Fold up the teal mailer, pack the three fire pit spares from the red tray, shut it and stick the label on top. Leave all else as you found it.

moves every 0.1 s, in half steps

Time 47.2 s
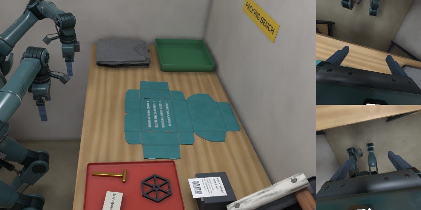C538 R409676467501600500517500401110e398635394 L415677541499600500483500598110e370633599

hold
R500496500 L500496500
R500484500e500484500 L500484500e500484500
R500468500e500466500 L500468500e500466500
R500454500e500456500 L500454500e500456500
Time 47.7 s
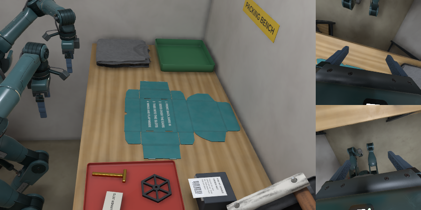C538 R409671467501600500517500401110e398631394 L415672541499600500483500598110e369629599

R500446500e499454502 L500446500e499454497
R500450500e499456502 L500450500e499456497
R500460500e500460500 L500460500e500460500
R500462500e500460500 L500462500e502460501
R500460500e500460500 L500462500e500460500
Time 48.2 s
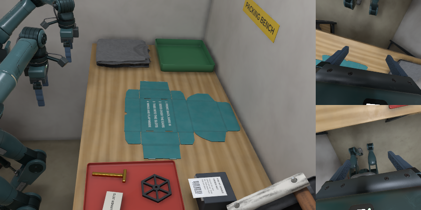C538 R409658467501600501517500401110e397619394 L415659541499600500483500598110e369617599

R500464500e500462500 L500464500e500462500
R500462500e500462500 L500462500e500462500
R500468500e501462498 L500466500e502462501
R500480500e501472498 L500480500e501472503
hold
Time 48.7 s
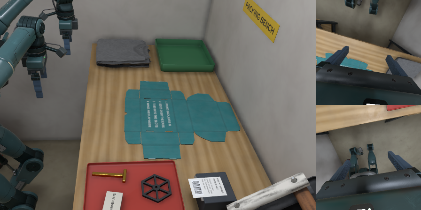C538 R409651467501600500517500401110e398609394 L415651541499600500483500598110e369608599

hold
hold
hold
hold
B503501499
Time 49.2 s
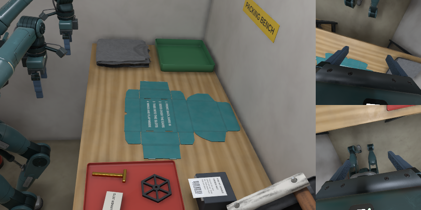C538 R409651467501600501517500401110e398609394 L415651541499600500483500598110e369608599

B511503498
B522505496
B534508493
B544510491
B552512489
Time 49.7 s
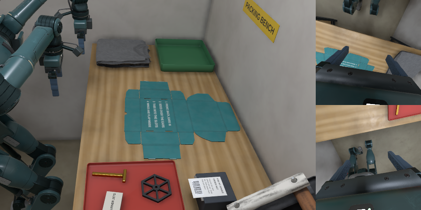C538 R424651471501600501514500401110e409609398 L432651546500600500485500599110e385608604

B557514488
B561515487
L500500500 B564515487
B564515487
B559514488
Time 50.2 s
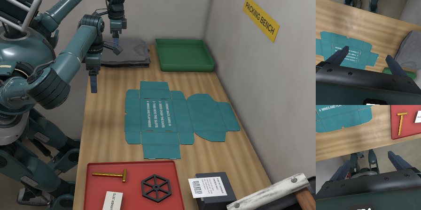C538 R455651480500600500509500400110e436609407 L467652554499600500490500599110e422608614

B553512489
B546510490
B537509492
B527507494
B515504497
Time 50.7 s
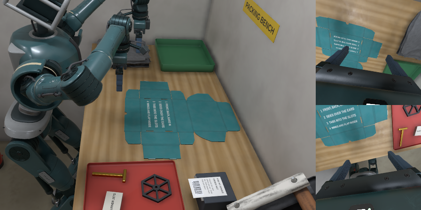C538 R475651484500600500506500400110e455609412 L489652558499600500493500600110e448608620

hold
hold
hold
hold
hold
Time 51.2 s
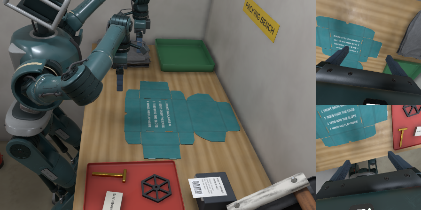C538 R474651484501600500506500400110e456609413 L489651557499600500493500600110e449608620

hold
hold
R512536500502500501460 L498536496498500499460
R524574499504500501460 L494574491496500499460
R530590498504500501460 L495590489496500499460
R527588499504500501460e514536490 L494588491496500499460e509530511
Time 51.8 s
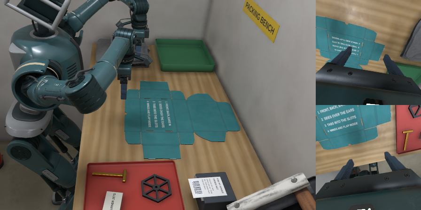C538 R479663484500600503506503400087e459616411 L488664556500600498493502600089e451613622

R527586499504500501460e513532492 L492586490496500499460e511528509
R527584499504500501466 L492584490496500499463e512530508
R527586499504500501500 L495586489496500499500e513534509
R527586499 L494586491496500499500e516538505
R524582499503500499500 L494582491496500499500e515532503
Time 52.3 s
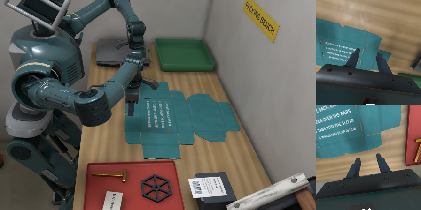C538 R486687484499600506506506400044e463626410 L486687553500600494493506600044e455622624

R520580499504498498500 L494578494
R513572499 L498570496498500499500
R506568499502500501500 L499566497
R502564501 L500562500
R500560500 L500556500
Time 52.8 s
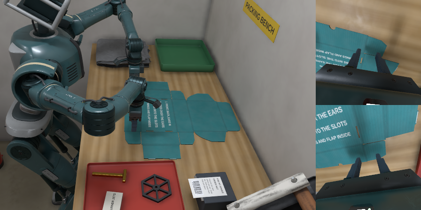C538 R490707484499600508507508401044e467635410 L485707552501600493493507599043e459630623

R499536502 L500534500
R500512500 L500512500
hold
hold
R499512502 L500512500
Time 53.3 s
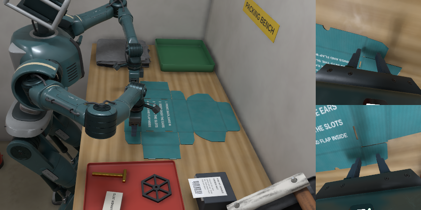C538 R490711484499600508507508401044e468637411 L485711552501600492493508599043e460632623

R499524502 L499524502e504506498
R499524502 L501524503e504506498
R500516500 L502516501e502506501
R500512500 L500512500e502506501
R500514500 L500510500e502502497
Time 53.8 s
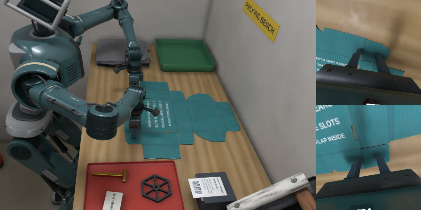C538 R490715484499600508507508401044e469639412 L485716553501600492493508599043e461634623

Re502500504
L501504498
hold
hold
R500510500 L500504500
R499508504 L501506503
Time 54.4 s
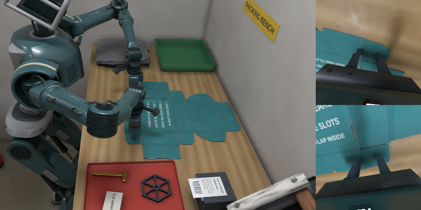C538 R490716484500600507507507400044e469638412 L485717553501600493493507600043e461634622

R495506516 L493506514
R488506528 L488506526
R488508526 L489508524
L495508511499500502500
R497508505504500501500
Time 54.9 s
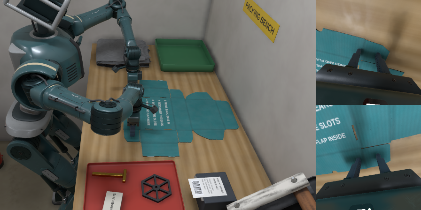C538 R488716487500600507507507400045e471638415 L483717556501600493493508599043e458634625

R498506503
R498504503 L498504503
R498496503 L499496502
R500488500 L501488503
R503482488 L501482513
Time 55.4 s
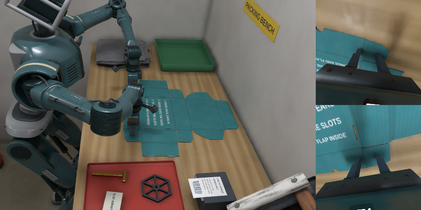C538 R488714488500600508507508401044e470638414 L483716556500600492493508599043e458634626

R504484472 L501484527
R505492453 L501492546
R506498444 L500496558
R504500462 L500498540
R500500486
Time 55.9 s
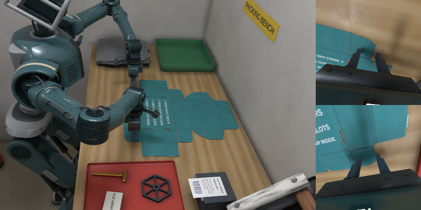C538 R489712477500600509507509401044e463638405 L483713567501600492493508599043e449635634

hold
hold
R502508501 L502510497
R502518501 L502518494
R502520501 L502520494
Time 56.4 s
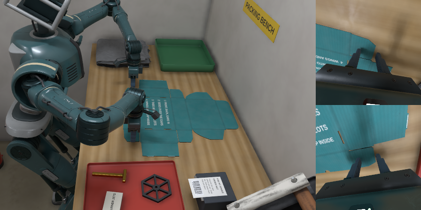C538 R489714477500600508507508401044e463639406 L483715566500600492493508599043e450635633

R501514503 L501516496
R499510504e506496506 L501510496
R499506504 L501506496
R500504507 L502502494
R501504510 L501502491
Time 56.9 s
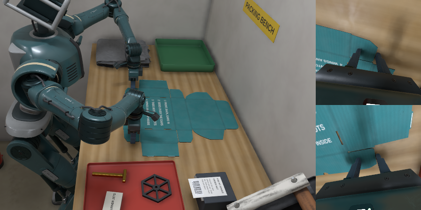C538 R489716478500600508506508401045e464639407 L484718565500600493493507599044e452636632

L501502491
R500504507
L501502496
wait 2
R500502507 L501500496
R499498504 L499498497
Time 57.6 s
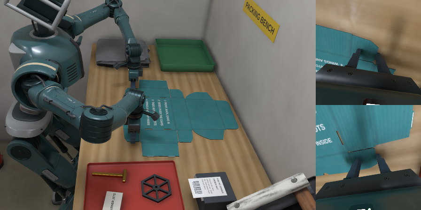C538 R489716478500600507506507400045e465639408 L484718565500600493493507600044e453636631

R499492504 L501490496e497490501
R501484506 L501482496
R500476507 L500476493
R501470510504500501500 L499472490496502499500
R499464516509500501500 L500466486491502499500
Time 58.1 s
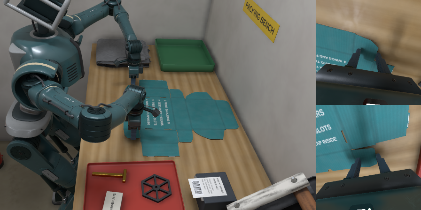C538 R489711479499600509506509401045e464637407 L484712564500600492494508599045e452634632

R498462521514500500500 L500460481486500500500
R498462525516498501500 L500460474484500499500
R497462529516498501500 L501464469484500499500
R497466534516500501500 L501468465484500499500
R496472538516500501500 L501472462482500498500
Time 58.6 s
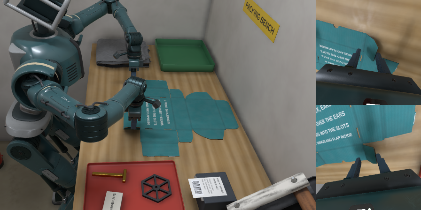C538 R489700485499598521506521402045e462635405 L484702557502598480493520598044e449632633

R497478541518500502500 L501476458482500498500
R497484544518500502500 L501484458483500501500e507496493
R496490546516498501500 L503490456483502501500
R496496546516498501500e511498512 L501496455484502499500
R496504546516500501500 L503502456486500500500
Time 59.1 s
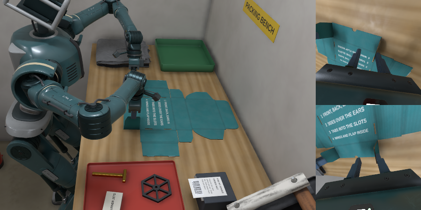C538 R488696496498594534507534406044e464635408 L485697546503594466494534594043e451631632

R496510543515500503500 L501510458486500500500
R496520538514500504500 L502520461486500500500
R496530536512500503500 L501530465488500500500
R498538532512500500500 L502536468490500501500
R498536528510500499500 L502536472490500501500
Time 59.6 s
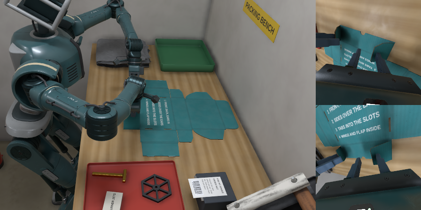C538 R488702506497590544506544410044e468639411 L485703537502590457494543590043e456636628

R497538522507500500500 L501538477491500499500
R498538518504500501500 L503538481494500498500
R498536513 L503536485e514510486
R500532512502500501500 L501532491
R498518506 L501518496
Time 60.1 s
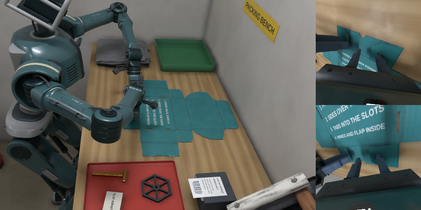C538 R487711510497588547506547412044e471644414 L486712533503589454494546588043e459640625

hold
hold
R501484496497500501500 L499482504502500501500
R502460487493500500500e493470493 L498458513506500502500
R503442473487500498500e491454496 L497442527514500500500
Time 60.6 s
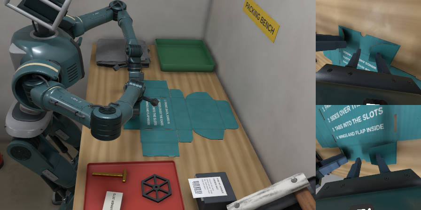C538 R488705508497590543506543410044e471641414 L486707535503590457494543590043e458638626

R502438461479500498500 L496440538521500502500
R505442446475500498500 L498444554525500502500
R508452433472500498500 L498452568529500503500
R518470426474500500500 L507468577526500500500
R531486420479500498500 L521484584519500500500
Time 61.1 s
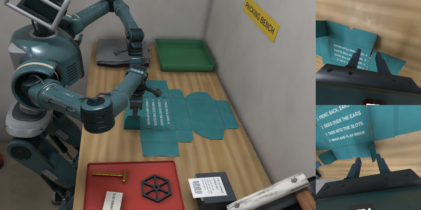C538 R490693491499598522506522403044e466631410 L486694552502598478494522597043e453628629

R543500420487500498500 L532498586513500502500e470502528
R551506419490500501500 L539504586509500501500e472504525
R553512420492500502500 L543510584509500501500
R555518424493500500500e486506486 L546518583509500501500
R557526432491500499500 L550528576507500500500
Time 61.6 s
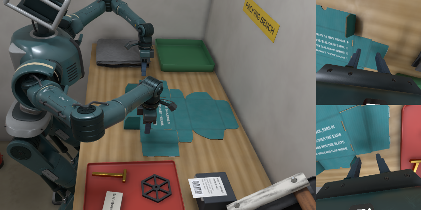C538 R504696470499599514506514401044e460633404 L497697575500599487494513599043e446630635

R561536437491500499500 L554536571507500500500
R558544445491500499500 L553542561507500500500
R554548454494500498500 L549546554507500500500
R538556472 L533556534506500499500
R519560489498500499500 L520560513e515516491
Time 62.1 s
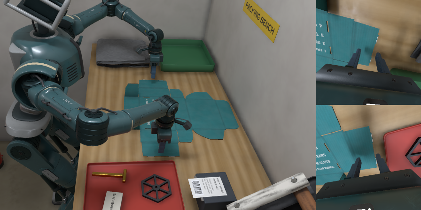C538 R517709458499600509506509401044e463638405 L509710588500600492494508599043e449636635

R507538497 L509538501
R502512501 L503512499
hold
hold
R502510501 L498508499
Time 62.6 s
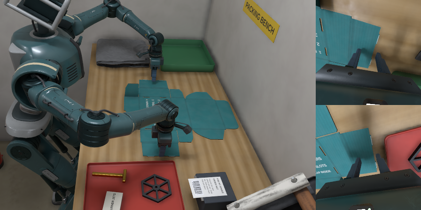C538 R518712458499600508507508401044e464640406 L509714588500600492494508599043e450637634

R503518502 L499518497500498500500
R502518504 L501520496
R502514504500498500500 L501514496
R499510504 L499508494
R499506504 L499506494
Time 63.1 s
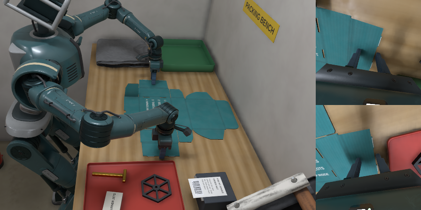C538 R519716459500600508507508401045e465642407 L509717587501600492493508599043e451639633

R497504508 L500504493
R498504511 L502502494
L501500496
hold
L501500498
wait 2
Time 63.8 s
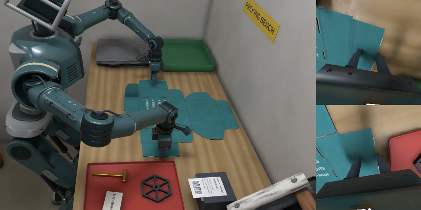C538 R518716460500600507507507401045e465642407 L509718586500600492493508599044e452639633

R500502507 L501498498
R499500509 L501498496
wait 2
R498500506
R499498504 L501498496
R499492504 L501492496
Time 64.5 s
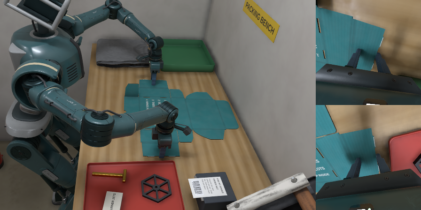C538 R518716460499600507507507401045e465642407 L509717586500600493493507599044e452639632

R498484506 L501484496
R499476509503500499500 L500476493
R500470512504500501500 L499470490496500499500
R499464516e499482502 L500466486
R497462522507500500500e499482502 L500464478494500498500
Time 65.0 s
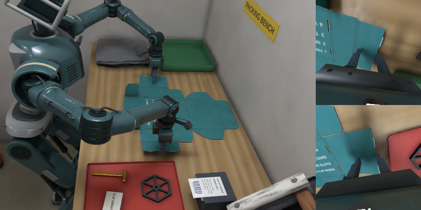C538 R518708461499600508507508401046e465639407 L509710585501600492492508599045e451636633

R498464528 L502464472493502500500
R498466532507498500500 L501466469493502500500
R499470535509498501500 L503472466493500500500
R497476537 L503476466493500500500
R497484534507500500500 L502482468493500500500
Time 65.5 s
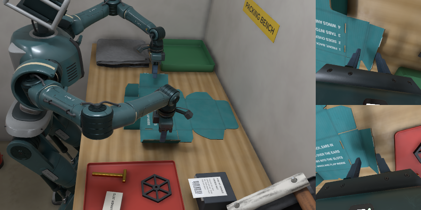C538 R518700468499599513507513401045e466636409 L510702578501599487493513599044e452633631

R498490528 L502490475493500500500
R498504506 L501504496496500499500
R501518484502498501500 L500518519500500500500
R502528472499500502500 L497528529503500499500
R502532472497500501500 L498532528504500501500e493506507
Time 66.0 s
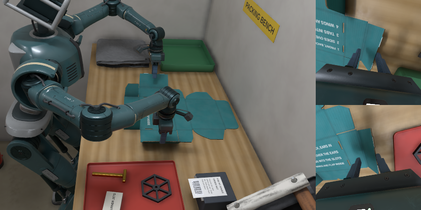C538 R518702465499599512507512401045e465637408 L510704581501599488493512599044e451634632

R501532477497500501500 L498532525e494502506
R502526479497498501500 L498526521502500501500e498506503
R501506484497498501500 L501506517504500501500
R500488488496500499500 L500488514
R500486493 L499486509
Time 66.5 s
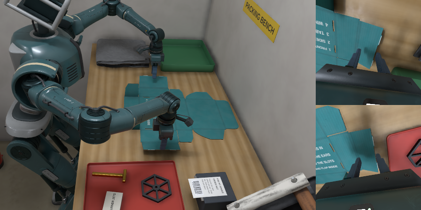C538 R518705461499600509507509401044e464638407 L509706585501600491493509599043e450634633

hold
L500500500
hold
R505500503 L507500497
R534500520 L538500487
R566500539e550494559 L571498472502500501500
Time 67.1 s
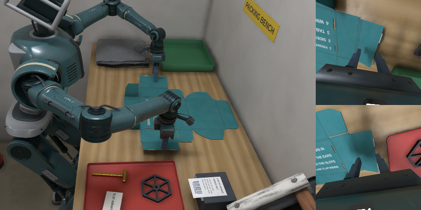C538 R521704462500600509507509401044e466638409 L513706584501600491493509599043e452634631

R582500547 L588500465
R583500548 L587500462
R570508546 L575506463
R558518546 L565516464
R542534545 L546534463501500498500
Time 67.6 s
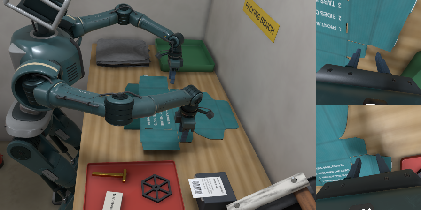C538 R541706475499600509507509401044e480640430 L534707575500600492493508599043e468638612

R522544539 L528544465
R508532524 L513530477
R502510508 L504510493
hold
hold
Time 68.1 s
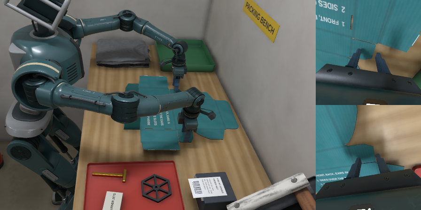C538 R544712480499600509507509401044e483644436 L538713570500600492493508599043e472642606

R502510501 L501510498
R502518504 L502518497
R501518506 L501518498
R499514504 L501514498
R499510504 L501510496
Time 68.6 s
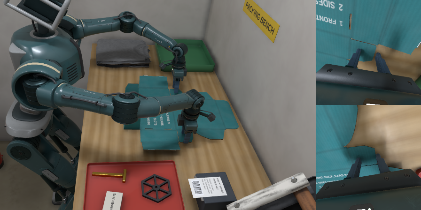C538 R545715481500600509507509401044e483646437 L538717570500600492493508599043e472644606

R499508504 L502506494
R499508509 L503504492
R498508511 L501502491
R498508511
hold
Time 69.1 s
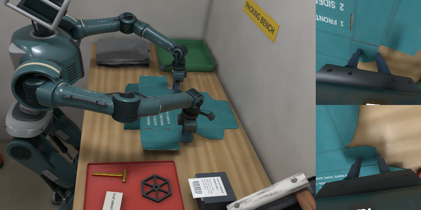C538 R545715482500600508507508401045e483646438 L538718569501600493493507599044e473645605

hold
R498504506 L501498496
R499498504 L499496497
R498492506 L501490496
R498484506 L501484496
R497476508 L500476493
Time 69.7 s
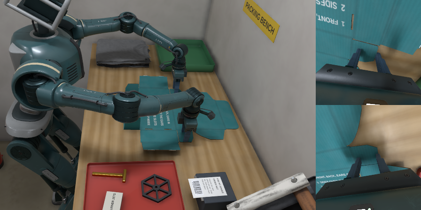C538 R544713483500600508507508401044e483645438 L538716568501600492493508599043e473644605

R499472504502500501500 L501472496497500501500
R501466510507500500500 L501466491493500500500
R500460514512500500500 L500462486488500500500e496482507
R500460519513500502500 L499460480487500498500e494482508
R499464523513500502500 L501462477486500500500e498490503
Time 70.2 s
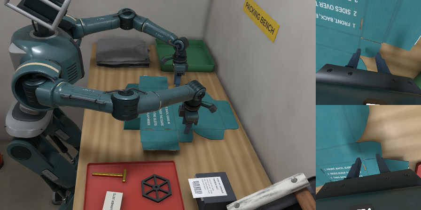C538 R544704486499599515507515401044e483642437 L538707565501599485493515599043e472640606

R499468531514500500500 L503468471486500500500e497494501
R497470534516500501500 L502472468487500498500e501496498
R499474535515500503500 L501474462487500498500e503496495
R497480537513500502500 L503480463486500500500
R497488541513500502500 L503486459484500499500
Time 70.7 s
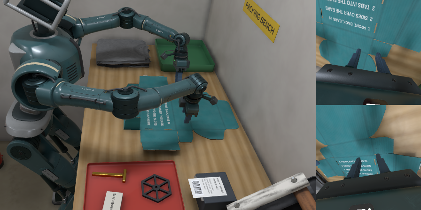C538 R544696495498596528507528404044e483641438 L539699556502596472493528596043e472639605

R497492541513500502500 L503492459485500497500
R497498541514500500500 L501498458487500498500
R497504541514500500500 L503504459486500500500
R498514539512500500500 L504514462488500500500
R499522535509500501500e502514511 L503522466490500501500
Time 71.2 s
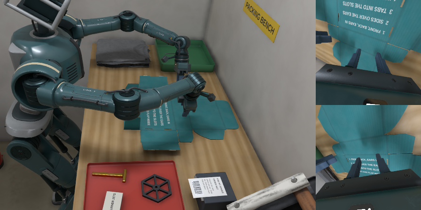C538 R543697506497592540507540409044e484644441 L540699545503592460493540592043e473642603

R497532529509502501500e503516509 L503532471491500499500
R497538527509500501500 L502538475491500499500
R497540522509500501500 L501540477491500499500
R500536519507500500500 L503534481
R498534513 L500534486497500501500
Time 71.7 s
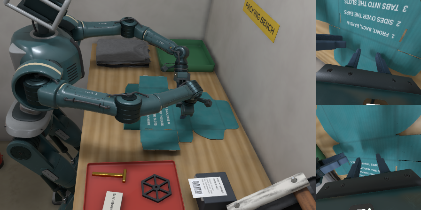C538 R542706513496588547506547412044e485650443 L540709538503589454494546588043e474649601

R498530511 L499530490
R501516506 L501518496
R499506502
hold
hold
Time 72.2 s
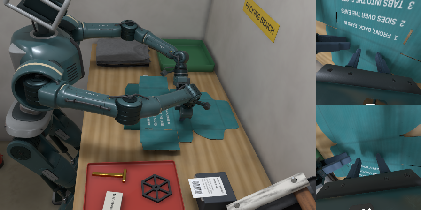C538 R542710515496588547507547412044e485652444 L540713537503588453493547588043e475651599

R504488462487500498500 L499486538514500500500
R507476423472500498500 L496474574528500502500e493454517
R510478406468500498500 L494474592533500500500
R508494405466500497500 L493490594534500503500
R507508402466500497500 L495506598534500503500
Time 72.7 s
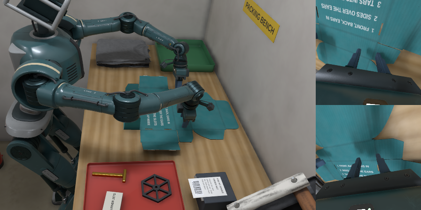C538 R544707496498596526507526404044e484645439 L539709555502597474493526596043e473643604

R507512406469500499500 L495514590529500503500
R504518428477500499500e497486491 L495518569523500501500
R503524456486500500500e498496496 L497522544514500500500
R500528481493500500500 L498528521507500500500
R500528493 L500528507
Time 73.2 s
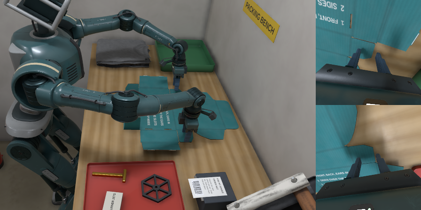C538 R545712480499600508507508401044e483644437 L538714571501600492493508599043e472642607

R500522500 L500522500
R501516503 L501516498
R501510503 L501510498
hold
hold
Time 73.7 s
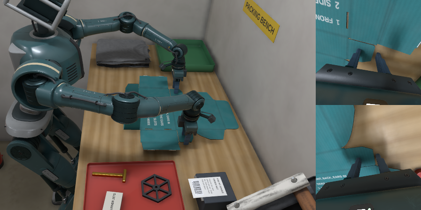C538 R545715480500600508507508401044e483646437 L538718571501600492493508599043e472644606

hold
R499502504 L500500493
R499502509 L502502487
R498500513 L502500482
R499500516 L503500485
L501500491
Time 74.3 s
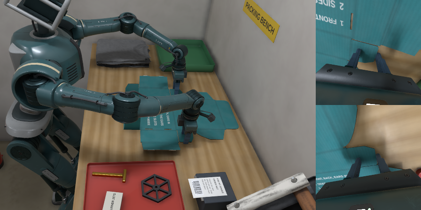C538 R545715481499600507507507400045e483645438 L539718568501600493493507599045e473645604

hold
R499500509
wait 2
R500500507 L499500494
R499498504 L499498497
R499492504 L501492496
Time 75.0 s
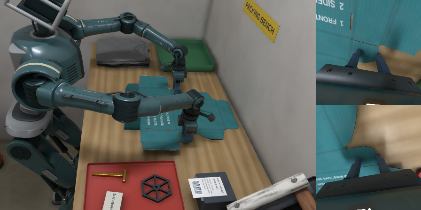C538 R545715481499600507507507400045e483645438 L538718568501600493493507599044e473644604

R498484506 L501484496
R499476509 L500476493497500501500
R500470512504500501500 L499470490496500499500
R500464514509500501500 L500464486491500499500
R500460519514500500500 L502460479486502500500
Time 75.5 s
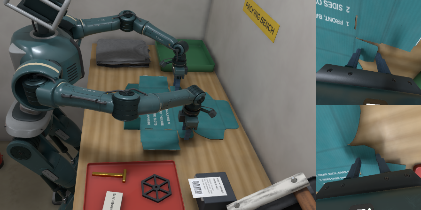C538 R545709482499600509507509401045e483643438 L539711567501600491493509599044e472642605

R498458525516500501500 L500460474484502499500e497484505
R498462532516498501500 L501464469484500499500
R497466537516498501500 L501468465484500499500
R497470537516500501500 L503470463486500500500
R497474537516500501500 L501474462486500500500
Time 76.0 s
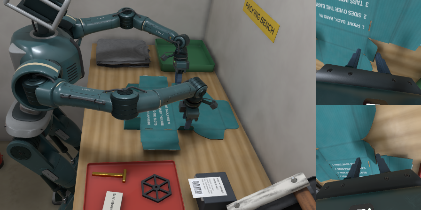C538 R544700490498597523507523403044e482641437 L539702560502597477493523597044e472639606

R498478539516500501500 L502478461484500499500
R497484541513500502500 L502486461484500499500
R496490543513500502500 L503492459487500498500
R497498541514500500500 L503498459487500498500
R498504539514500500500 L503504459486500500500
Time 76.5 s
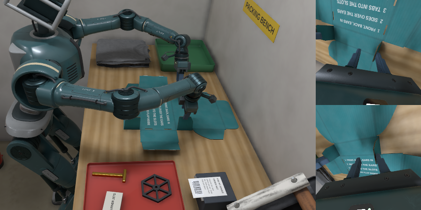C538 R543696501498593536507536407044e483642439 L540698549503594465493535593044e473640604

R499514538512500500500 L503514463488500500500
R499524535511500502500 L503522466489500498500
R496530531511500502500 L501532469489500498500
R497538527509500501500 L500538474490500501500
R497540522507500500500 L503540478493500500500
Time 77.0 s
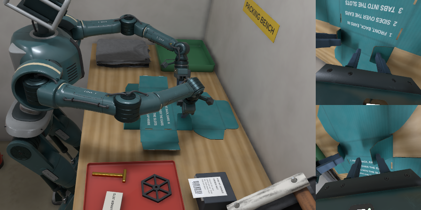C538 R543702510496589545506545411044e484648441 L540705540503589455494545589043e474646601

R500540519506500499500e503516509 L503538481496500499500
R500536514 L501534484
R499528509 L501530491
R499518504 L501520496
hold
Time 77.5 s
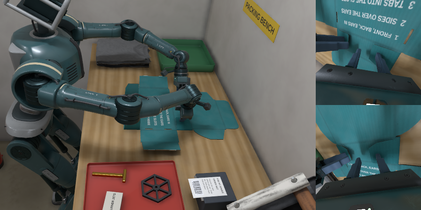C538 R542710513497588547507547412044e485652443 L541713537503589454494546588043e475651599

hold
R501484496497500501500 L499482504502500501500
R502462487493500500500 L498456513506500502500
R503444471486500500500 L497438529514500500500e498450506
R501438458479500498500 L496436543523500501500e496442502
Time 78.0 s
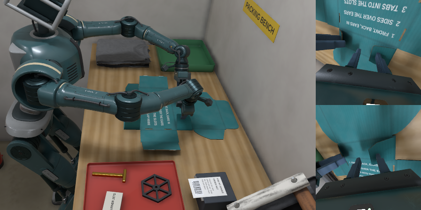C538 R543703510497591541507541409044e485647443 L540705540503591459494541591043e475645600

R504442443472500498500 L496444557528500502500e493442503
R500452438469500499500 L496452564529496503524e493452503
R480466465477500499500 L498468554524488504500e494466501
R453478502487500498500 L499484531514478504500
R434488531 L500494514508470506500
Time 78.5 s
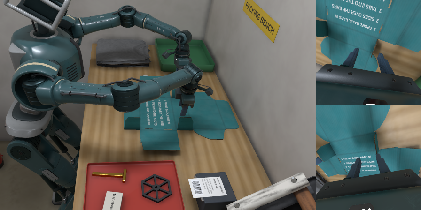C538 R538692500499598521507521403044e482635440 L540694553503598480484521597062e473634601

R425494549 L501498506504466505500
R420494555 L503500502504466505500
R420494555 L503500502505466503500
R420494555 L502500501503464502500
R420496555e498478513 L502500501502464504500
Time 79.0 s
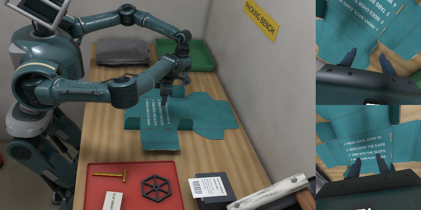C538 R517690514499598521507521402044e481630438 L540694554505599485453515587067e473632600

R420496555500500500500e498474521 L503500502502466504500
R421496554498500499460 L502500501502466504500
R422498556497500493460 L502500501502466504500
R425502559493500488460 L502498501504466505500
R427506560489502483500 L502500501504464505500
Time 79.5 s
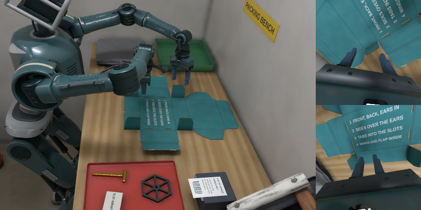C538 R496690530504598518508518402022e481623447 L541694554505599489427511568067e473631597

R430508559489502481500 L502500501503464502500
R430510559488502478500 L502500501503466502500
R430510559487502477500e477456607 L502498501504466505500
R429510561488502475500 L501500503504464505500
R435508555488502478500 L502500504502466504500
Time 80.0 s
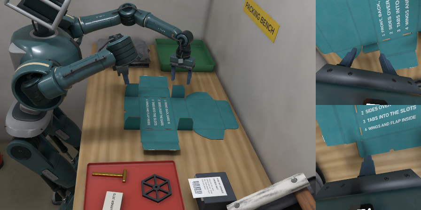C538 R477693546525597506508504400000e476612474 L541693555504600494409506540067e474629594

R460506536492502487500 L503500502502466504500
R487502513 L503500502503466502500
L502500501505466503500
R501500498502500501500 L502500501504466505500e503496481
L502500501502464504500
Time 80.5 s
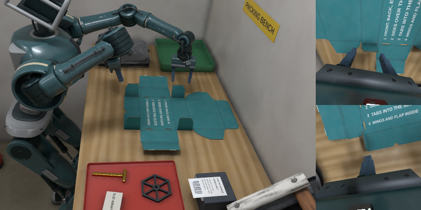C538 R471693550531595502507500400000e473611483 L542693555501600499400501509067e475629590

L502500501502468504500
L500500500502480501500
hold
L502500501500500500500
hold
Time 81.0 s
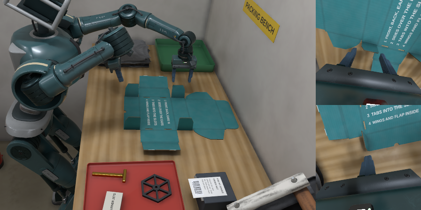C538 R471693550531595502507500400000e473611483 L542693556500600500400500493067e475629589

L500500500
R500502500 L500504500
R501522498 L500522500
R502542497 L501542498
R502552497 L503552499
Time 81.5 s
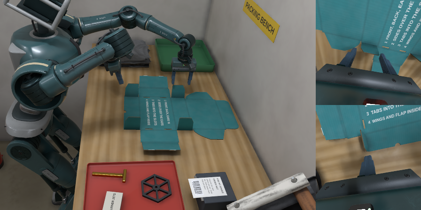C538 R472698550531595502507500400000e474613484 L542698556500600500400500493067e476631589

R502550497 L501550498
R508536498 L492548497
R522520500501500498500 L483550496
R525502502502500494500 L476544496
R522488503500500488500 L472532498
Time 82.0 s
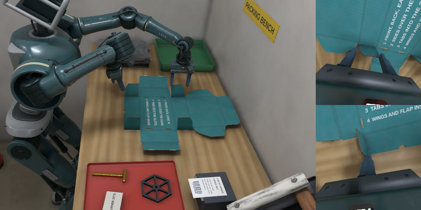C538 R474706549533594503507501400000e475617486 L539699555499600500400499493067e475632590

R522482503500500488500 L473522501
R522484503500500488500 L474512500
R523484501500500488500 L472506498e486474524
R526486500500500488500 L468500498
R528486502500500486500 L457500496
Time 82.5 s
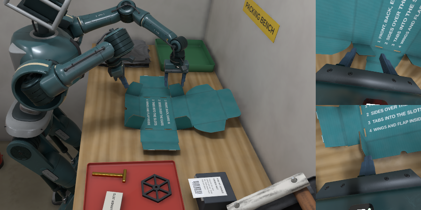C538 R479701550542591504508500400000e473613486 L533699555502600500400502493069e472626596

R532486502501500484500 L456508497
R537490503502502482500 L465514499
R540492500502502482500e489488509 L474516500
R542494501501500484500
R544498503500500486500 L488520500
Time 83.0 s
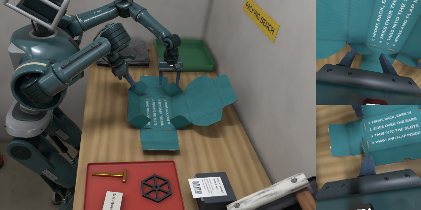C538 R487698550555583505508501400000e470610488 L527697554504600500400504493069e470622600

R542500501499502487500e506512502
R539502502500502488500e515524495 L487520501501500510500
R539508502501500491500e515522495 L486518500
R535512501501500491500e508516503 L481518500500500514500
R523514501 L471514500498500521500
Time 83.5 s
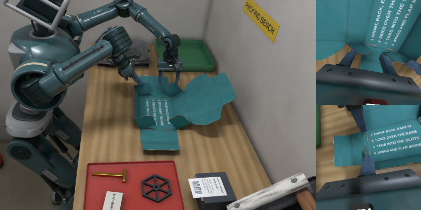C538 R496696551564577505508501400000e472613487 L526697554502600500400502493069e470622600

L461510501498500525500
R504514501 L457512500499502523500
L458516499500502519497
L461520498
L465524499500500507500
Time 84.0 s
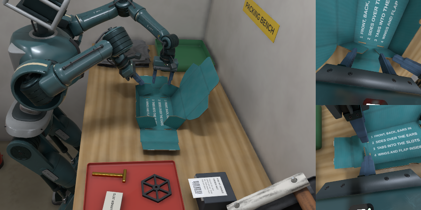C538 R497696551565576505507501400000e472613487 L517697553491600499401491493065e469622602

L476524501500500500500
R500510500 L486522503502500494500
R497498501 L491522503501500491500
R489484495499500504500 L493522503499500490491
R464468479 L495522504501500496500
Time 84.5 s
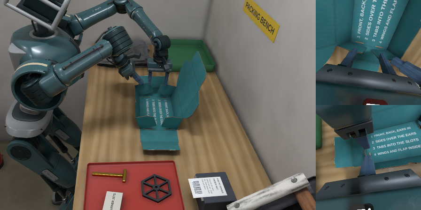C538 R496695551564577505507501400000e472612486 L514699553500600500400500493061e466620606

R433462460 L493522503502500501487
R430466447501500503500 L494522501
R446474436500500507500 L496522499
R482484421502500516500 L497522501
R516494407505498522500 L500520500499502502485
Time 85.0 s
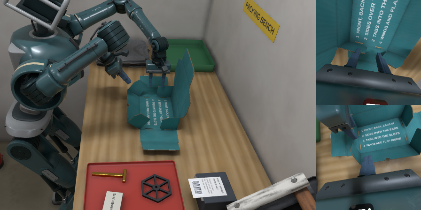C538 R482687535560580506508502400000e471603472 L513701553501600500400501492047e466620606

R530502400505498525500e510506354 L502522501
R531502398507498526500e497514349 L502520501501500503489
R532502401506498523500 L499518502
R532502401506498523500 L493522500
R533502399505498525500 L493526500
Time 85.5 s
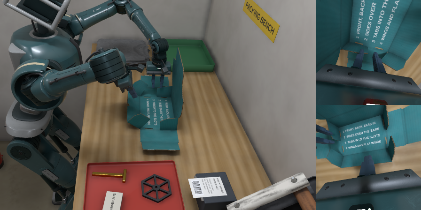C538 R490687508540591513509511401000e469609432 L513702553502600500400502493027e466620606

R533502399505496525500 L490528501
R534502398505496525500e446548393 L490530501
R534502401506498523500e446544414
R536506402505498522500
R538512406503496521500
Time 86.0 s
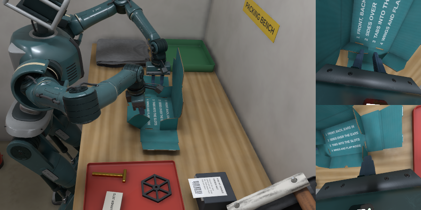C538 R498687481518596520509519402000e456622405 L514703553504600500400504492027e466620606

R545522410501498520500
R551530416499498516500
R555540421496498514500e503520495
R558544423495498511500e511516502
R558546423493498510500e519514510
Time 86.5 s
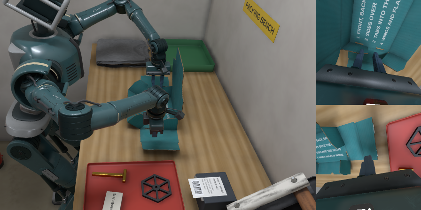C538 R512695458503598520508520402000e454630400 L514703553504600500400504492027e466620606

R553544430494500508500
R536528457497500505500
hold
R503500499
hold
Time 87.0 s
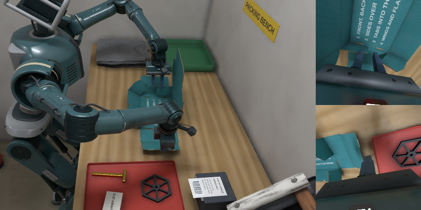C538 R519701448499598518507518402000e457632401 L513703553504600500400504492027e466620606

hold
hold
R503502502
R505502503
hold
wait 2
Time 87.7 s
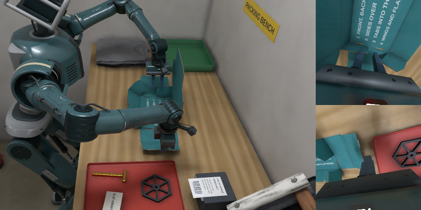C538 R519701449499598518507518402000e457632402 L514703553504600500400504492027e466620606

R483470515
R463440531498500499500
R452440547497502493500
R449460560495502489500
R446478567494502484500e487474501
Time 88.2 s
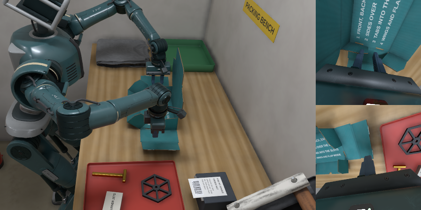C538 R509690458504599515507515401000e452628400 L514703553504600500400504492027e466620606

R444486573493502481500
R444490578493502481500
R445490579493504481500
R450492582493504481500
R458494585495502482500e539450564
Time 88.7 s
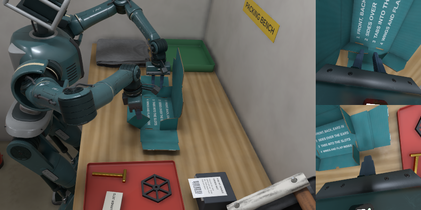C538 R494687479523597508506507400000e456619406 L513703553504600500400504492027e466620606

R469496590497502483500e545448580
R477498593497502486500e549454592
R483500599499500487500e549460604
R487502599500500488500e543468610
R490502599500500488500e533474613
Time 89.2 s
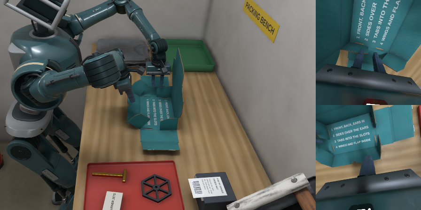C538 R487686504536593505506503400000e468606432 L513703553504600500400504492027e466620606

R489502600500500486500
R488502598499502487500
R489500600499500487500
R490500599500500486500
R491502597502500487500e489498610
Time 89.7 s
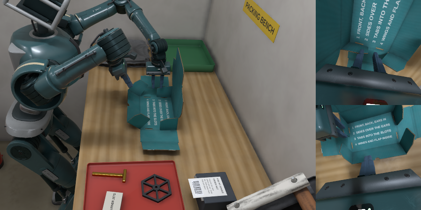C538 R483686531549587503506501400000e472603465 L513703553504600500400504492027e466620606

R495506598499500490500
R503512598498500492500
R513520593501500496500
R523528585
R530538560501498498500
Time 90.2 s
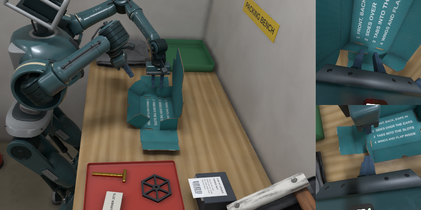C538 R484690557554584503505500400000e469610490 L513703553504600500400504492027e466620606

R532544531e512544525
R534546510e524550504
R533544498e522540495
R525524480
R516504465
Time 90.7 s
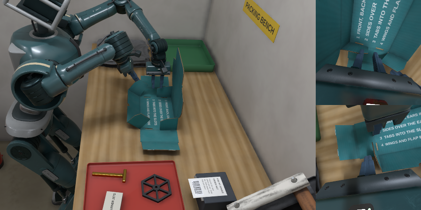C538 R492700559555584503506500400000e473619492 L513703553504600500400504492027e466620606

R510494456
R509496458
R506500461
R503504463
R496508462
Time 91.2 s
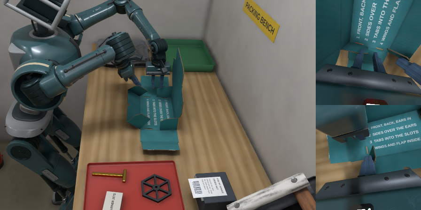C538 R493699548555584504506500400000e475616483 L513703553504600500400504492027e466620606

R493512464
R489518466
R485524468
R483528475
R484528480
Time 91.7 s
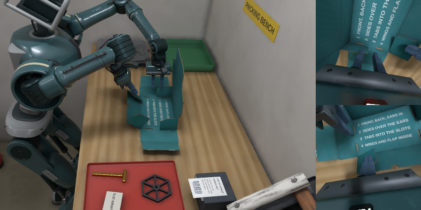C538 R489704539555584504506500400000e477616479 L513703553504600500400504492027e466620606

R487522487
R496512495
R516482520
R531454544
R525450553
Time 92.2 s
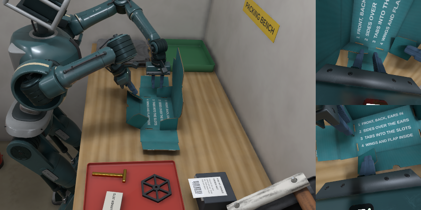C538 R491702542555584503506500400000e476615480 L513703553504600500400504492027e466620606

R506460545
R466474518501500503500
R431488488
R429514463501500503500
R445538449
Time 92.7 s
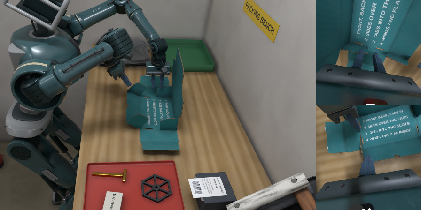C538 R480696544554584504506500400000e474612482 L513703553504600500400504492027e466620606

R464556445e506508499
R481564449e509516501
R504560469
R520548492
R519528500
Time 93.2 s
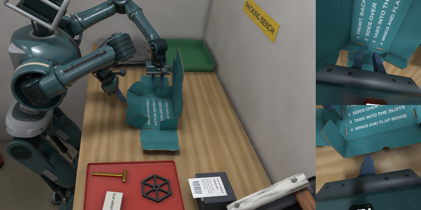C538 R477711534553585504506501400000e476617482 L513703553504600500400504492027e466620606

R509510501
hold
hold
R506502499 L492528502499502509492
R510502499 L496528502499502509486
R513496499 L499528502
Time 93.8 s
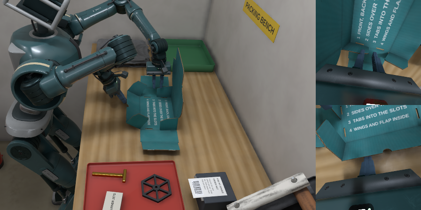C538 R478712534553585503506500400000e477618482 L514702553504600500400504493018e466621606

R513490502 L494528501501500510490
R513486502 L494528501
R516482501 L494530501501500510492
R519482500 L496528502
R522482500 L494530501
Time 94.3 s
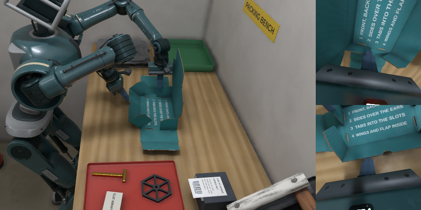C538 R482708534553585504506501400000e477615479 L516702553503600500400503492000e467621605

R523484501
R525486502
R528488502
R529490503
R529494503
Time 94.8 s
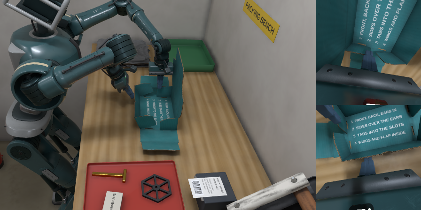C538 R488704534553585504506501400000e477613475 L516703553503600500400503492000e467622605

R528496502
R523498501
R521498502
hold
R509502501
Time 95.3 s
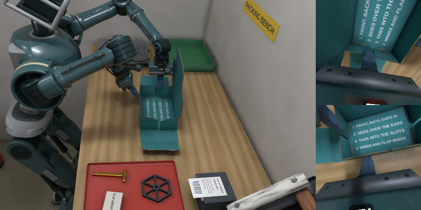C538 R492703534553585504506500400000e477614473 L516703553502600500400502492000e468622605

hold
hold
R512502500
R514502500 L492526502500502507510
R512504500 L489524502499510509507
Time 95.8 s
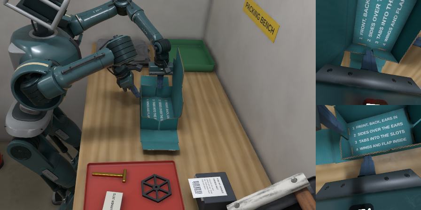C538 R493703534553585504506501400000e477614473 L516703553502600500400502492001e468622605

L491520503499516509511
L492520504500518512500
L489520505500520512508
L488520504501516510500e504508498
L492520504501512506506e501504498
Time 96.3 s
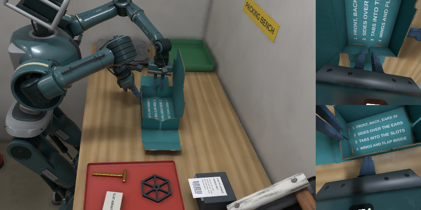C538 R493703534553585504506501400000e477614473 L514702554497600499400497507019e468623606

L491520503e500502500
L489522502e501506503
L489524502500502500500
L489526502501502498500
L489526502501502498500
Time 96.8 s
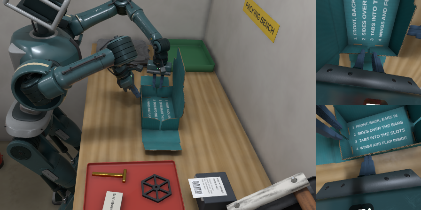C538 R493703534552585504506501400000e477614473 L514702554500600500400500510021e467622606

hold
L489526502501502503500
hold
hold
R487492487
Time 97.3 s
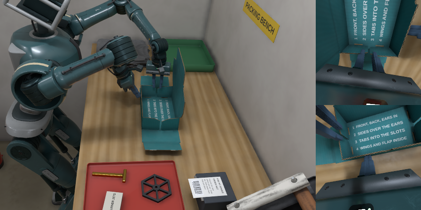C538 R493703534553585504506501400000e477614473 L514703554503600499401503510021e466621607

R473482468
R473484446501500506500
R487488429503498509500e494478419
R497494410506498513500e489484390
R504496400506498516500e483496369 L489526502501500506500
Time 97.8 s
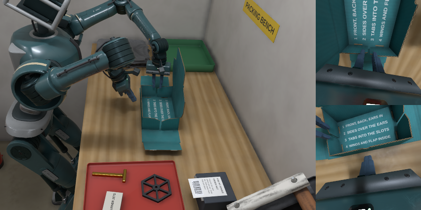C538 R489699518548587506507504400000e475609455 L514703554502600499401502510022e466621607

R506500396507496519500e473506360
R505500398507496519500e457510362
R504498400507498519500e448532358
R506498401508498517500e439566352
R513500401505498518500e433580365
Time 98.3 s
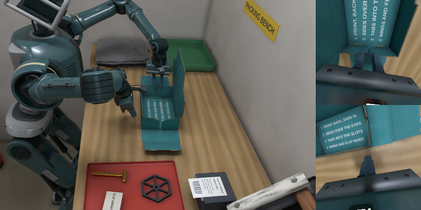C538 R490699491532593515509513401000e463616415 L514703554502600499401502510022e466621607

R522500402505498518500e426582387
R533500407502498518500e435562421
R544502407501498520500e448538449
R553500415500498519500
R560500417500498519500
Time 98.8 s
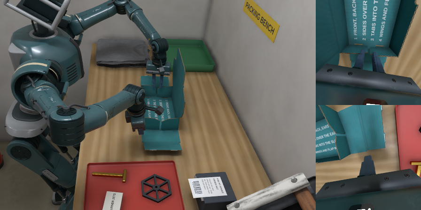C538 R499699465515597519508518402000e448631396 L514703554502600499401502510022e466621607

R562504421500498519500
R566508429498498518500
R576516450497498515500
R583522469497498512500
R556516484e543496533
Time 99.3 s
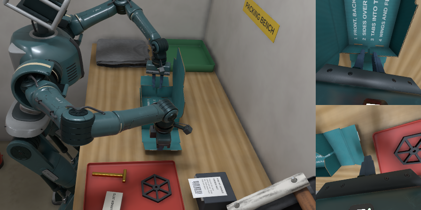C538 R518701449499598518507518402000e456633401 L514703554502600499401502510022e466621607

R521506497499500502500
hold
hold
hold
hold
R501500498
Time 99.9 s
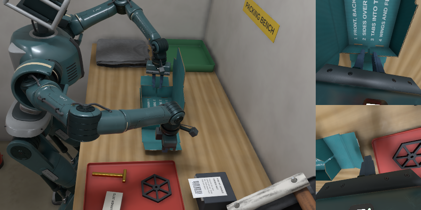C538 R520702449499598518507518402000e458632402 L514703554502600499401502510022e466621607

hold
hold
hold
R498522506e503514499
R496544509e507526500
R498546511e507526500
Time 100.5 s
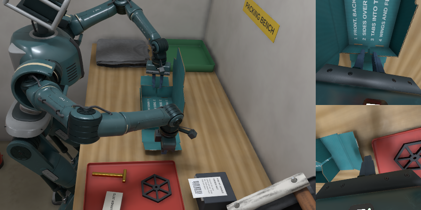C538 R520706449499598518507518402000e459635402 L514703554502600499401502510022e466621607

R500536507
R500532507
R502526508
R501506517509500501500
R501482524516500501500
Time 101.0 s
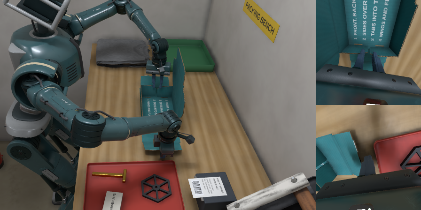C538 R520713452498598520507520402000e460639403 L514703554502600499401502510022e466621607

R500464526522500500500
R500454529525500502500
R500452533525500502500
R499456535523500501515
R498458539525500502500
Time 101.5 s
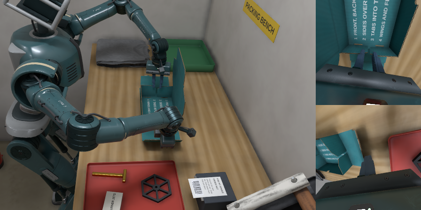C538 R519701460498591540506540409002e457639400 L514703554502600499401502510022e466621607

R499460542525500502538
R499470545525500502500
R497478551527500503540e503504502
R497492555522500503533 L489526502
R496504557516500501538
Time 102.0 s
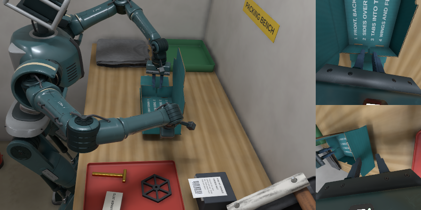C538 R518694472496580560505560420047e458640400 L514703554502600500401502510022e466621607

R496510557512500500500
R496512560506498502516
R498512558500498500500
R498512558494500498490
R496514553489500498500e526480529
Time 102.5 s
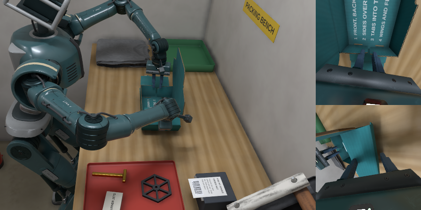C538 R517696488496577563505563423063e463642405 L513703554502600499401502510022e466621607

R497516548484500495500
R501520539477500487500
R503524528473500482492
R508528517472502477500
R512530508473504475489
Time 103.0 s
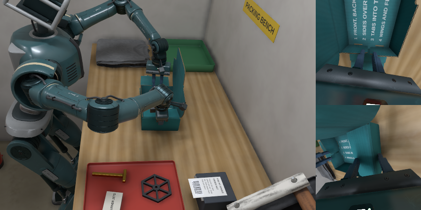C538 R517701497508589546512545411054e470633414 L514703554502600500401502510022e466621607

R513528499473504475500
R514526497475506476490
R513524494475508476500
R514522497476508475500e515488532
R515520495476508475500e517508525
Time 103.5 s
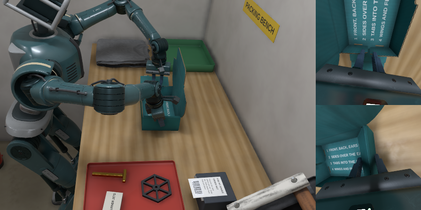C538 R520707496531592523513519403037e473626423 L513703554502600499401502510022e466621607

R513518494477510473491e518514524 L492524502
R515516495478510471500e519510529 L492514502
R514516497483510472490e518506534 L494502501
R512514493489506483500 L494486501
R507510493496502495490 L497470501501498503500
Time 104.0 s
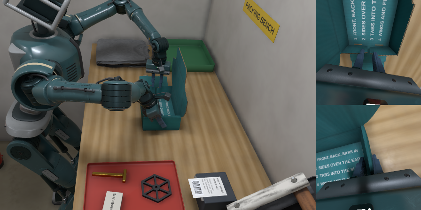C538 R523710495553585504508500400022e477627429 L512701554500600500401500510024e466621607

R504508491500502500490 L501464498500488500500
R503506492500502500490 L501472498500478500475
R502504494500500500491 L501482506500488500500
R502504494499500502492 L499490516498504499500
R502502494499502502493 L495494526498520499500
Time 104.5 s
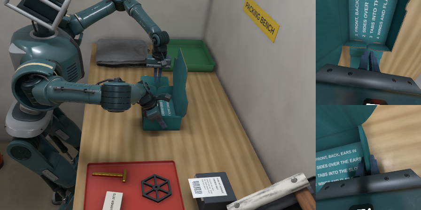C538 R523710493553585504508500400012e476628428 L513694556501600500400501502001e464618609

R502502497500502500494 L495496530498532499500
R502502497500500500495 L496498531497536498500
R502500497500500500495 L496498531497534498500
L497500519498520499500e489500517
R500500500
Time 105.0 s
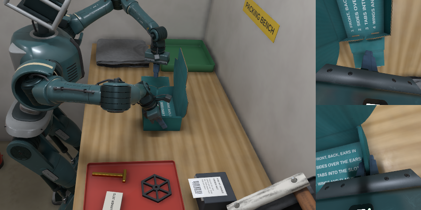C538 R523710493553585504507500400009e476628428 L511693563502600497404503529000e459619617

R500500500500500500500
L500500500
hold
hold
hold
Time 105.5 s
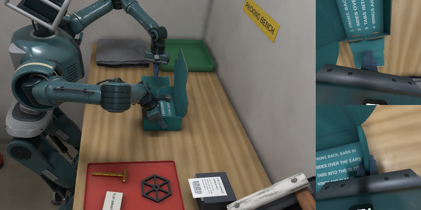C538 R523710493553585504507500400009e476628428 L511693563502600497404502529000e459619616

hold
R497500501
hold
hold
hold
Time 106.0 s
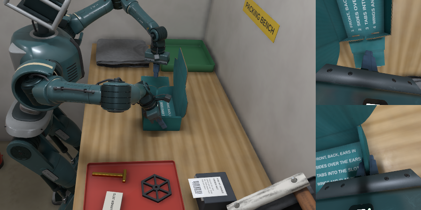C538 R523710493553585504507500400008e476627428 L511693563502600497404502529000e459619616

R501504496488500500509 L498500513500516500500
R502510494479500498500 L494498527498530499500
R501518491475500498509e517510535 L494498534497536498500
R499528490477500499509e518526527 L497498534497536498500
R499534490481502500509e517530521 L498498532498536499500
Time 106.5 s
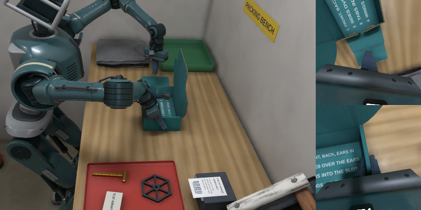C538 R523711492555583494508487401016e478628432 L510693569502600494414505551000e456621622

R499538490484502502509e515522522 L498500532498536499500
R499538490487502501509 L498502532497536501500
R499540490490502501509 L498504532498536499500
L500508533497536498500
R501536491494502498509 L502512533497534498500
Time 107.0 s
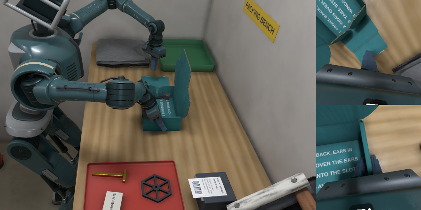C538 R523713491554584489508482402020e480630434 L508693578501600491436508577000e451625629

L504516534497534498500
L505520532496536495500
L507522533496536495500
L507524533496534495500
L506526535496534495500e486514514
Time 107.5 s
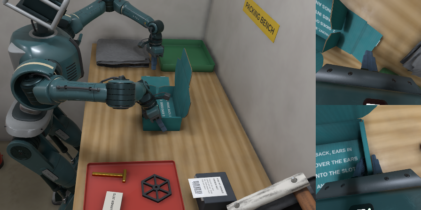C538 R523713491553584489508482402020e480630435 L509698587502599487465513593000e446631635

L506526535496534495500
L507526533496536495500
L506524530497532498500
L504514519498520499500
L503506507
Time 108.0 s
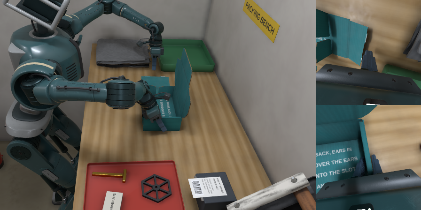C538 R523713491553584489508481402021e480630435 L509704596501598483493518598000e443635638

hold
hold
hold
L504502498
L507504497
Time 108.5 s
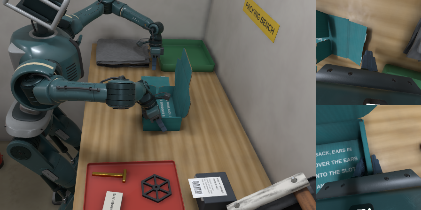C538 R523713491553584489508481402021e480630435 L509704596501598483493517598000e443635638

hold
hold
hold
R502526497507502497490 L501512498
R502522501518504498500 L502522497
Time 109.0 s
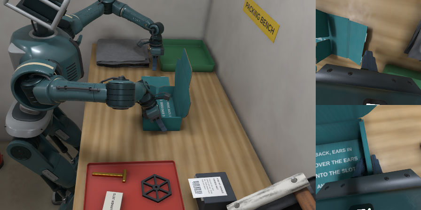C538 R523713491552585490508484402020e479630434 L510705595501598483493517598000e444635638

R502518504526502498500 L501526496500498500500
R503514502524498497492 L501526496
R503514499515498495487 L499528497
R504514498 L501530496
L502532494
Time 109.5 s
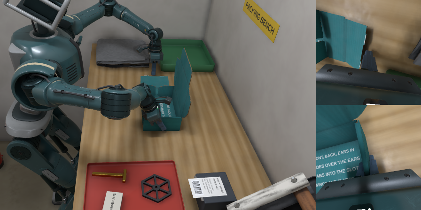C538 R523713493551586504507501400009e477632426 L509712594502598483492517598000e445638638

L503526492
L503508485493500500500
L504484476484500499500
L504464472477500499500
L504456469475500498500e487496508
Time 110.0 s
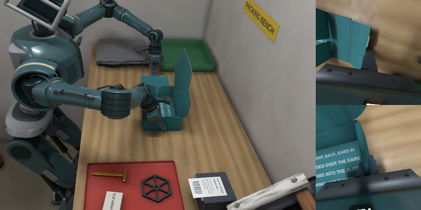C538 R523713493551586504507501400009e477632426 L510711590502596473492527596000e444640638

L502454468477500499500e488492507
L501454465477500499515
L504456462475500498500
L505460460475500498540
L505468456474500500500
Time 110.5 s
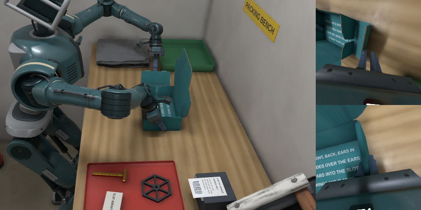C538 R523713493551586504507501400009e477632426 L510699580504588452493548587016e442639640

L504478450472502498540
L505492446477502499537
L504504443484500499540
L504512440488500500533e522502485
L505514441494500501520e528496480
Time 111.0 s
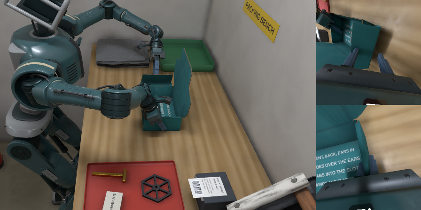C538 R523713493551586504507501400009e477632426 L512697566505577437494564577061e445642638

L505512441500500500500e529496478
L504512443506500499492
L504514447511500498500
L506516451517500497500
L506522461524500492500
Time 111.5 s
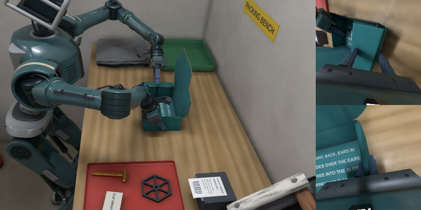C538 R523713493551586504507501400009e477632426 L513700551507581442494559581062e454639631

L507526471529498485492
L509528487531498482500
L511528498531496482489
L513530502530494479500
L513528499528494480490e519462460
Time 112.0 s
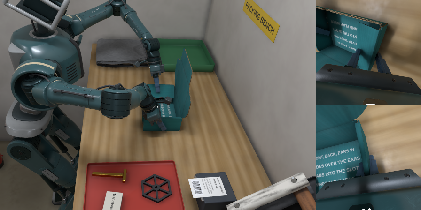C538 R523713492551586503506500400009e477632426 L515705549522592467499534594045e459629622

L513526502528494480491
L513524499526494479500e520482463
L513524502524492478500e520500470
L514524504523490477490e522504467
L516522505522488474500e524514468
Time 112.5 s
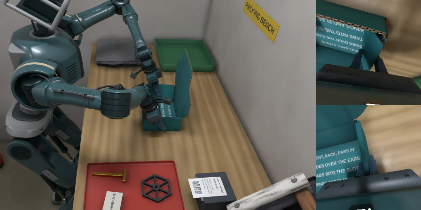C538 R523713492551586503506500400009e477632426 L517711550542591494496509600029e465624612

R503514502501498496510 L514518500519490474490e523526472
R502510504501496496509 L512514503513494484500e515524488
R502506504 L508512506503498495490e504514501
R501502503 L506510506498498499490
R502498501 L505508503500498500490
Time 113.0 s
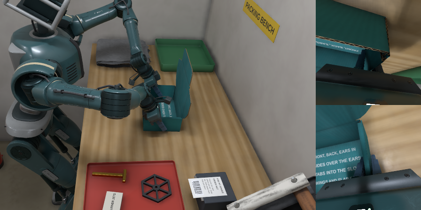C538 R523713493551586504507501400018e477632426 L519712552553585504493500600018e467627610

R502498501 L505506503500498500491
L502506504500498500492
R499500502499500497500 L501504506502498501493
L501504506502498501494
L501502506502498501494
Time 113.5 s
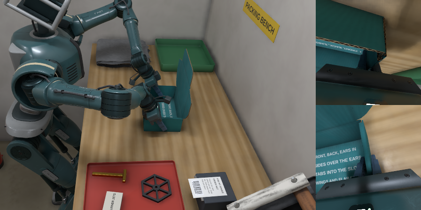C538 R523712492553585504507500400018e477632426 L519712552553585503493501600010e467627611

L501502506501498498495
L501502503501498498495
L501502503502498501495
hold
hold
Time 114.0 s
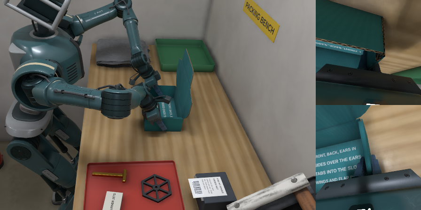C538 R523712493553585504507500400018e477632426 L519712553553585504493500600008e466627611

L502502501500498500500
hold
hold
hold
hold
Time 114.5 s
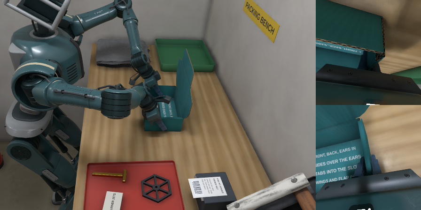C538 R523712493553585504507500400018e477632426 L519712553553585504492500600008e467627611

R503502499
hold
hold
R500502500
hold
L500502500500500500509
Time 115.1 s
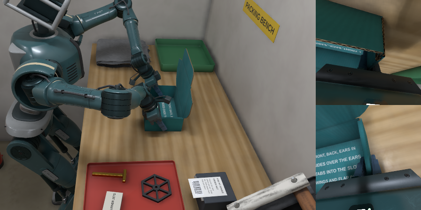C538 R523712493553585504507500400018e477632426 L519712553553585504492500600008e467627611

L501506503510500499500
L500510507521500502500
L499520509525498502509
L499530509525498502509
L499536509519498503509
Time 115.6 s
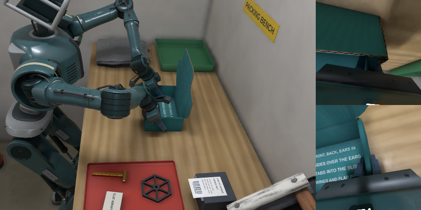C538 R523712493553585504507500400018e477632426 L519713554553583515493487599016e469626605

L499538509514498504509e514526486
L499540509511498502509e514534490
L499540509509498501509e513534492
L499536509507498500500e510528492
L502534508507498500509
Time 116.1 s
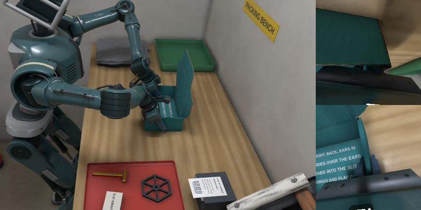C538 R523712493553585504507500400018e477632426 L519715554551584519493482598020e470630604

hold
L502532508505498496500
hold
hold
hold
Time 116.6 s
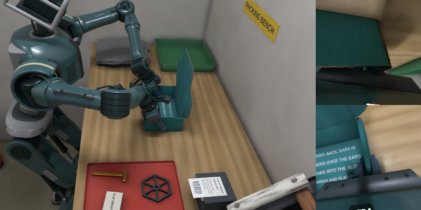C538 R523712492553585504507500400018e477632426 L519715554550584520493481598020e471630604

R499492504499500504508 L503524502496498495510
R496478507499498509500 L504516498486498496503
R489462505500498514500 L503508495480498494500
R482448502500498519500 L503498492478498493500
R478440500499500523500 L497484491484498499500
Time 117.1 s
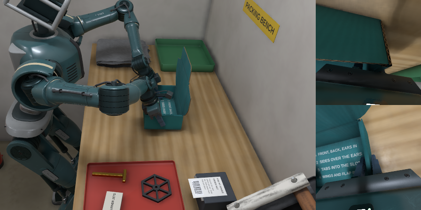C538 R520705493544590504508500400023e475627425 L519715553551586508492495600023e468631610

R479438496497500527500 L488466492489500505500
R480436494496500531500 L482450495494500513500
R482438495498500532500e492474504 L477442499497498519500
R487464498498500521500e495482504 L476438501498500525503
R496488499 L476434503497500529516
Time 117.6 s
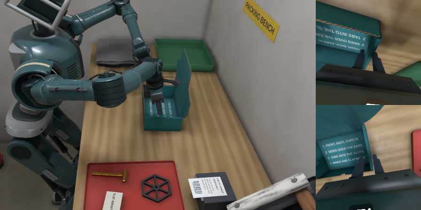C538 R515690492521598502508500400026e472620425 L514702552538593503492500600027e464624614

L475438510495496533500
L472444517493492532500
L465456535489484524500
L461466548487478520500
L458472556485474519500e452500555
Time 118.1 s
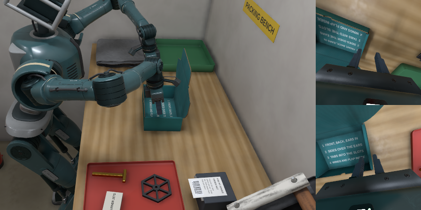C538 R515689492521598502508500400026e472620425 L505688559514599497481505598039e456621622

L458472556483474518500e448502554
L458472556486474517500
L461476551487476516500
L475486531491484511500
L491496511
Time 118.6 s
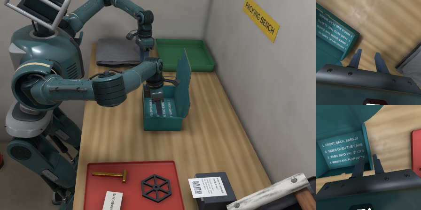C538 R515689492521598502508500400026e472620425 L495681572502599486459514590039e443623635

hold
hold
hold
hold
L499500502
hold
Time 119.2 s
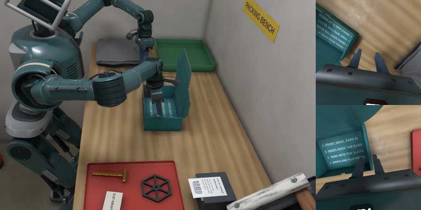C538 R515690492521598502508500400026e472620425 L495681572501599486458513590039e443623635

hold
hold
B496501497
B488504488
B482507481
B484507483
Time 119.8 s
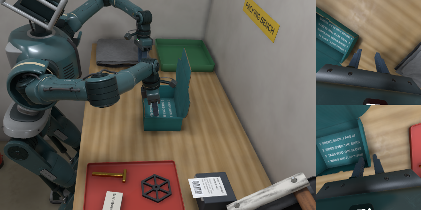C538 R510690490521598501505500400026e465620424 L492681570501599486461513591039e442623634

hold
hold
L503502499
hold
hold
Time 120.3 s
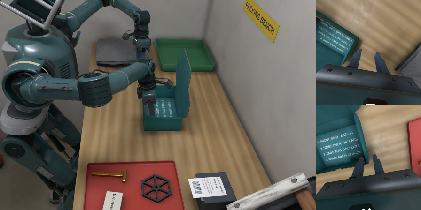C538 R508690489521598501504500400026e462620424 L491681570501599486462513592039e442623635

hold
hold
R503500459501508503540 L505496503499484502520
R506500418501514506540 L512494508498470506500
R509500398502516508540 L514494507497464508500
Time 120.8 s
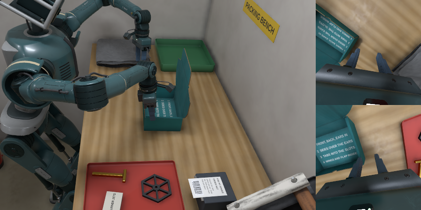C538 R508689480519598500498500400041e459622418 L492680571500599485452513587053e442623635

R510500401502516508540 L514494507497464508500
R507500402501518510540e462510453 L514494512497462508500
R507500402500518507540 L513492509498462506500
R509500403500518507540 L513492509498464506500
R509500403500516507533 L513494509498464506500
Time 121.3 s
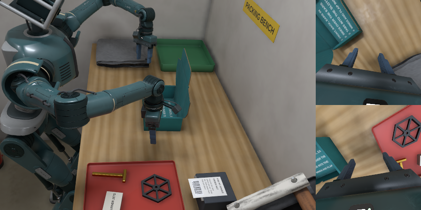C538 R511689454511599500482502402086e449626405 L496678573499599483425511565059e442623634

R509500403501516510500 L515494510497464508500e501490496
R508500405502516508500 L513492509497464508500
R509500403500518507500 L514492507498464506500
R509502403500518507500 L513494509498464506500
R507508416500514507500e491508492 L513494509497464508500
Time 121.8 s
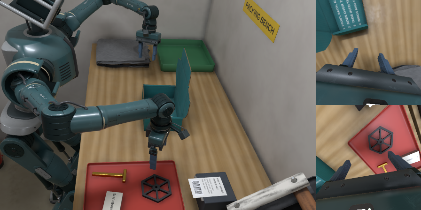C538 R513690427504600500467501406110e442630399 L499676575499598481407506535059e442621634

R506516430500512507500e495504497 L513494509497464508500
R504530450499508504500 L515494510498464506500
R503546471499506502500 L513494509498464506500
R500558486 L513492509498464506500
R501560496 L513492509497464508500
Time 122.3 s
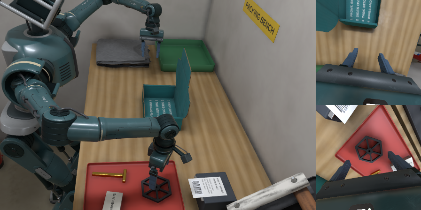C538 R514699415500600500460500408110e442634398 L503675578500598479400500501059e442620633

R500540500 L513494509497464508500e501490496
L513494509498464506500e499488494
L513492509498464506500
L513494509497464508500
L516494508497464508500
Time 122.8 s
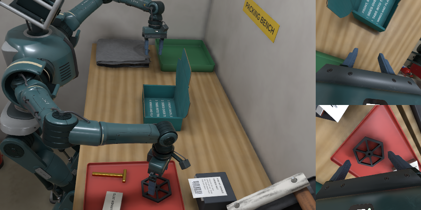C538 R514704415500600500460500408110e443636398 L507673580500597477406493468059e442619632

L513494509498466506500
L507496504499480502500
L502498501500494500500
hold
hold
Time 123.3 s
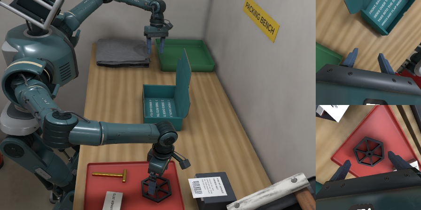C538 R514704415500600500460500408110e443636398 L509672582502597476412490453059e442618632

R499516497
R498530496
R496534495
R496530495
R498524499
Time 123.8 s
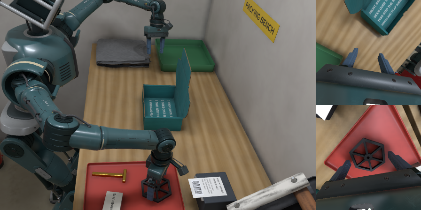C538 R513711414500600500460500408110e443638398 L509672581502597476412490453059e442618632

R500518500
R500516500
R500514500e501514498
R500510500
hold
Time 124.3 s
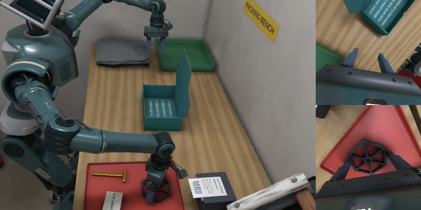C538 R514715414500600500460500408110e443641398 L509672581502597476412490453059e442618632

hold
hold
R500500500500500500477
hold
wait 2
R500490500
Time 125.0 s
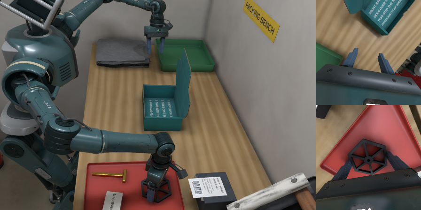C538 R514715414500600500460500408102e443641398 L509672581502597476412490453059e442618632

R500474500
R502446501 L500500500
R500416500
R501404506
R502410518500498500500
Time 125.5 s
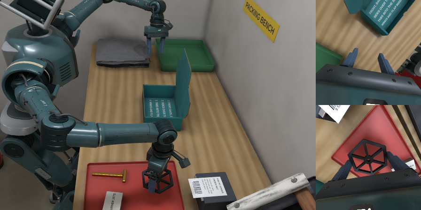C538 R513699414500600500460500408102e441636397 L509672581502597476412490453059e442618632

R502432540500494500500
R503460564500492500500e518476517
R505482583500490500500e525476524
R505492597502488501500
R505498601502488501500
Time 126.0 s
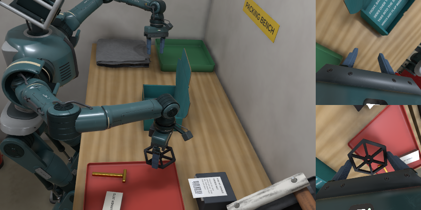C538 R515689432500600500467500405102e446630402 L509672581501597476412490453059e442618632

R505500604500488500500
R505498604500488500500
R504498603500488500500
R504498603501488498500e541486551
R504498603503488499500e542486556
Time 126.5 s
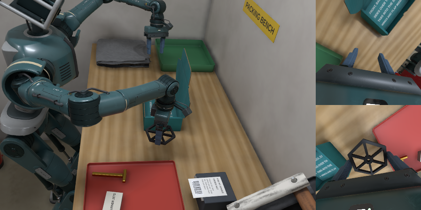C538 R516690461500600500478500402102e458628414 L509672581502597476412490453059e442618632

R504498603502488501500e541490561
R505498601500488500500e541494565
R505498601500488500500e539496571
R505498601500488500500e534496573
R505498601501488498500e531500576
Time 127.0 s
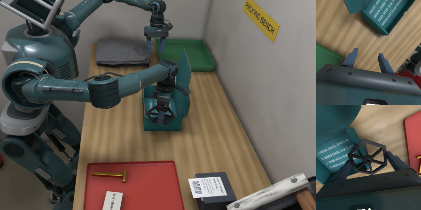C538 R517689488500600500489499401102e469626433 L509672581502597476412490453059e442618632

R504498603501488498500e529504579
R505498601500488500500e525502586
R505498601500488500500
R503500600500488500500
R504502596501488498500
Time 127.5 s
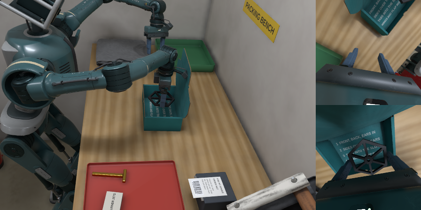C538 R518690516500600499501499400102e475628457 L509672581502597476412490453059e442618632

R504510582503490499500
R502526559502492501500
R502528533500496500500 L500500500
R501514513
hold
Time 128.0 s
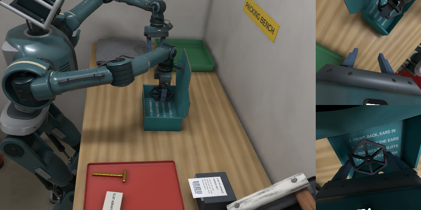C538 R519695530500600500507500400102e476633470 L509672582502597476412490453059e442618632

hold
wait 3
R501496498
hold
hold
hold
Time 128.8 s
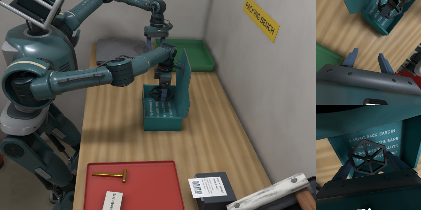C538 R519694530500600500507500400102e476633470 L509672582502597476412490453059e442618632

R501532498
R501564498500502500500
R501578498
R500570500
R497552501
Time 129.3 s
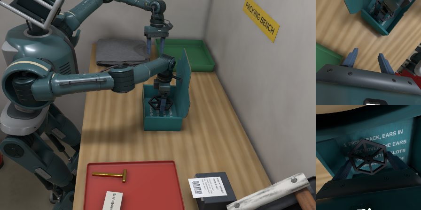C538 R520709530499600500506500400102e477641470 L509672582502597476412490453059e442618632

R499532502
R500518500
R500514500
R500508500
R500504500500500500510
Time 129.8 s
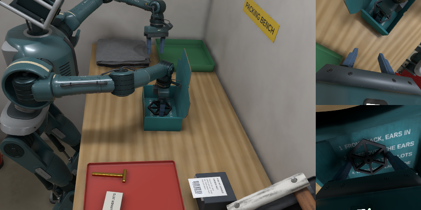C538 R520715530500600499506499400102e477644471 L509672582502597476412490453059e442618632

hold
hold
hold
hold
hold
R499480502
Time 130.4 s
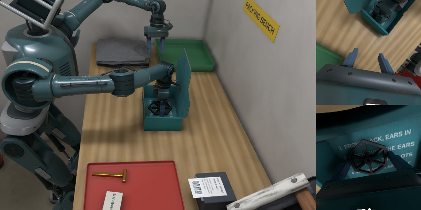C538 R520715530500600500506500400110e477644471 L509672582502597476412490453059e442618632

R500456500
R500428500e495454497
R499410497
R498408482
R493422460500500500460
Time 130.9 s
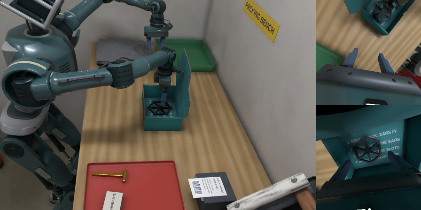C538 R519696528500600500506500400110e476633468 L509672582502597476412490453059e442618632

R482448436500500500460
R468472421500500500460
R462488413500502500460
R460498409500502500460
R458502408499502502460e470484404
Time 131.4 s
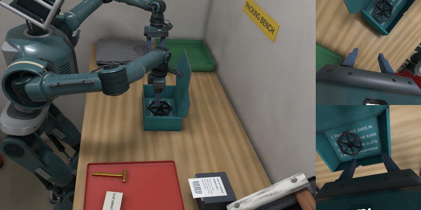C538 R511689507501600500505500400069e472626444 L509672582502597476412490453059e442618632

R457502409499502502465e464486409
R457500409e460494411
R458500408499502502500e455500413
R458500408e449504414
R457502409499502502500e444506418
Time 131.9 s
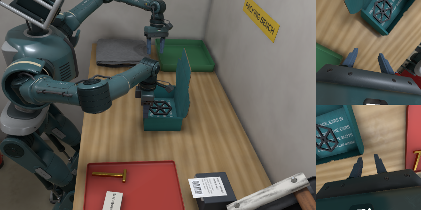C538 R499689483500600500503500400034e461624419 L509672581502597476412490453059e442618632

R457500409500504500500e440510424
R459500410e433514424
R458500408499502502500e429520429
R458500408e425522436
R457500409499502502500
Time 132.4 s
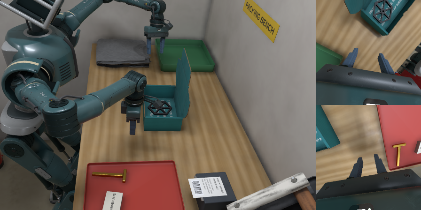C538 R488689458500600500501500400034e442628399 L509672582502597476412490453059e442618632

R457500409
R459500410499502502500
R457502409
R461506417498502499500
R467514430
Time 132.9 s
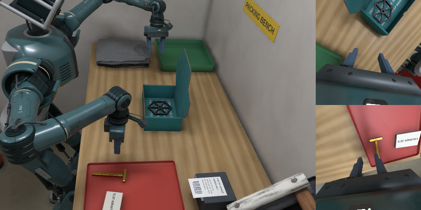C538 R476690434500600501500501400034e418641387 L509672581502597476412490453059e442618632

R478530450499502502500
R488546468499502502500
R493558486
R496562495
R500540500
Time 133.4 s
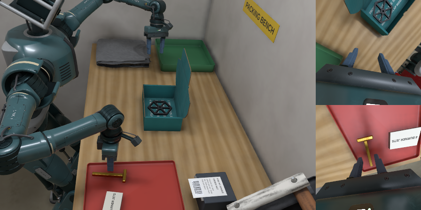C538 R473702426500600500499500400034e410647385 L509672582502597476412490453059e442618632

hold
R502500501
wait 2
R500500500
R500508500
R501522498
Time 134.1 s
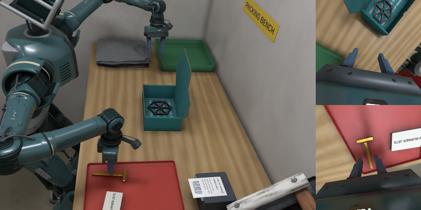C538 R473705426500600500498500400034e411647385 L509672582502597476412490453059e442618632

R499530497
R499532497
R498528499
R500520500
R500516500
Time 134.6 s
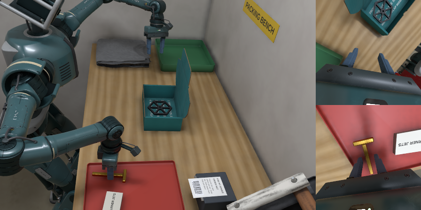C538 R473712426500600500498500400034e411648385 L509672582502597476412490453059e442618632

R500516500
R500512500
R500506500
hold
hold
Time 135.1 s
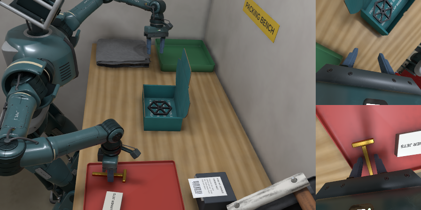C538 R473715426500600500498500400034e411648385 L509672582502597476412490453059e442618632

R500500500500500500466
hold
hold
hold
hold
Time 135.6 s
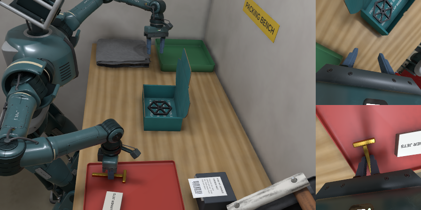C538 R473715426500600500498500400012e411648385 L509672582502597476412490453059e442618632

hold
R500496500
R500482500
R502462501
R502434501
R502412501
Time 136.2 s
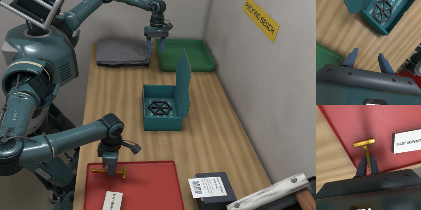C538 R473707426500600500498500400011e411648385 L509672581502597476412490453059e442618632

R506408509
R515422522
R528448545
R541472565500498500500e572452521
R549488578
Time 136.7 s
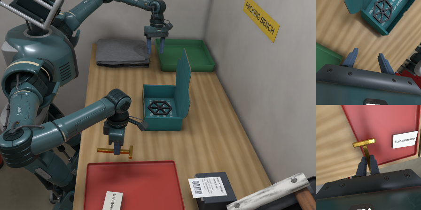C538 R478690435500600500499500400011e421640387 L509672581502597476412490453059e442618632

R555496584501498498500
R554502588
R554500588500498500500
R556500590500496500500
R555500587e577476565
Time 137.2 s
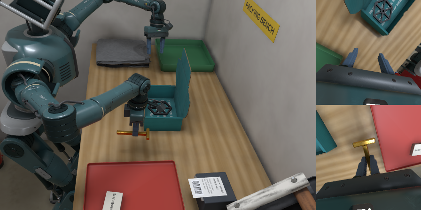C538 R493689458499600499501499400011e446630401 L509672582502597476412490453059e442618632

R554500586501498498500e570480568
R555500587501498498500e569486577
R554500588501496498500e562492577
R554500588e558494583
R554500588501498498500
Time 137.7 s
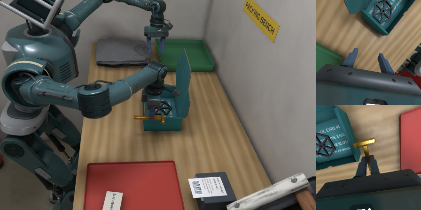C538 R508689482500600500504500400011e464627423 L509672582502597476412490453059e442618632

R554500586501498498500
R553500583
R551504579500498500500
R540520560500498500500
R525532538
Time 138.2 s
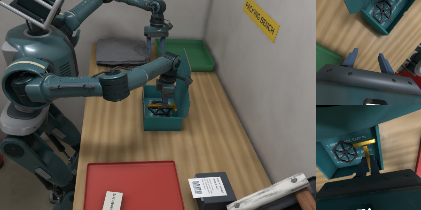C538 R521691504499600500505500400011e474630446 L509672582502597476412490453059e442618632

R512522515501498498500
hold
R501498498
hold
R500504500
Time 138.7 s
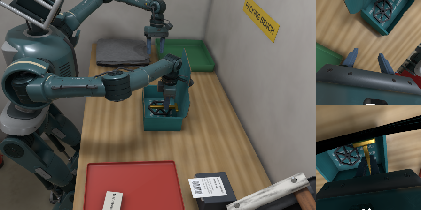C538 R523694505500600500506500400011e475632448 L509672582502597476412490453059e442618632

R500532500
R501562498
R500574500
R500568500
R499550502
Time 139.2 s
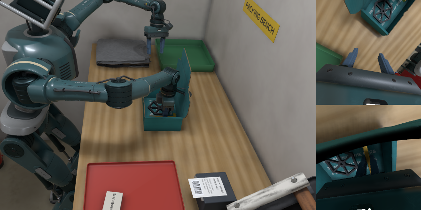C538 R523710505500600500506500400011e476640449 L509672582502597476412490453059e442618632

R500532500
R500520500e501504503
R500514500
R500508500
R500506500500500500514
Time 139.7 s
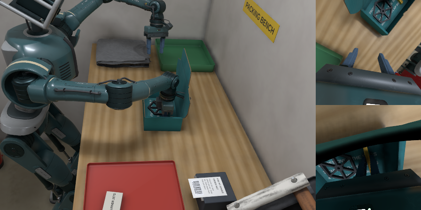C538 R523714506500600500506500400012e477642450 L509672582502597476412490453059e442618632

hold
hold
hold
hold
hold
R501478498
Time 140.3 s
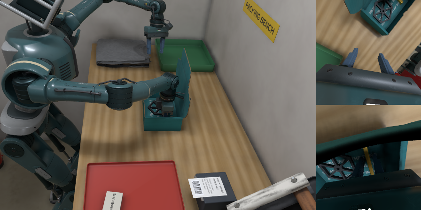C538 R523715506500600500506500400026e477642450 L509672582502597476412490453059e442618632

R501452498
R500422500
R499408497
R495410478
R489422455500504500540
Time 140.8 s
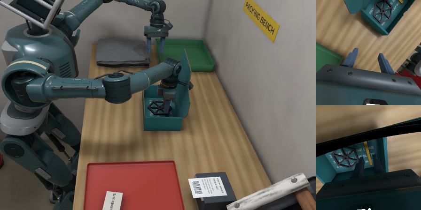C538 R523696504500600500506500400026e475633447 L509672582502597476412490453059e442618632

R481450435500516500540
R473478425500526500540e471476431
R469494420499534502500e466482427
R468498421499536502500
R467500423500538500500
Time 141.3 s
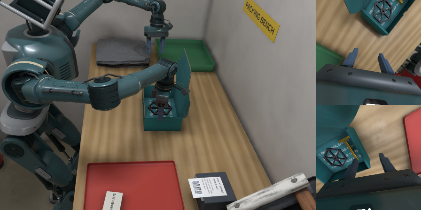C538 R515689484500600500482500402066e467627428 L509672582502597476412490453059e442618632

R466502420500538500500
R466502420499536502500
R466500420499536502500
R466500420500538500500e448500441
R466500420500538500500e444500444
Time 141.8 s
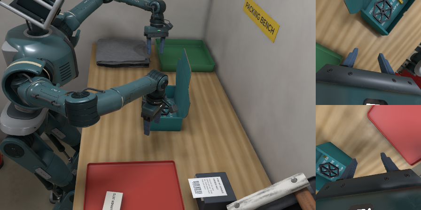C538 R506689462500600500449501414070e454627410 L509672582502597476412490453059e442618632

R466500420499538502500
R466500420497536501500
R466500420498536499500
R466500420500536500500
R466500420499538502500
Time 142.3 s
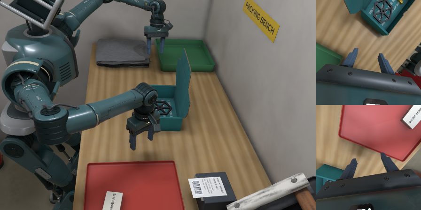C538 R497689441501600500423501437070e437632396 L509672582502597476412490453059e442618632

R466500420499538502500
R466500420499538502500
R465498422500536500500
R466498420498536499500
R466500420497536501500
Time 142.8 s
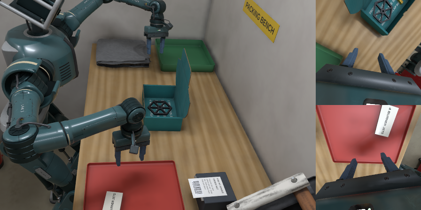C538 R488689419500600500406501467070e420640387 L509672582502597476412490453059e442618632

R466500420499538502500
R467500423500536500500
R470506430498534499500
R474516437497530501500
R479530452499522502500
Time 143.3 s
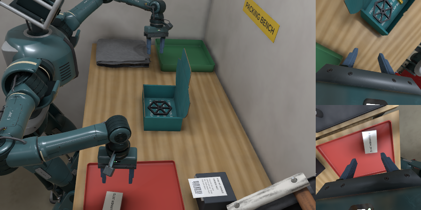C538 R480691400500600500400500499070e407648384 L509672582502597476412490453059e442618632

R487544470500514500500
R494558484
R499564494
R500540500
R499514502
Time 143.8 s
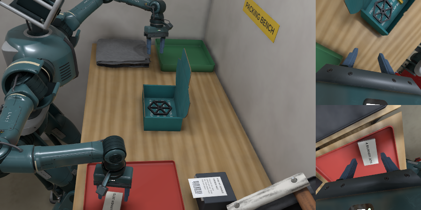C538 R478704395500600500400500505070e404650384 L509672582502597476412490453059e442618632

hold
R500500500
hold
hold
R497514501500502500500
R494528498
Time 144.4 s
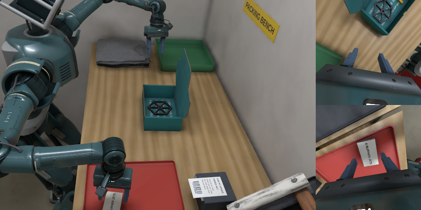C538 R477706395500600500400500506070e403651384 L509672582502597476412490453059e442618632

R494530498500502500500
R497524501
R500520500
R500518500
R500518500
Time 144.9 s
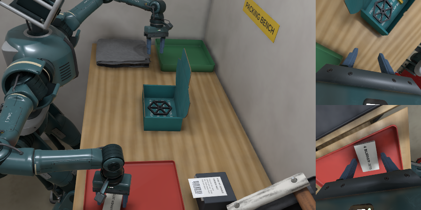C538 R477712395500600500400500507070e403651384 L509672582502597476412490453059e442618632

R500516500
R500510500
hold
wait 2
R500500500500500500497
R500500500500500500497
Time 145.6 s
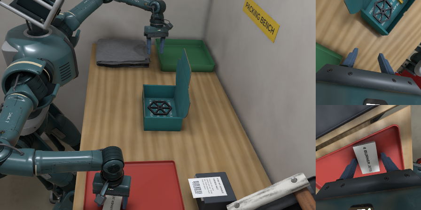C538 R477714395500600500400500507069e403651384 L509672582502597476412490453059e442618632

R500500500500500500497
R500500500500500500497
R500500500500500500497
R500500500500500500497
R500500500500500500497
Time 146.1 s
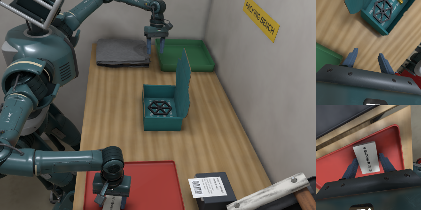C538 R477714395500600500400500507061e403651384 L509672582502597476412490453059e442618632

R500500500500500500497
R500500500500500500497
R500500500500500500497
R500500500500500500497
R500500500500500500497
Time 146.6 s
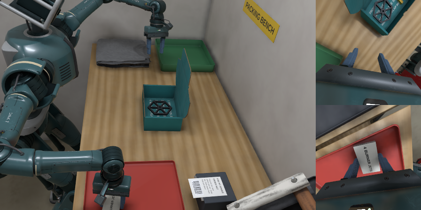C538 R477714395500600500400500507055e403651384 L509672582502597476412490453059e442618632

hold
R500500500500500500497
R500490500500500500497
R500470500500500500497
R502442501500500500497
R502414501500500500497
R504406508500498500497
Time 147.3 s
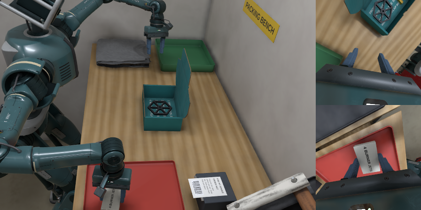C538 R477703395500600500400500507054e403651384 L509672581502597476412490453059e442618632

R507418522500492500497
R515442543500484500497
R523468568500476500497
R528486585502470501497
R531496595502466501497e559464512
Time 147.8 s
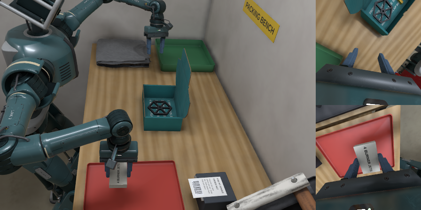C538 R481689409500600500401500489054e411646385 L509672581502597476412490453059e442618632

R532500597500464500497e564460516
R532500597500464500497e566462520
R530500599500464500497e569460526
R532500597501464498497e572462533
R533498599503464499497
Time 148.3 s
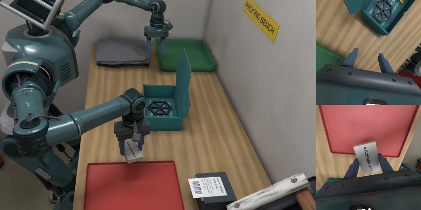C538 R490689436500600499410500457054e430635391 L509672582502597476412490453059e442618632

R532500600502464501497
R532500600500464500497
R530500599500464500497
R530498599503464499497
R532500597503466499497e566482567
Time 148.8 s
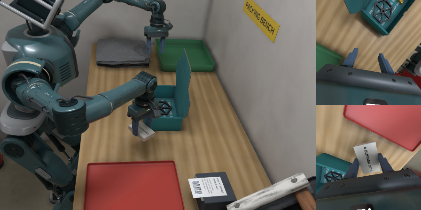C538 R498689463500600500430499429054e451629406 L509672582502597476412490453059e442618632

R532500597501466498497
R532498597500464500497
R532498597500464500497
R530500599503464499497
R530500599503464499497
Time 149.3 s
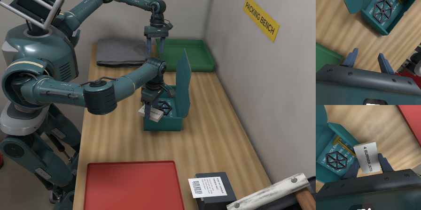C538 R507689490500600500457500410054e467628427 L509672582502597476412490453059e442618632

R532500597500464500497e539500593
R532498597500464500497
R532498597501464498497
R532500597501466498497
R531502595501466498497
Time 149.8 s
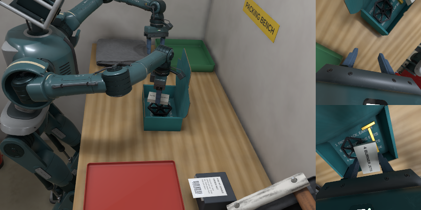C538 R515689516500600500489500401054e475630454 L509672582502597476412490453059e442618632

R525512581500470500500
R517528554500480500497
R512528529501490498500
R505514511501496498500
hold
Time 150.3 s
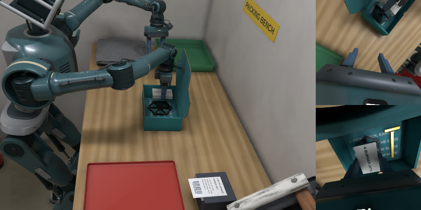C538 R520694530500600500506500400054e476636469 L509672581502597476412490453059e442618632

hold
hold
R500528500
R500558500
R500568500
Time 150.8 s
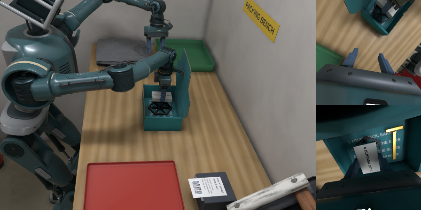C538 R520700530500600500506500400054e477639469 L509672582502597476412490453059e442618632

R500562500
R500542500
R500524500
R500514500
R500512500
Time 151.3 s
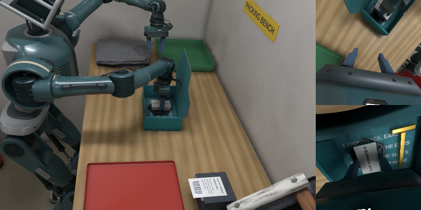C538 R520711530500600500506500400054e477644470 L509672582502597476412490453059e442618632

R500508500
R500506500500500500514
hold
hold
hold
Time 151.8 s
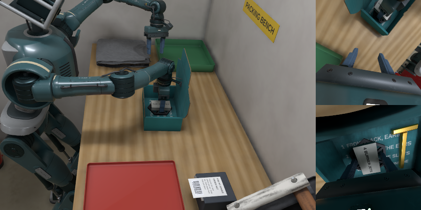C538 R520712530500600500506500400069e477645470 L509672582502597476412490453059e442618632

hold
hold
R500476500
R500448500
R499422497
R498410492500502500497e496448492
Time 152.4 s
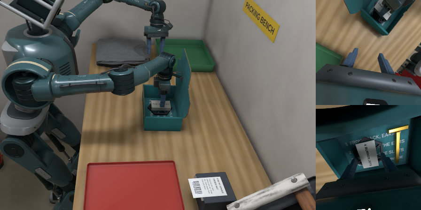C538 R520702530500600500506500400069e477640469 L509672582502597476412490453059e442618632

R498418470500506500500e494448470
R494436448501512503497
R495456442502522504500
R498472448503530502500
R500480452503534502500
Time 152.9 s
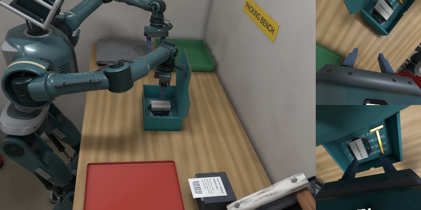C538 R519687518499600502490502401062e475630456 L509672581502597476412490453059e442618632

R500482452502536504500
R501482451502538504500
R501480451502538504497
R500482452502538504500
R500482452503538502500
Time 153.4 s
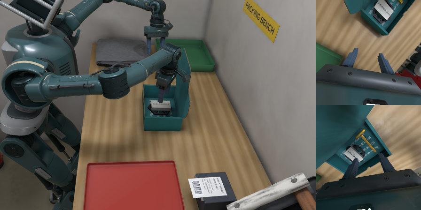C538 R519681505497600505456504410059e473627444 L509672582502597476412490453059e442618632

R500482452503536502500
R501480451502538504500
R500482452502538504500e483486465
R500482452501536503500e480484465
R500480452502536501500
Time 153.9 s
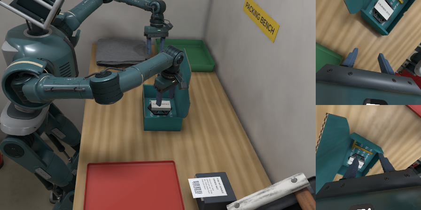C538 R519676492497600509428504431059e468624433 L509672582502597476412490453059e442618632

R502480453503538502500
R502482453502538504500
R501484458502536504500
R504482464502536504500
R507482471504536505500
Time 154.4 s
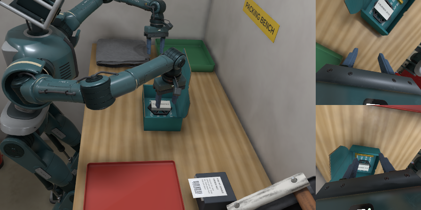C538 R519671480498599513408504460059e464623425 L509672582502597476412490453059e442618632

R512484479504538505500
R513484484501538506500
R514482490501536506500
R513482494503536507500
R517484497503538507500e501486513
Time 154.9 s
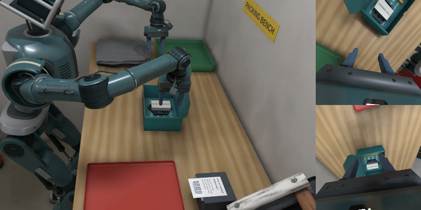C538 R523667476498599516400499494059e463622425 L509672582502597476412490453059e442618632

R519486500503538507500
R518484502503536507500
R518484502503536507500 L505498496499498502500
R518484502503536507500 L529482478499488504500
R518486502503536507500 L554464459499478504500
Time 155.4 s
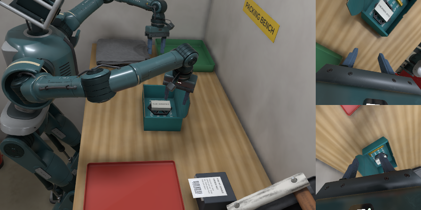C538 R527662477498598520405492529059e464619429 L511671580501597476414488450059e445617629

R519486500503536507500 L566456448499474504500
R519486503503536507500 L566458448500474507500
R522490510503536507500 L561470454500476507500
R527496513502532508500 L556484463500476507500
R534502518501530510500 L549498470500476507500
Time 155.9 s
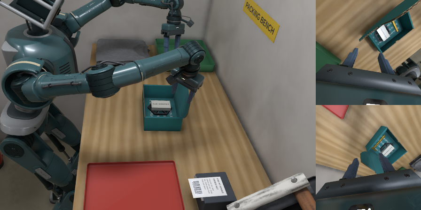C538 R533659478498597524420484558059e467619436 L528661567500597476429483431059e459614609

R538508525499528509500 L545506475499476509500
R543512529499526509500 L546510478499476509500
R541514529499522509500 L542512480500478507500
R526510519499514504500 L525508488
L508504496500496500500
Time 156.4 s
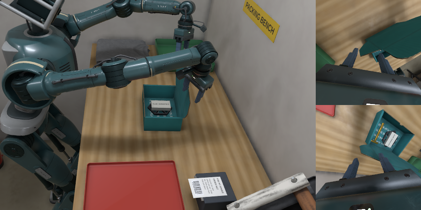C538 R543662485495597524436478574059e474625456 L539664562498597476445479420059e467620593

hold
hold
R498514503 L498514499
R494528508 L495528497e493496514
R492534509499500497500 L493534493499500497500e494496520
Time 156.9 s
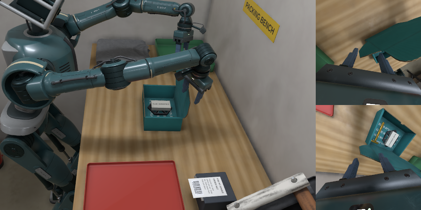C538 R542664486496597524436479574059e474625453 L538667561498597476445479419059e467620595

R492532509501500496473 L493532493501500496472
R491522506501500496500 L493522496501500496500
R491512503502502494460 L492512497500498493460
R489504502501506491468 L488504497499494490467
R484500502502510487470 L483500496499490487469
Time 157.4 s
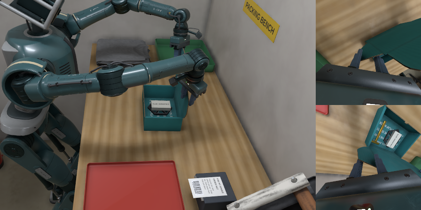C538 R540670487502597524436482575030e471624443 L536672560505597476445482418031e464618602

R481498504505514482500 L482498495498486482500
R481498504507516478500e465474436 L482498495495484478500
R482500505508514474500e461476439 L483500493494486472500
R482500505509514472500e463480444 L484500495494486472497
R486498507507522478497 L487498491495480478500e469480525
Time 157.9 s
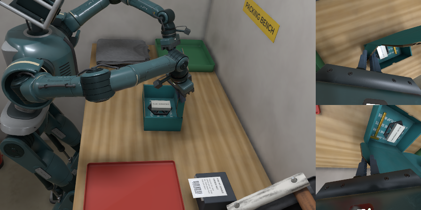C538 R535670489525593528443491582010e463618427 L531672558528592474453490412010e454611614

R488498511504528483500 L489498488499472483497e482482510
R491498513500532486500 L492498487502468487500e491484496
R491498513498532489500 L492498487502466489500e497486491
R491498513498534492500 L493498486501466491500e503490485
R495498511500524493500 L495498489499476494503e503494488
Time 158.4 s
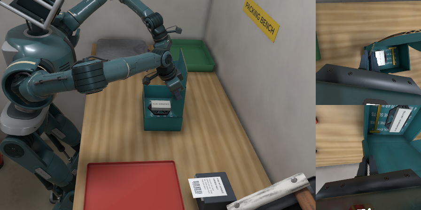C538 R532670492544588518468496595007e458610427 L529672554546588487478497402005e451607613

L497500493e502498494
R499500502 L499500497500498500500e501500498
hold
hold
R498500503500510500500 L499500494500490500500
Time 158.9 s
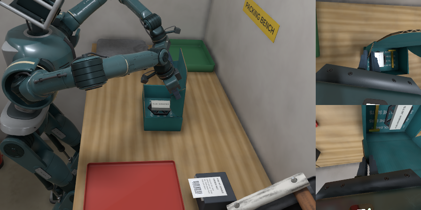C538 R532670492546587517472497596007e458609428 L528672554547588489483497402007e452607613

R496500509500520500500 L497500491498480499500
R495500511500524500500 L496500488498478499500
R496500514501524498500 L497500486498476499500e508494477
R496500514501528498500 L498500484500472500500e514500476
R497500515500530500500 L497500483497470501500e514498471
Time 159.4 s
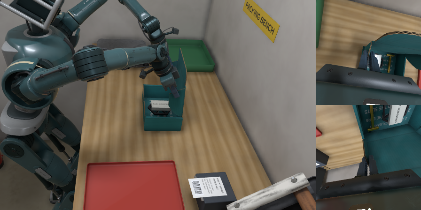C538 R531670495549587507493496600007e458605435 L528672551549587499504497400008e453604607

R498500511500520500500 L499500487497480501500e509496479
hold
hold
R499500502502500501500
hold
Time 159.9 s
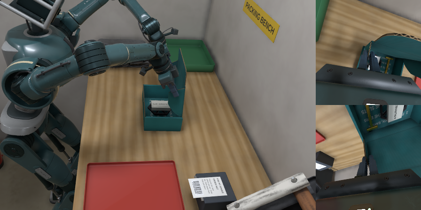C538 R531670496549587502502496600007e459604438 L528672550549587503514496401008e454604604

hold
R499500502500500500497 L496500495499502497505
L494502494499502494500
L494502494499500494500
R499500504501498498497 L495504497499500494500
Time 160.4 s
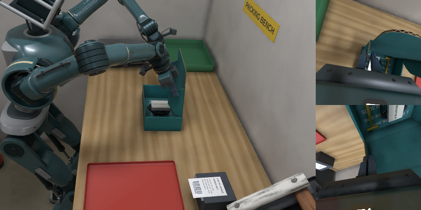C538 R531670496549587502503497600003e459603438 L527672550552585503514495401013e454603604

L493504496502502494500
R498500503502498497500 L491506496500502493496
R489504502503498488500e494500484 L483514496501502484500e495502511
R479510503505500477500e490504472 L472522496502502475500e498510518
R473514501504498472500e490510467 L467528495503502471500e504520519
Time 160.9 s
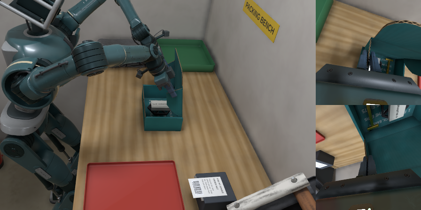C538 R528671495558582501503497600002e457603436 L523674549564577504512496401010e452603606

R472516503504498472500e498516467 L470530495503502471500e513528516
R472520503505498470500e505526470 L472534496502502468500
R472522503505498470500e510534473 L473536497502502468500
R473524504504498472500e514534483 L475536498501502469500
R474524502504498472500e516530494 L478538500501500469500
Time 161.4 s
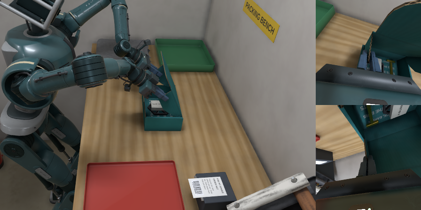C538 R521676495580560503501494600002e459609430 L516682549583555505510495401010e457610607

R476526503503496473500 L481540504502500468500
R478526505504496476500 L483536508503500471500
R487518506503496485500 L488524504499502483500
R494508506
hold
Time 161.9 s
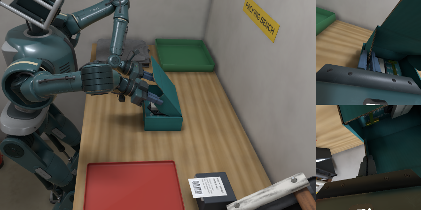C538 R517680495590543504499493600002e463615431 L512689549593537505508493401010e464618603

R498504503502498504500
hold
hold
L502500501500500500496
hold
L500500500500500500497
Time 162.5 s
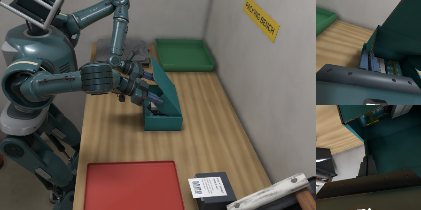C538 R517680495590544503500493600002e463615431 L512689550592538506509494401004e464618603

hold
hold
hold
R498504503501496503512
R495502504
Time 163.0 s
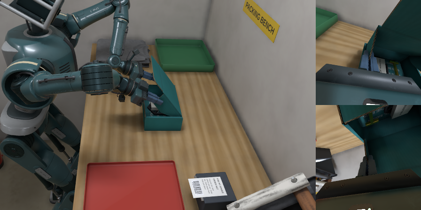C538 R517680495590544504499493600008e463615431 L512689550592538507510495401003e464618602

R489498502
R475488498502500501500e490486493
R463480495502500501510e485480490
R463476490496496502500e478478483
R471480486489494505500e473476480
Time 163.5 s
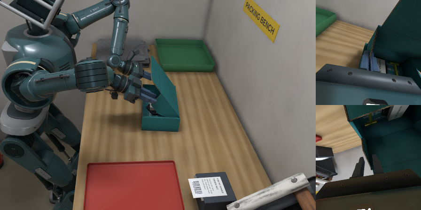C538 R509676494589546505497495600024e460612428 L512689550592538506508494401002e464618603

R482482483483488508500e466474475 L500500500498500499500
R493482481478484512500e464482464
R497482479474482514500e467494456
R500484478474480514500e468502457
R500484478472480513500e470502461
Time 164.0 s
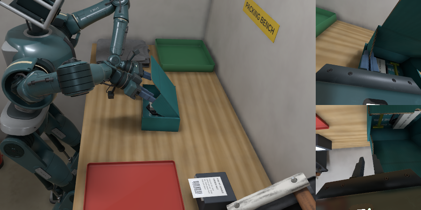C538 R507671488582557508480515597024e451608419 L512689550592538506509494401002e464618603

R499484480472480513500e470494473
R500482481471480515500e470486480
R501482484474478514516e474490485
R505480489474478514500e481490490
R508478491474478514500e484486499
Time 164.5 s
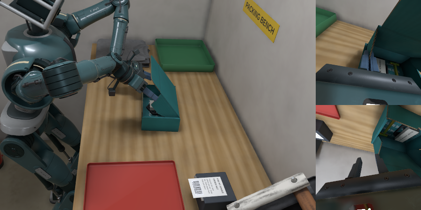C538 R508666484572569507459534585040e444606414 L512689550592538506509494401002e464618603

R511476495476476515500e488484504
R510476499478476515500e493484507
R514474504478476515500
R517474507478474515500
R519472508478472515500
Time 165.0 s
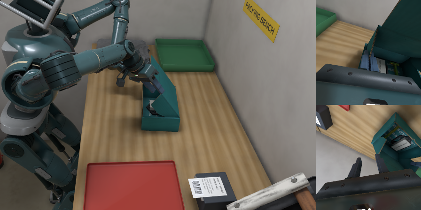C538 R511659485560579507436542565040e442602416 L512689550592538506509494401002e464618603

R516474508480474513500
R517474511481474514500
R518474512480474516500
R519476515480472516500
R517480521481472514506
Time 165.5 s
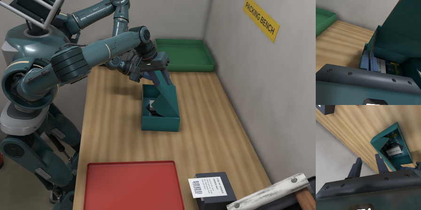C538 R516652488547588506417541538040e447601423 L512689550592538506509494401002e464618603

R518486531483472515500
R517492543483472515500
R516504559486470514500
R515512568487470516500e538506573
R516514573489470517500
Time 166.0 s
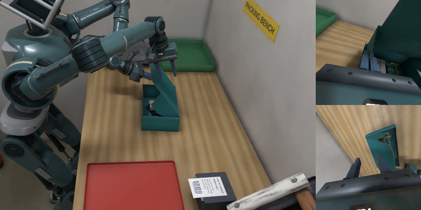C538 R521652503532595503405532508046e457601439 L512689550592538506509494401002e464618603

R515512572488472514500
R507512569491478513500
R496510564495486511500
R485510559497492508500
R481510554
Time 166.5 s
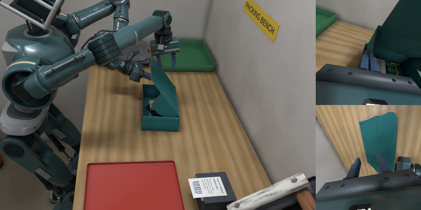C538 R520655521521598501403521492046e465606458 L512689550592538506509494401002e464618603

R488506533499500502500
hold
hold
hold
R488502497503504499500
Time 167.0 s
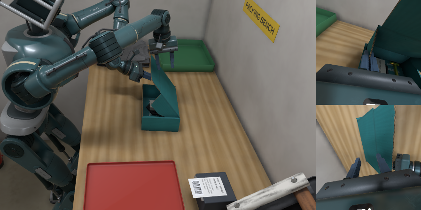C538 R519656523521598501402521492046e465606462 L512689550592538506509494401002e464618603

R476504493501508498500
R473508494499508497500
R475514498499504494500
R477518499501502491500
R475522498499500490500
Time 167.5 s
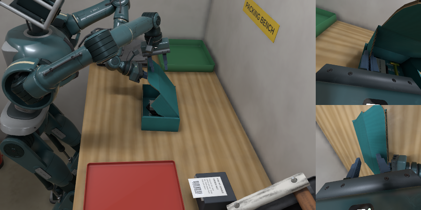C538 R512658522527596501404527497045e463603457 L512689550593537506508494401002e464618603

R478526497500498488500e487484487
R482530498500498488500
R489532498499500490500
R497536498497500493500
R503536499499500494500
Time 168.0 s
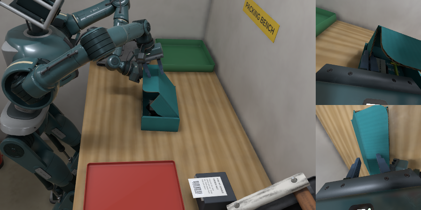C538 R510665522536593501407536497046e460600454 L512689550593537506508494401002e464619602

R508534498
R513532499
R517530499498500499500
R514522500
hold
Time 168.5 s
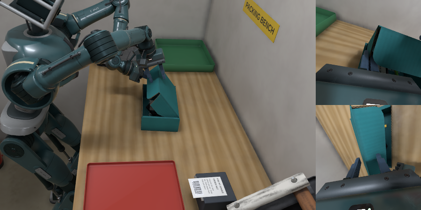C538 R512670522537593501407537497046e462603455 L512689550592538506508494401002e464618603

hold
hold
R498504499
R496500499
R493496500
R493494500 L498498499498500499512
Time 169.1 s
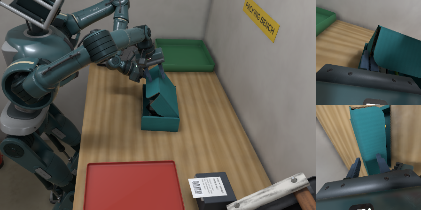C538 R511670522537593501407538497046e462602455 L512689550592538506508494401002e464618603

R493494500500502500500 L496496499
R493494500 L488496500
L474492500
R499500502 L458486501e494486498
L453482502500502500500e491480503
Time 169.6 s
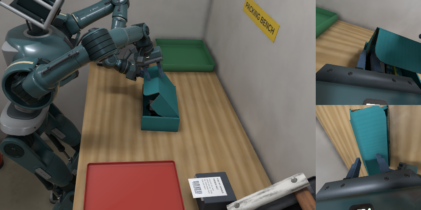C538 R510668522537593501407538498046e461601455 L507687550592538505508493401014e463617603

L458482506498504503500e485482516
L475488517491508511500
L490492527486514517500e444498592
L499496531482518519500e428520620
L503496531480520523500e413538625
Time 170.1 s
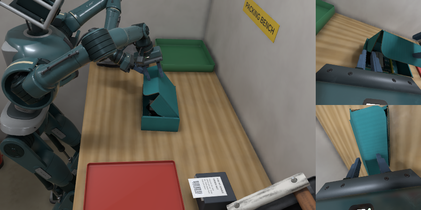C538 R510668522537593501407537498046e461601455 L501684555588547492500484401014e451616621

L505496532480520523500e407544611
L508496532480520523500e409544591
L513498528479520525500e423538566
L518502524481520526494e440526544
L525504517482520527500e467512521
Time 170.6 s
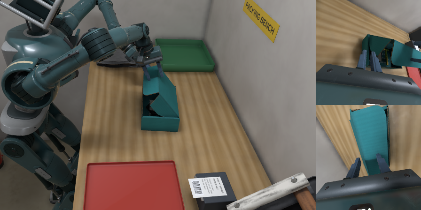C538 R510668522537593501407537498046e461601455 L503683562572562467488465407008e430626643

L534506510482518527497e492500504
L544508503482514527500e519496489
L550514497484512528497e538506482
L555516493486514529500e552528479
L558518493486514532500
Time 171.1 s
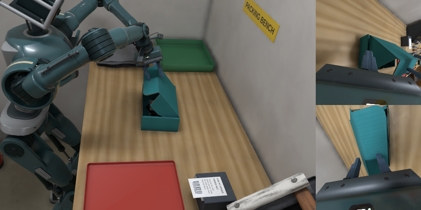C538 R510668522537593501407537498046e461601455 L516686563549571449488447416000e435628641

L557518490486514532500
L559516491485516531500
L559518491485514531500
L560518492485514531500
L558518488486512529500
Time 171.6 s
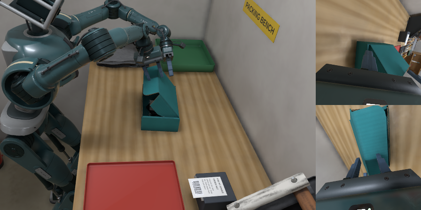C538 R510668522537593501407537498046e461601455 L532691561519573434495434425000e454639628

L555520486487512527500
L544524469488508521500
L530530450492504516500
L518538433498502511500
L509542417
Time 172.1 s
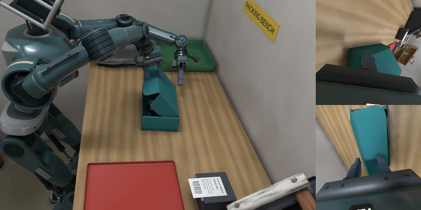C538 R510668522537593501407537498046e461601455 L541698550500568427502427432000e469649606

L502536425501500503500
L495528442499500504500
L492516468499498504500
L486506488499498504500
L490500501501500503500
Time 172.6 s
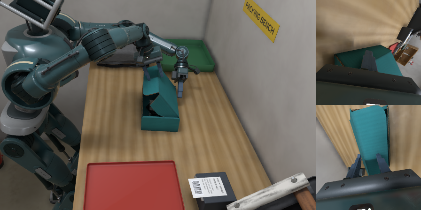C538 R510668522537593501407537498046e461601455 L540705537498568427505427432000e471652600

hold
L499500502
hold
hold
hold
hold
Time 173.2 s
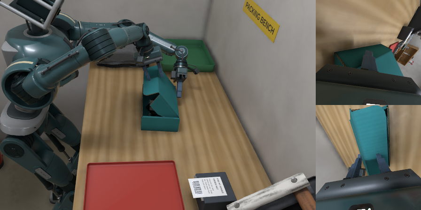C538 R510668522537593501407537498046e461601455 L539704537497568427505427432000e471652601

R503512499
R504522498
R504528498
R504528498
R504530498
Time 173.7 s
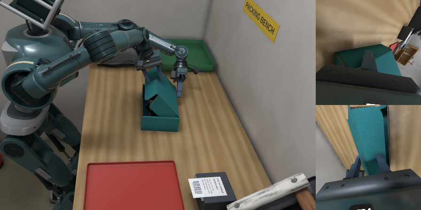C538 R510673522537593501407537498047e462603455 L539704537497568427505427432000e471652601

R504530498
R504530498
R502530497
R501530498
R501530498
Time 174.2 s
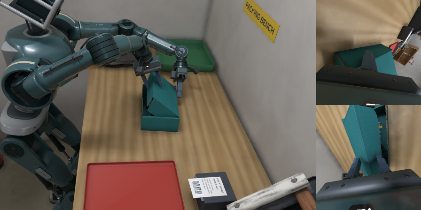C538 R509680522537593501407537498047e464605456 L539704537497568427505427432000e471652601

R501530498
R499528497
R497528498e501500506
R494530498
R494530498
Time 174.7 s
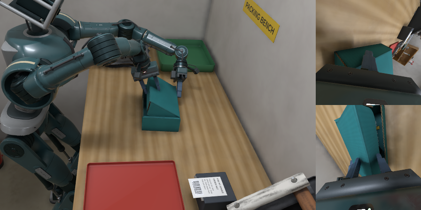C538 R508686522538593501407538498048e465606457 L539704537498568427505427432000e471652601

R494530498
R494530498
R492526497
R497518498
hold
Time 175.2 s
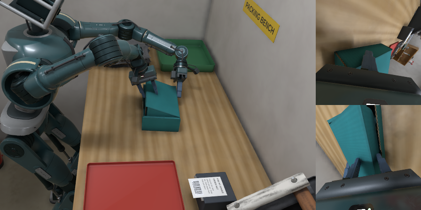C538 R506691522538592501408538498048e466607458 L539704537497568427505427432000e471652601

R501506498
hold
R499506497499498502514
R493510500
R486516500
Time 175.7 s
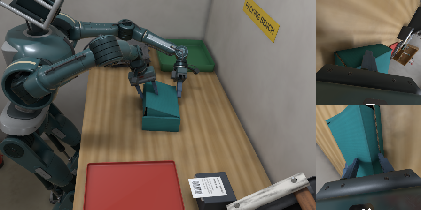C538 R505692522538593501407538497062e466607458 L539704537497568427505427432000e471652601

R483520501
R483526501499500502503
R486528500
R488528500
R493524500
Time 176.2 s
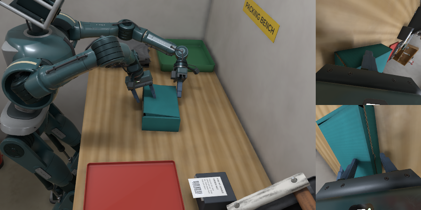C538 R502698522538593501407538498066e467609459 L539704537497568427505427432000e471652601

R496520499
R496520499
R497518501
R498512499
hold
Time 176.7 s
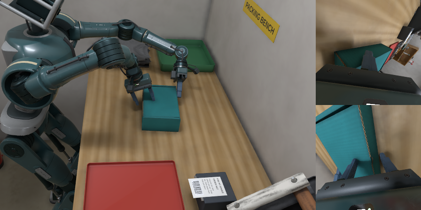C538 R501701522538592501408538497067e468610460 L539704537497568427505427432000e471652601

R500504500
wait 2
R500474500 L514496500500498500500
R501446498502500501492e482472483 L523490505
R504436486501498498500 L515470522
R507448471501498496500 L499448542
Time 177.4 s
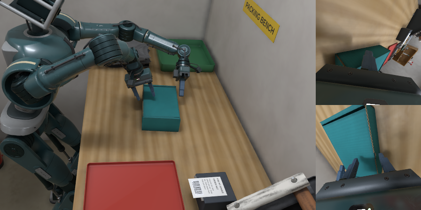C538 R502693521538592501408538497058e465606457 L542702539498568427506427432000e472651598

R514464442501498491492 L489432560
R519482417500498488500 L483432563502500501500
R521490403502498487492 L477440557509500501500e472448549
R520492401500496486500e472514400 L470452550517500499500
R519492402500496486492e475538390 L462464540524500499500
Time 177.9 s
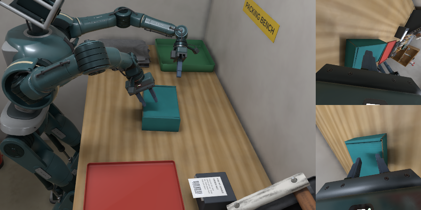C538 R506687499548588503412548495042e458604435 L537685554499573431506431427000e466639612

R521492403503498485500e471560380 L457472532530502498500
R522492402503498485500e461566385 L455478525534502499500
R521492399500498486500e449568392 L455480525537502498500
R520492401500498486500e440566405 L454482527537502498500
R522492402500498486500e432566414 L452482526535502497500
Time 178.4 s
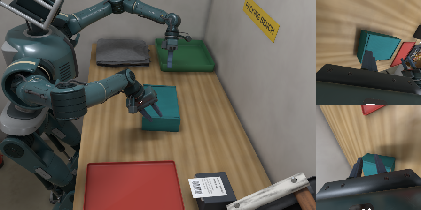C538 R512685473559580506420560494034e446621405 L525679562499590457504457410000e458624618

R520492401501496484497 L452480526537500498500
R520492401501496484500 L456482524534500499500
R522492402502498487500e424560448 L474490514523502498500
R522492402502498487500e427556459 L491498506
R522494402500498486500
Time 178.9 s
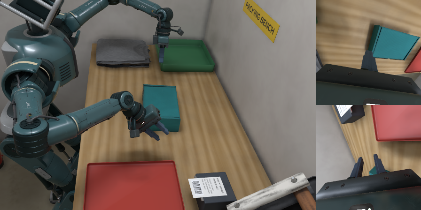C538 R517683446569571510429570492031e425637389 L516675567501598480503480402000e453615619

R522492402501498484500
R520492401503498485500
R520490401500496486500
R520492401500496486500
R521492403500496486500
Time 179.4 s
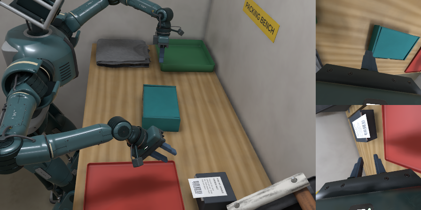C538 R523680419578561513440579491031e410647385 L516675566501598480503480402000e453615619

R521492403500498486500
R519492409502498487500
R511496443501498491500
hold
R500498500
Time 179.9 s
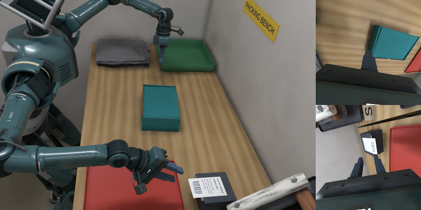C538 R527679401584553515448585491031e406649384 L516675566501598480503480402000e453615619

hold
R502506501
R514538504501502498500
R524572507501504496500
R531580508501504496500 L502500501
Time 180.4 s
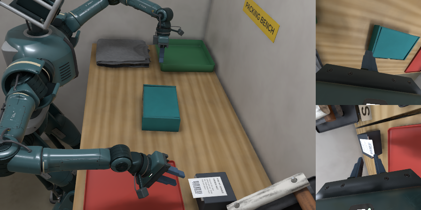C538 R530686402585552513449586492031e409648385 L516675566501598480503479402000e453615619

R533568508501504496500
R538544508
R539524506
R536508504
R528502504
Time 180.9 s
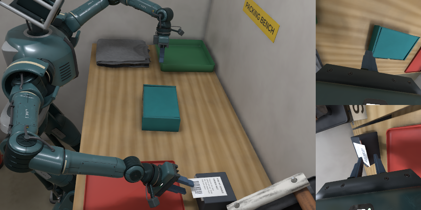C538 R539697403586550512451587493031e422646387 L516675567501598480503480402000e453615619

R527498503e524502507
R524498504e520506506
R513502502
hold
hold
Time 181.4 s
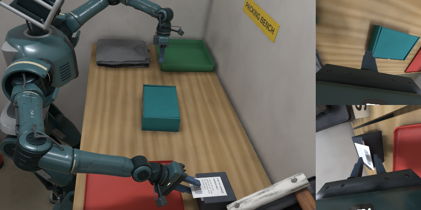C538 R544697404586550512451587493031e426647388 L516675567501598480503479402000e453615619

hold
R500496500500500500495
R500492500
R500494500500500500495
R500498500500500500495
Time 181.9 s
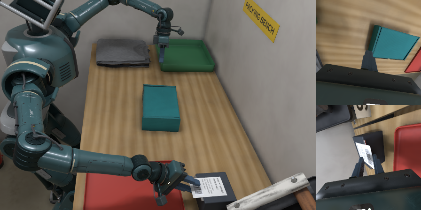C538 R544696404586550512450587493022e426647388 L516675567501598479503479402000e453615619

hold
R501500498500500500495
hold
R503500499500500500495
hold
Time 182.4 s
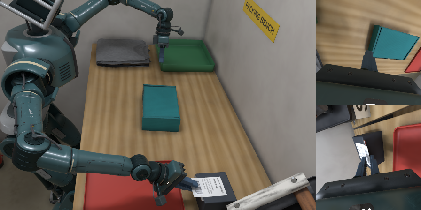C538 R543696404586550512450586493012e425647388 L516675567501598479503479402000e453615619

R504500501500500500497
hold
R504502501500500500497
hold
R500504500
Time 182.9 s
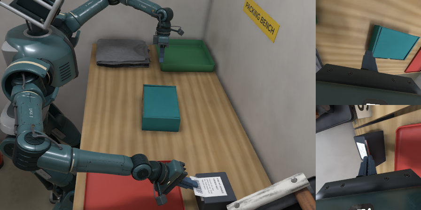C538 R544695404586550512451587493002e426647388 L516675567501598479503479402000e453615619

R497500501500500500497
R493490500
R482484498
R476468496499500502500
R482452498
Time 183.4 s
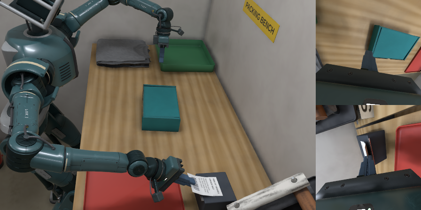C538 R540690403586550511451587493000e422647387 L516675567501598479503479402000e453615619

R490438501499500504500
R495426504499500504500 L500500500
R493426510499500504500
R491440528499500504500
R488454547499500504500
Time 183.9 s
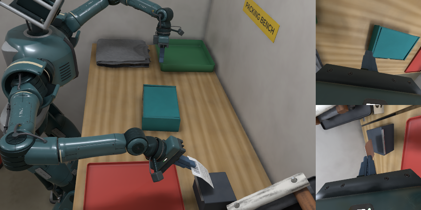C538 R538672408584553511447585493000e419645386 L516675567501598480503480402000e453615619

R486472572499502504500
R481486591499504504500
R480494599499502504500e522486507
R478498603499502504500e531482511
R477498604499502504500e536476514
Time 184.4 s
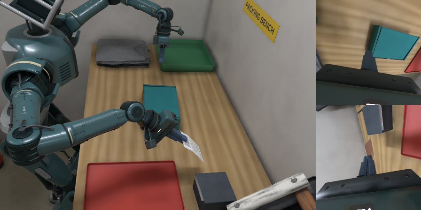C538 R533669433582557509444582493000e423641388 L516675567501598480503480402000e453615619

R477496604501502503500
R478496603502504504500
R479498604501504506500
R479498604499502504500
R478496605499502504500e566464546
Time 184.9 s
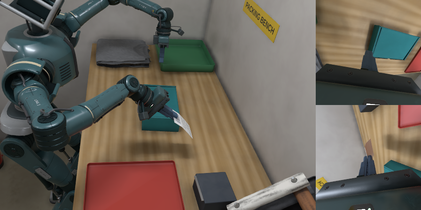C538 R527668461580560507440580495000e438635395 L516675567501598480503480402000e453615619

R477498604501502506500e567462554
R478496603499502504500e567464561
R477498604499502504500e568466571
R478496603499504504500
R477496604501502506500
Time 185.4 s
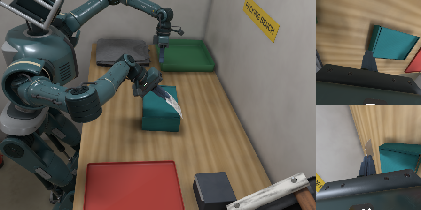C538 R520667489577563504437577496000e456625413 L516675567501598480503480402000e453615619

R478498603501502506500
R478498603
R477496604501502503500e541476601
R478496603499502504500
R478496598499502504500
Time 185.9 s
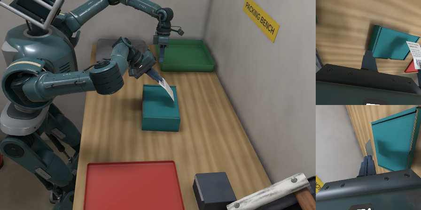C538 R514666517575566502434575498000e468619439 L516675567501598480503480402000e453615619

R486498561
R495500518
hold
R501500498
R503504499 L502502497
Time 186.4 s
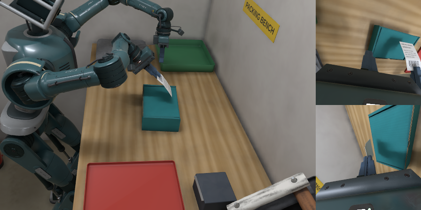C538 R513666522574567502433574498000e470619447 L516675567501598480503479402000e453615619

R510526499 L509510475
R517548497 L518518447
R517556497 L523522436
R509552497 L523520436
R496542499500500500500 L522520438
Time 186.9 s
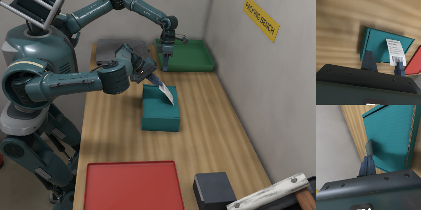C538 R516678521574567502433574498000e473625448 L521680553500598480503480402000e460617609

R486532500 L522522438
R481528500 L523522436
R481528500 L522522438
R481530500 L516524439
R486530500e504508505 L512528438
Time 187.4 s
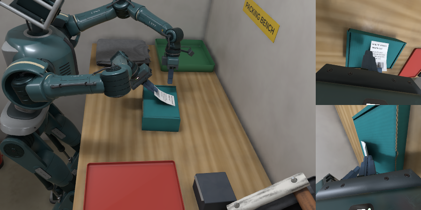C538 R511686521574567502433574498000e474629449 L527686536500598480503480402000e468621594

R487530501e504510508 L505532438
R488528500e504512508 L501534441
R490526501e504512505 L499536440
R493522500 L500532445
R496514499 L499520466
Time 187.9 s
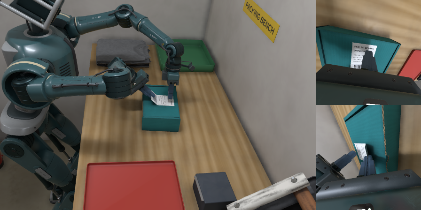C538 R509693521575567502433575498000e475632450 L527695520500598480502480402000e472627581

R496506499 L500506488
hold
hold
hold
hold
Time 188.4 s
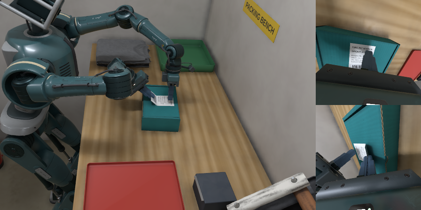C538 R509694521575567502433575498000e475632451 L527695520501598480503480402000e472627580

hold
L499498502
hold
hold
hold
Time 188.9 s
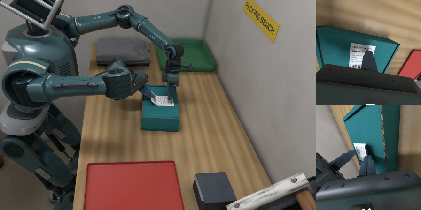C538 R509694521575567502433575498000e475632451 L527695520501598480503480402000e472627581

L500510500
L500518500
L500520500
L500518500
L498518499
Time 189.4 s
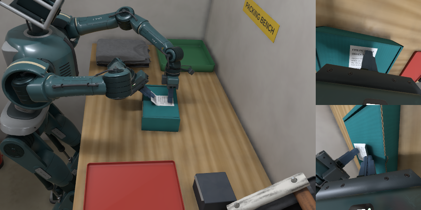C538 R509694521574567502433575498000e475632451 L527699520501598480502480402000e473629581

L498516499
L498514499499500502500
hold
hold
R498498499500500500514
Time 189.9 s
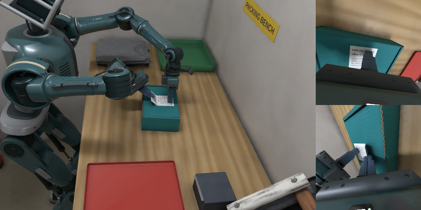C538 R509694521575567502433575498000e475632450 L527699520501598479502479402000e473629581

R497498501
hold
hold
R493494500
R487490498
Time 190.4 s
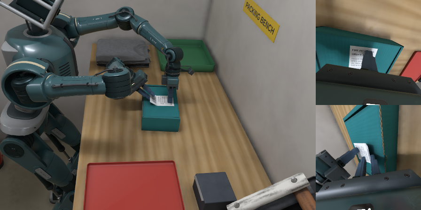C538 R507693521575567502434575498014e475632451 L527699520501598479502479402000e473629581

R478484497
R473480497
R472476481499500504540
R471468457501500510540
R470460437501502513540 L498506499
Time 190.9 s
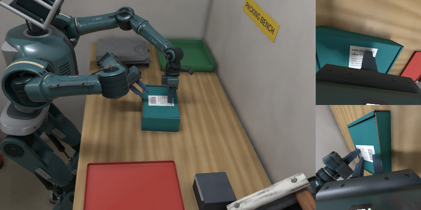C538 R499686515572570502430572498029e473628445 L527699520501598479502479402000e473629581

R467456426500502514536 L498494499
R467456423497500515500 L479488498e492476509
R466454420499500516500 L445488497
R465454422499500516500e440478413 L441502499
R465454422499500516500 L468522501
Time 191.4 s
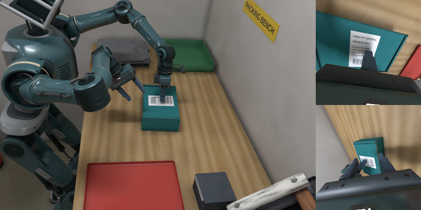C538 R490673494561579502421561498060e461622421 L518699519501598479503479402000e470623585

R475464440498500513500 L493526503
R488484471 L500516500
R500498493 L500508500
L500494500
L480486501
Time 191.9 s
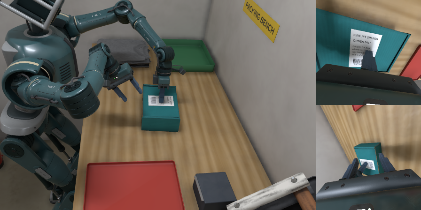C538 R488670488557582502418558498060e454621413 L517699520500598479503479402000e470624585

L445488500
L441502499
L469522499
L493526500
L500516500
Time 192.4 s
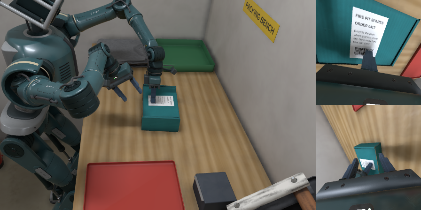C538 R487670488558582501418558498060e454621413 L508700519501598479503479402000e468620589

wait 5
R504502501
hold
hold
hold
L500492500
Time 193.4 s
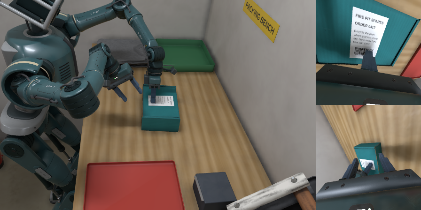C538 R488670488558582501418558498060e454621413 L508700519501598479503479402000e468620589

L499470502502500501540
L497450508500500500540
L491444518500500500540
L479448543500500500540
R500500500 L468454567500500500540
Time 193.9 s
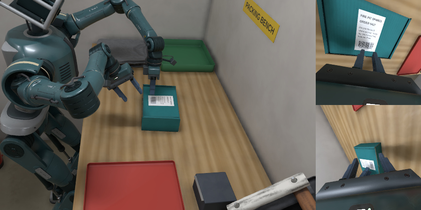C538 R488670488558582502418558498060e454621413 L506688524501598480503480402028e464614595

L462454580500500500532
L458454582e447470577
L459454581
L460454582
L459454583
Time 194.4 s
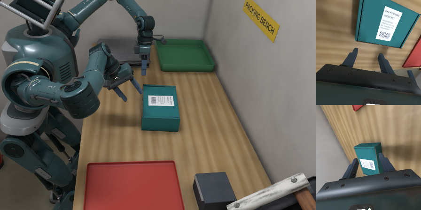C538 R488670488558582502418558498060e454621413 L495676546501598479503479402060e450607616

L461456577
L476474547
L493492517
hold
hold
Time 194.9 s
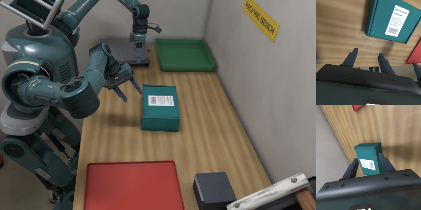C538 R488670488558582502418558498060e454621413 L490670556501598479503479402060e441608625

hold
hold
hold
hold
hold
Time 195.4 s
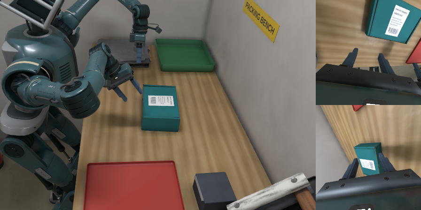C538 R488670488558582501418558498060e454621413 L490670556501598479503479402060e442608625

hold
hold
hold
hold
hold
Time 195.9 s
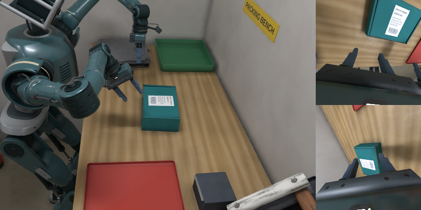C538 R488670488558582501418558498060e454621413 L490670556501598479503479402060e442608625

done
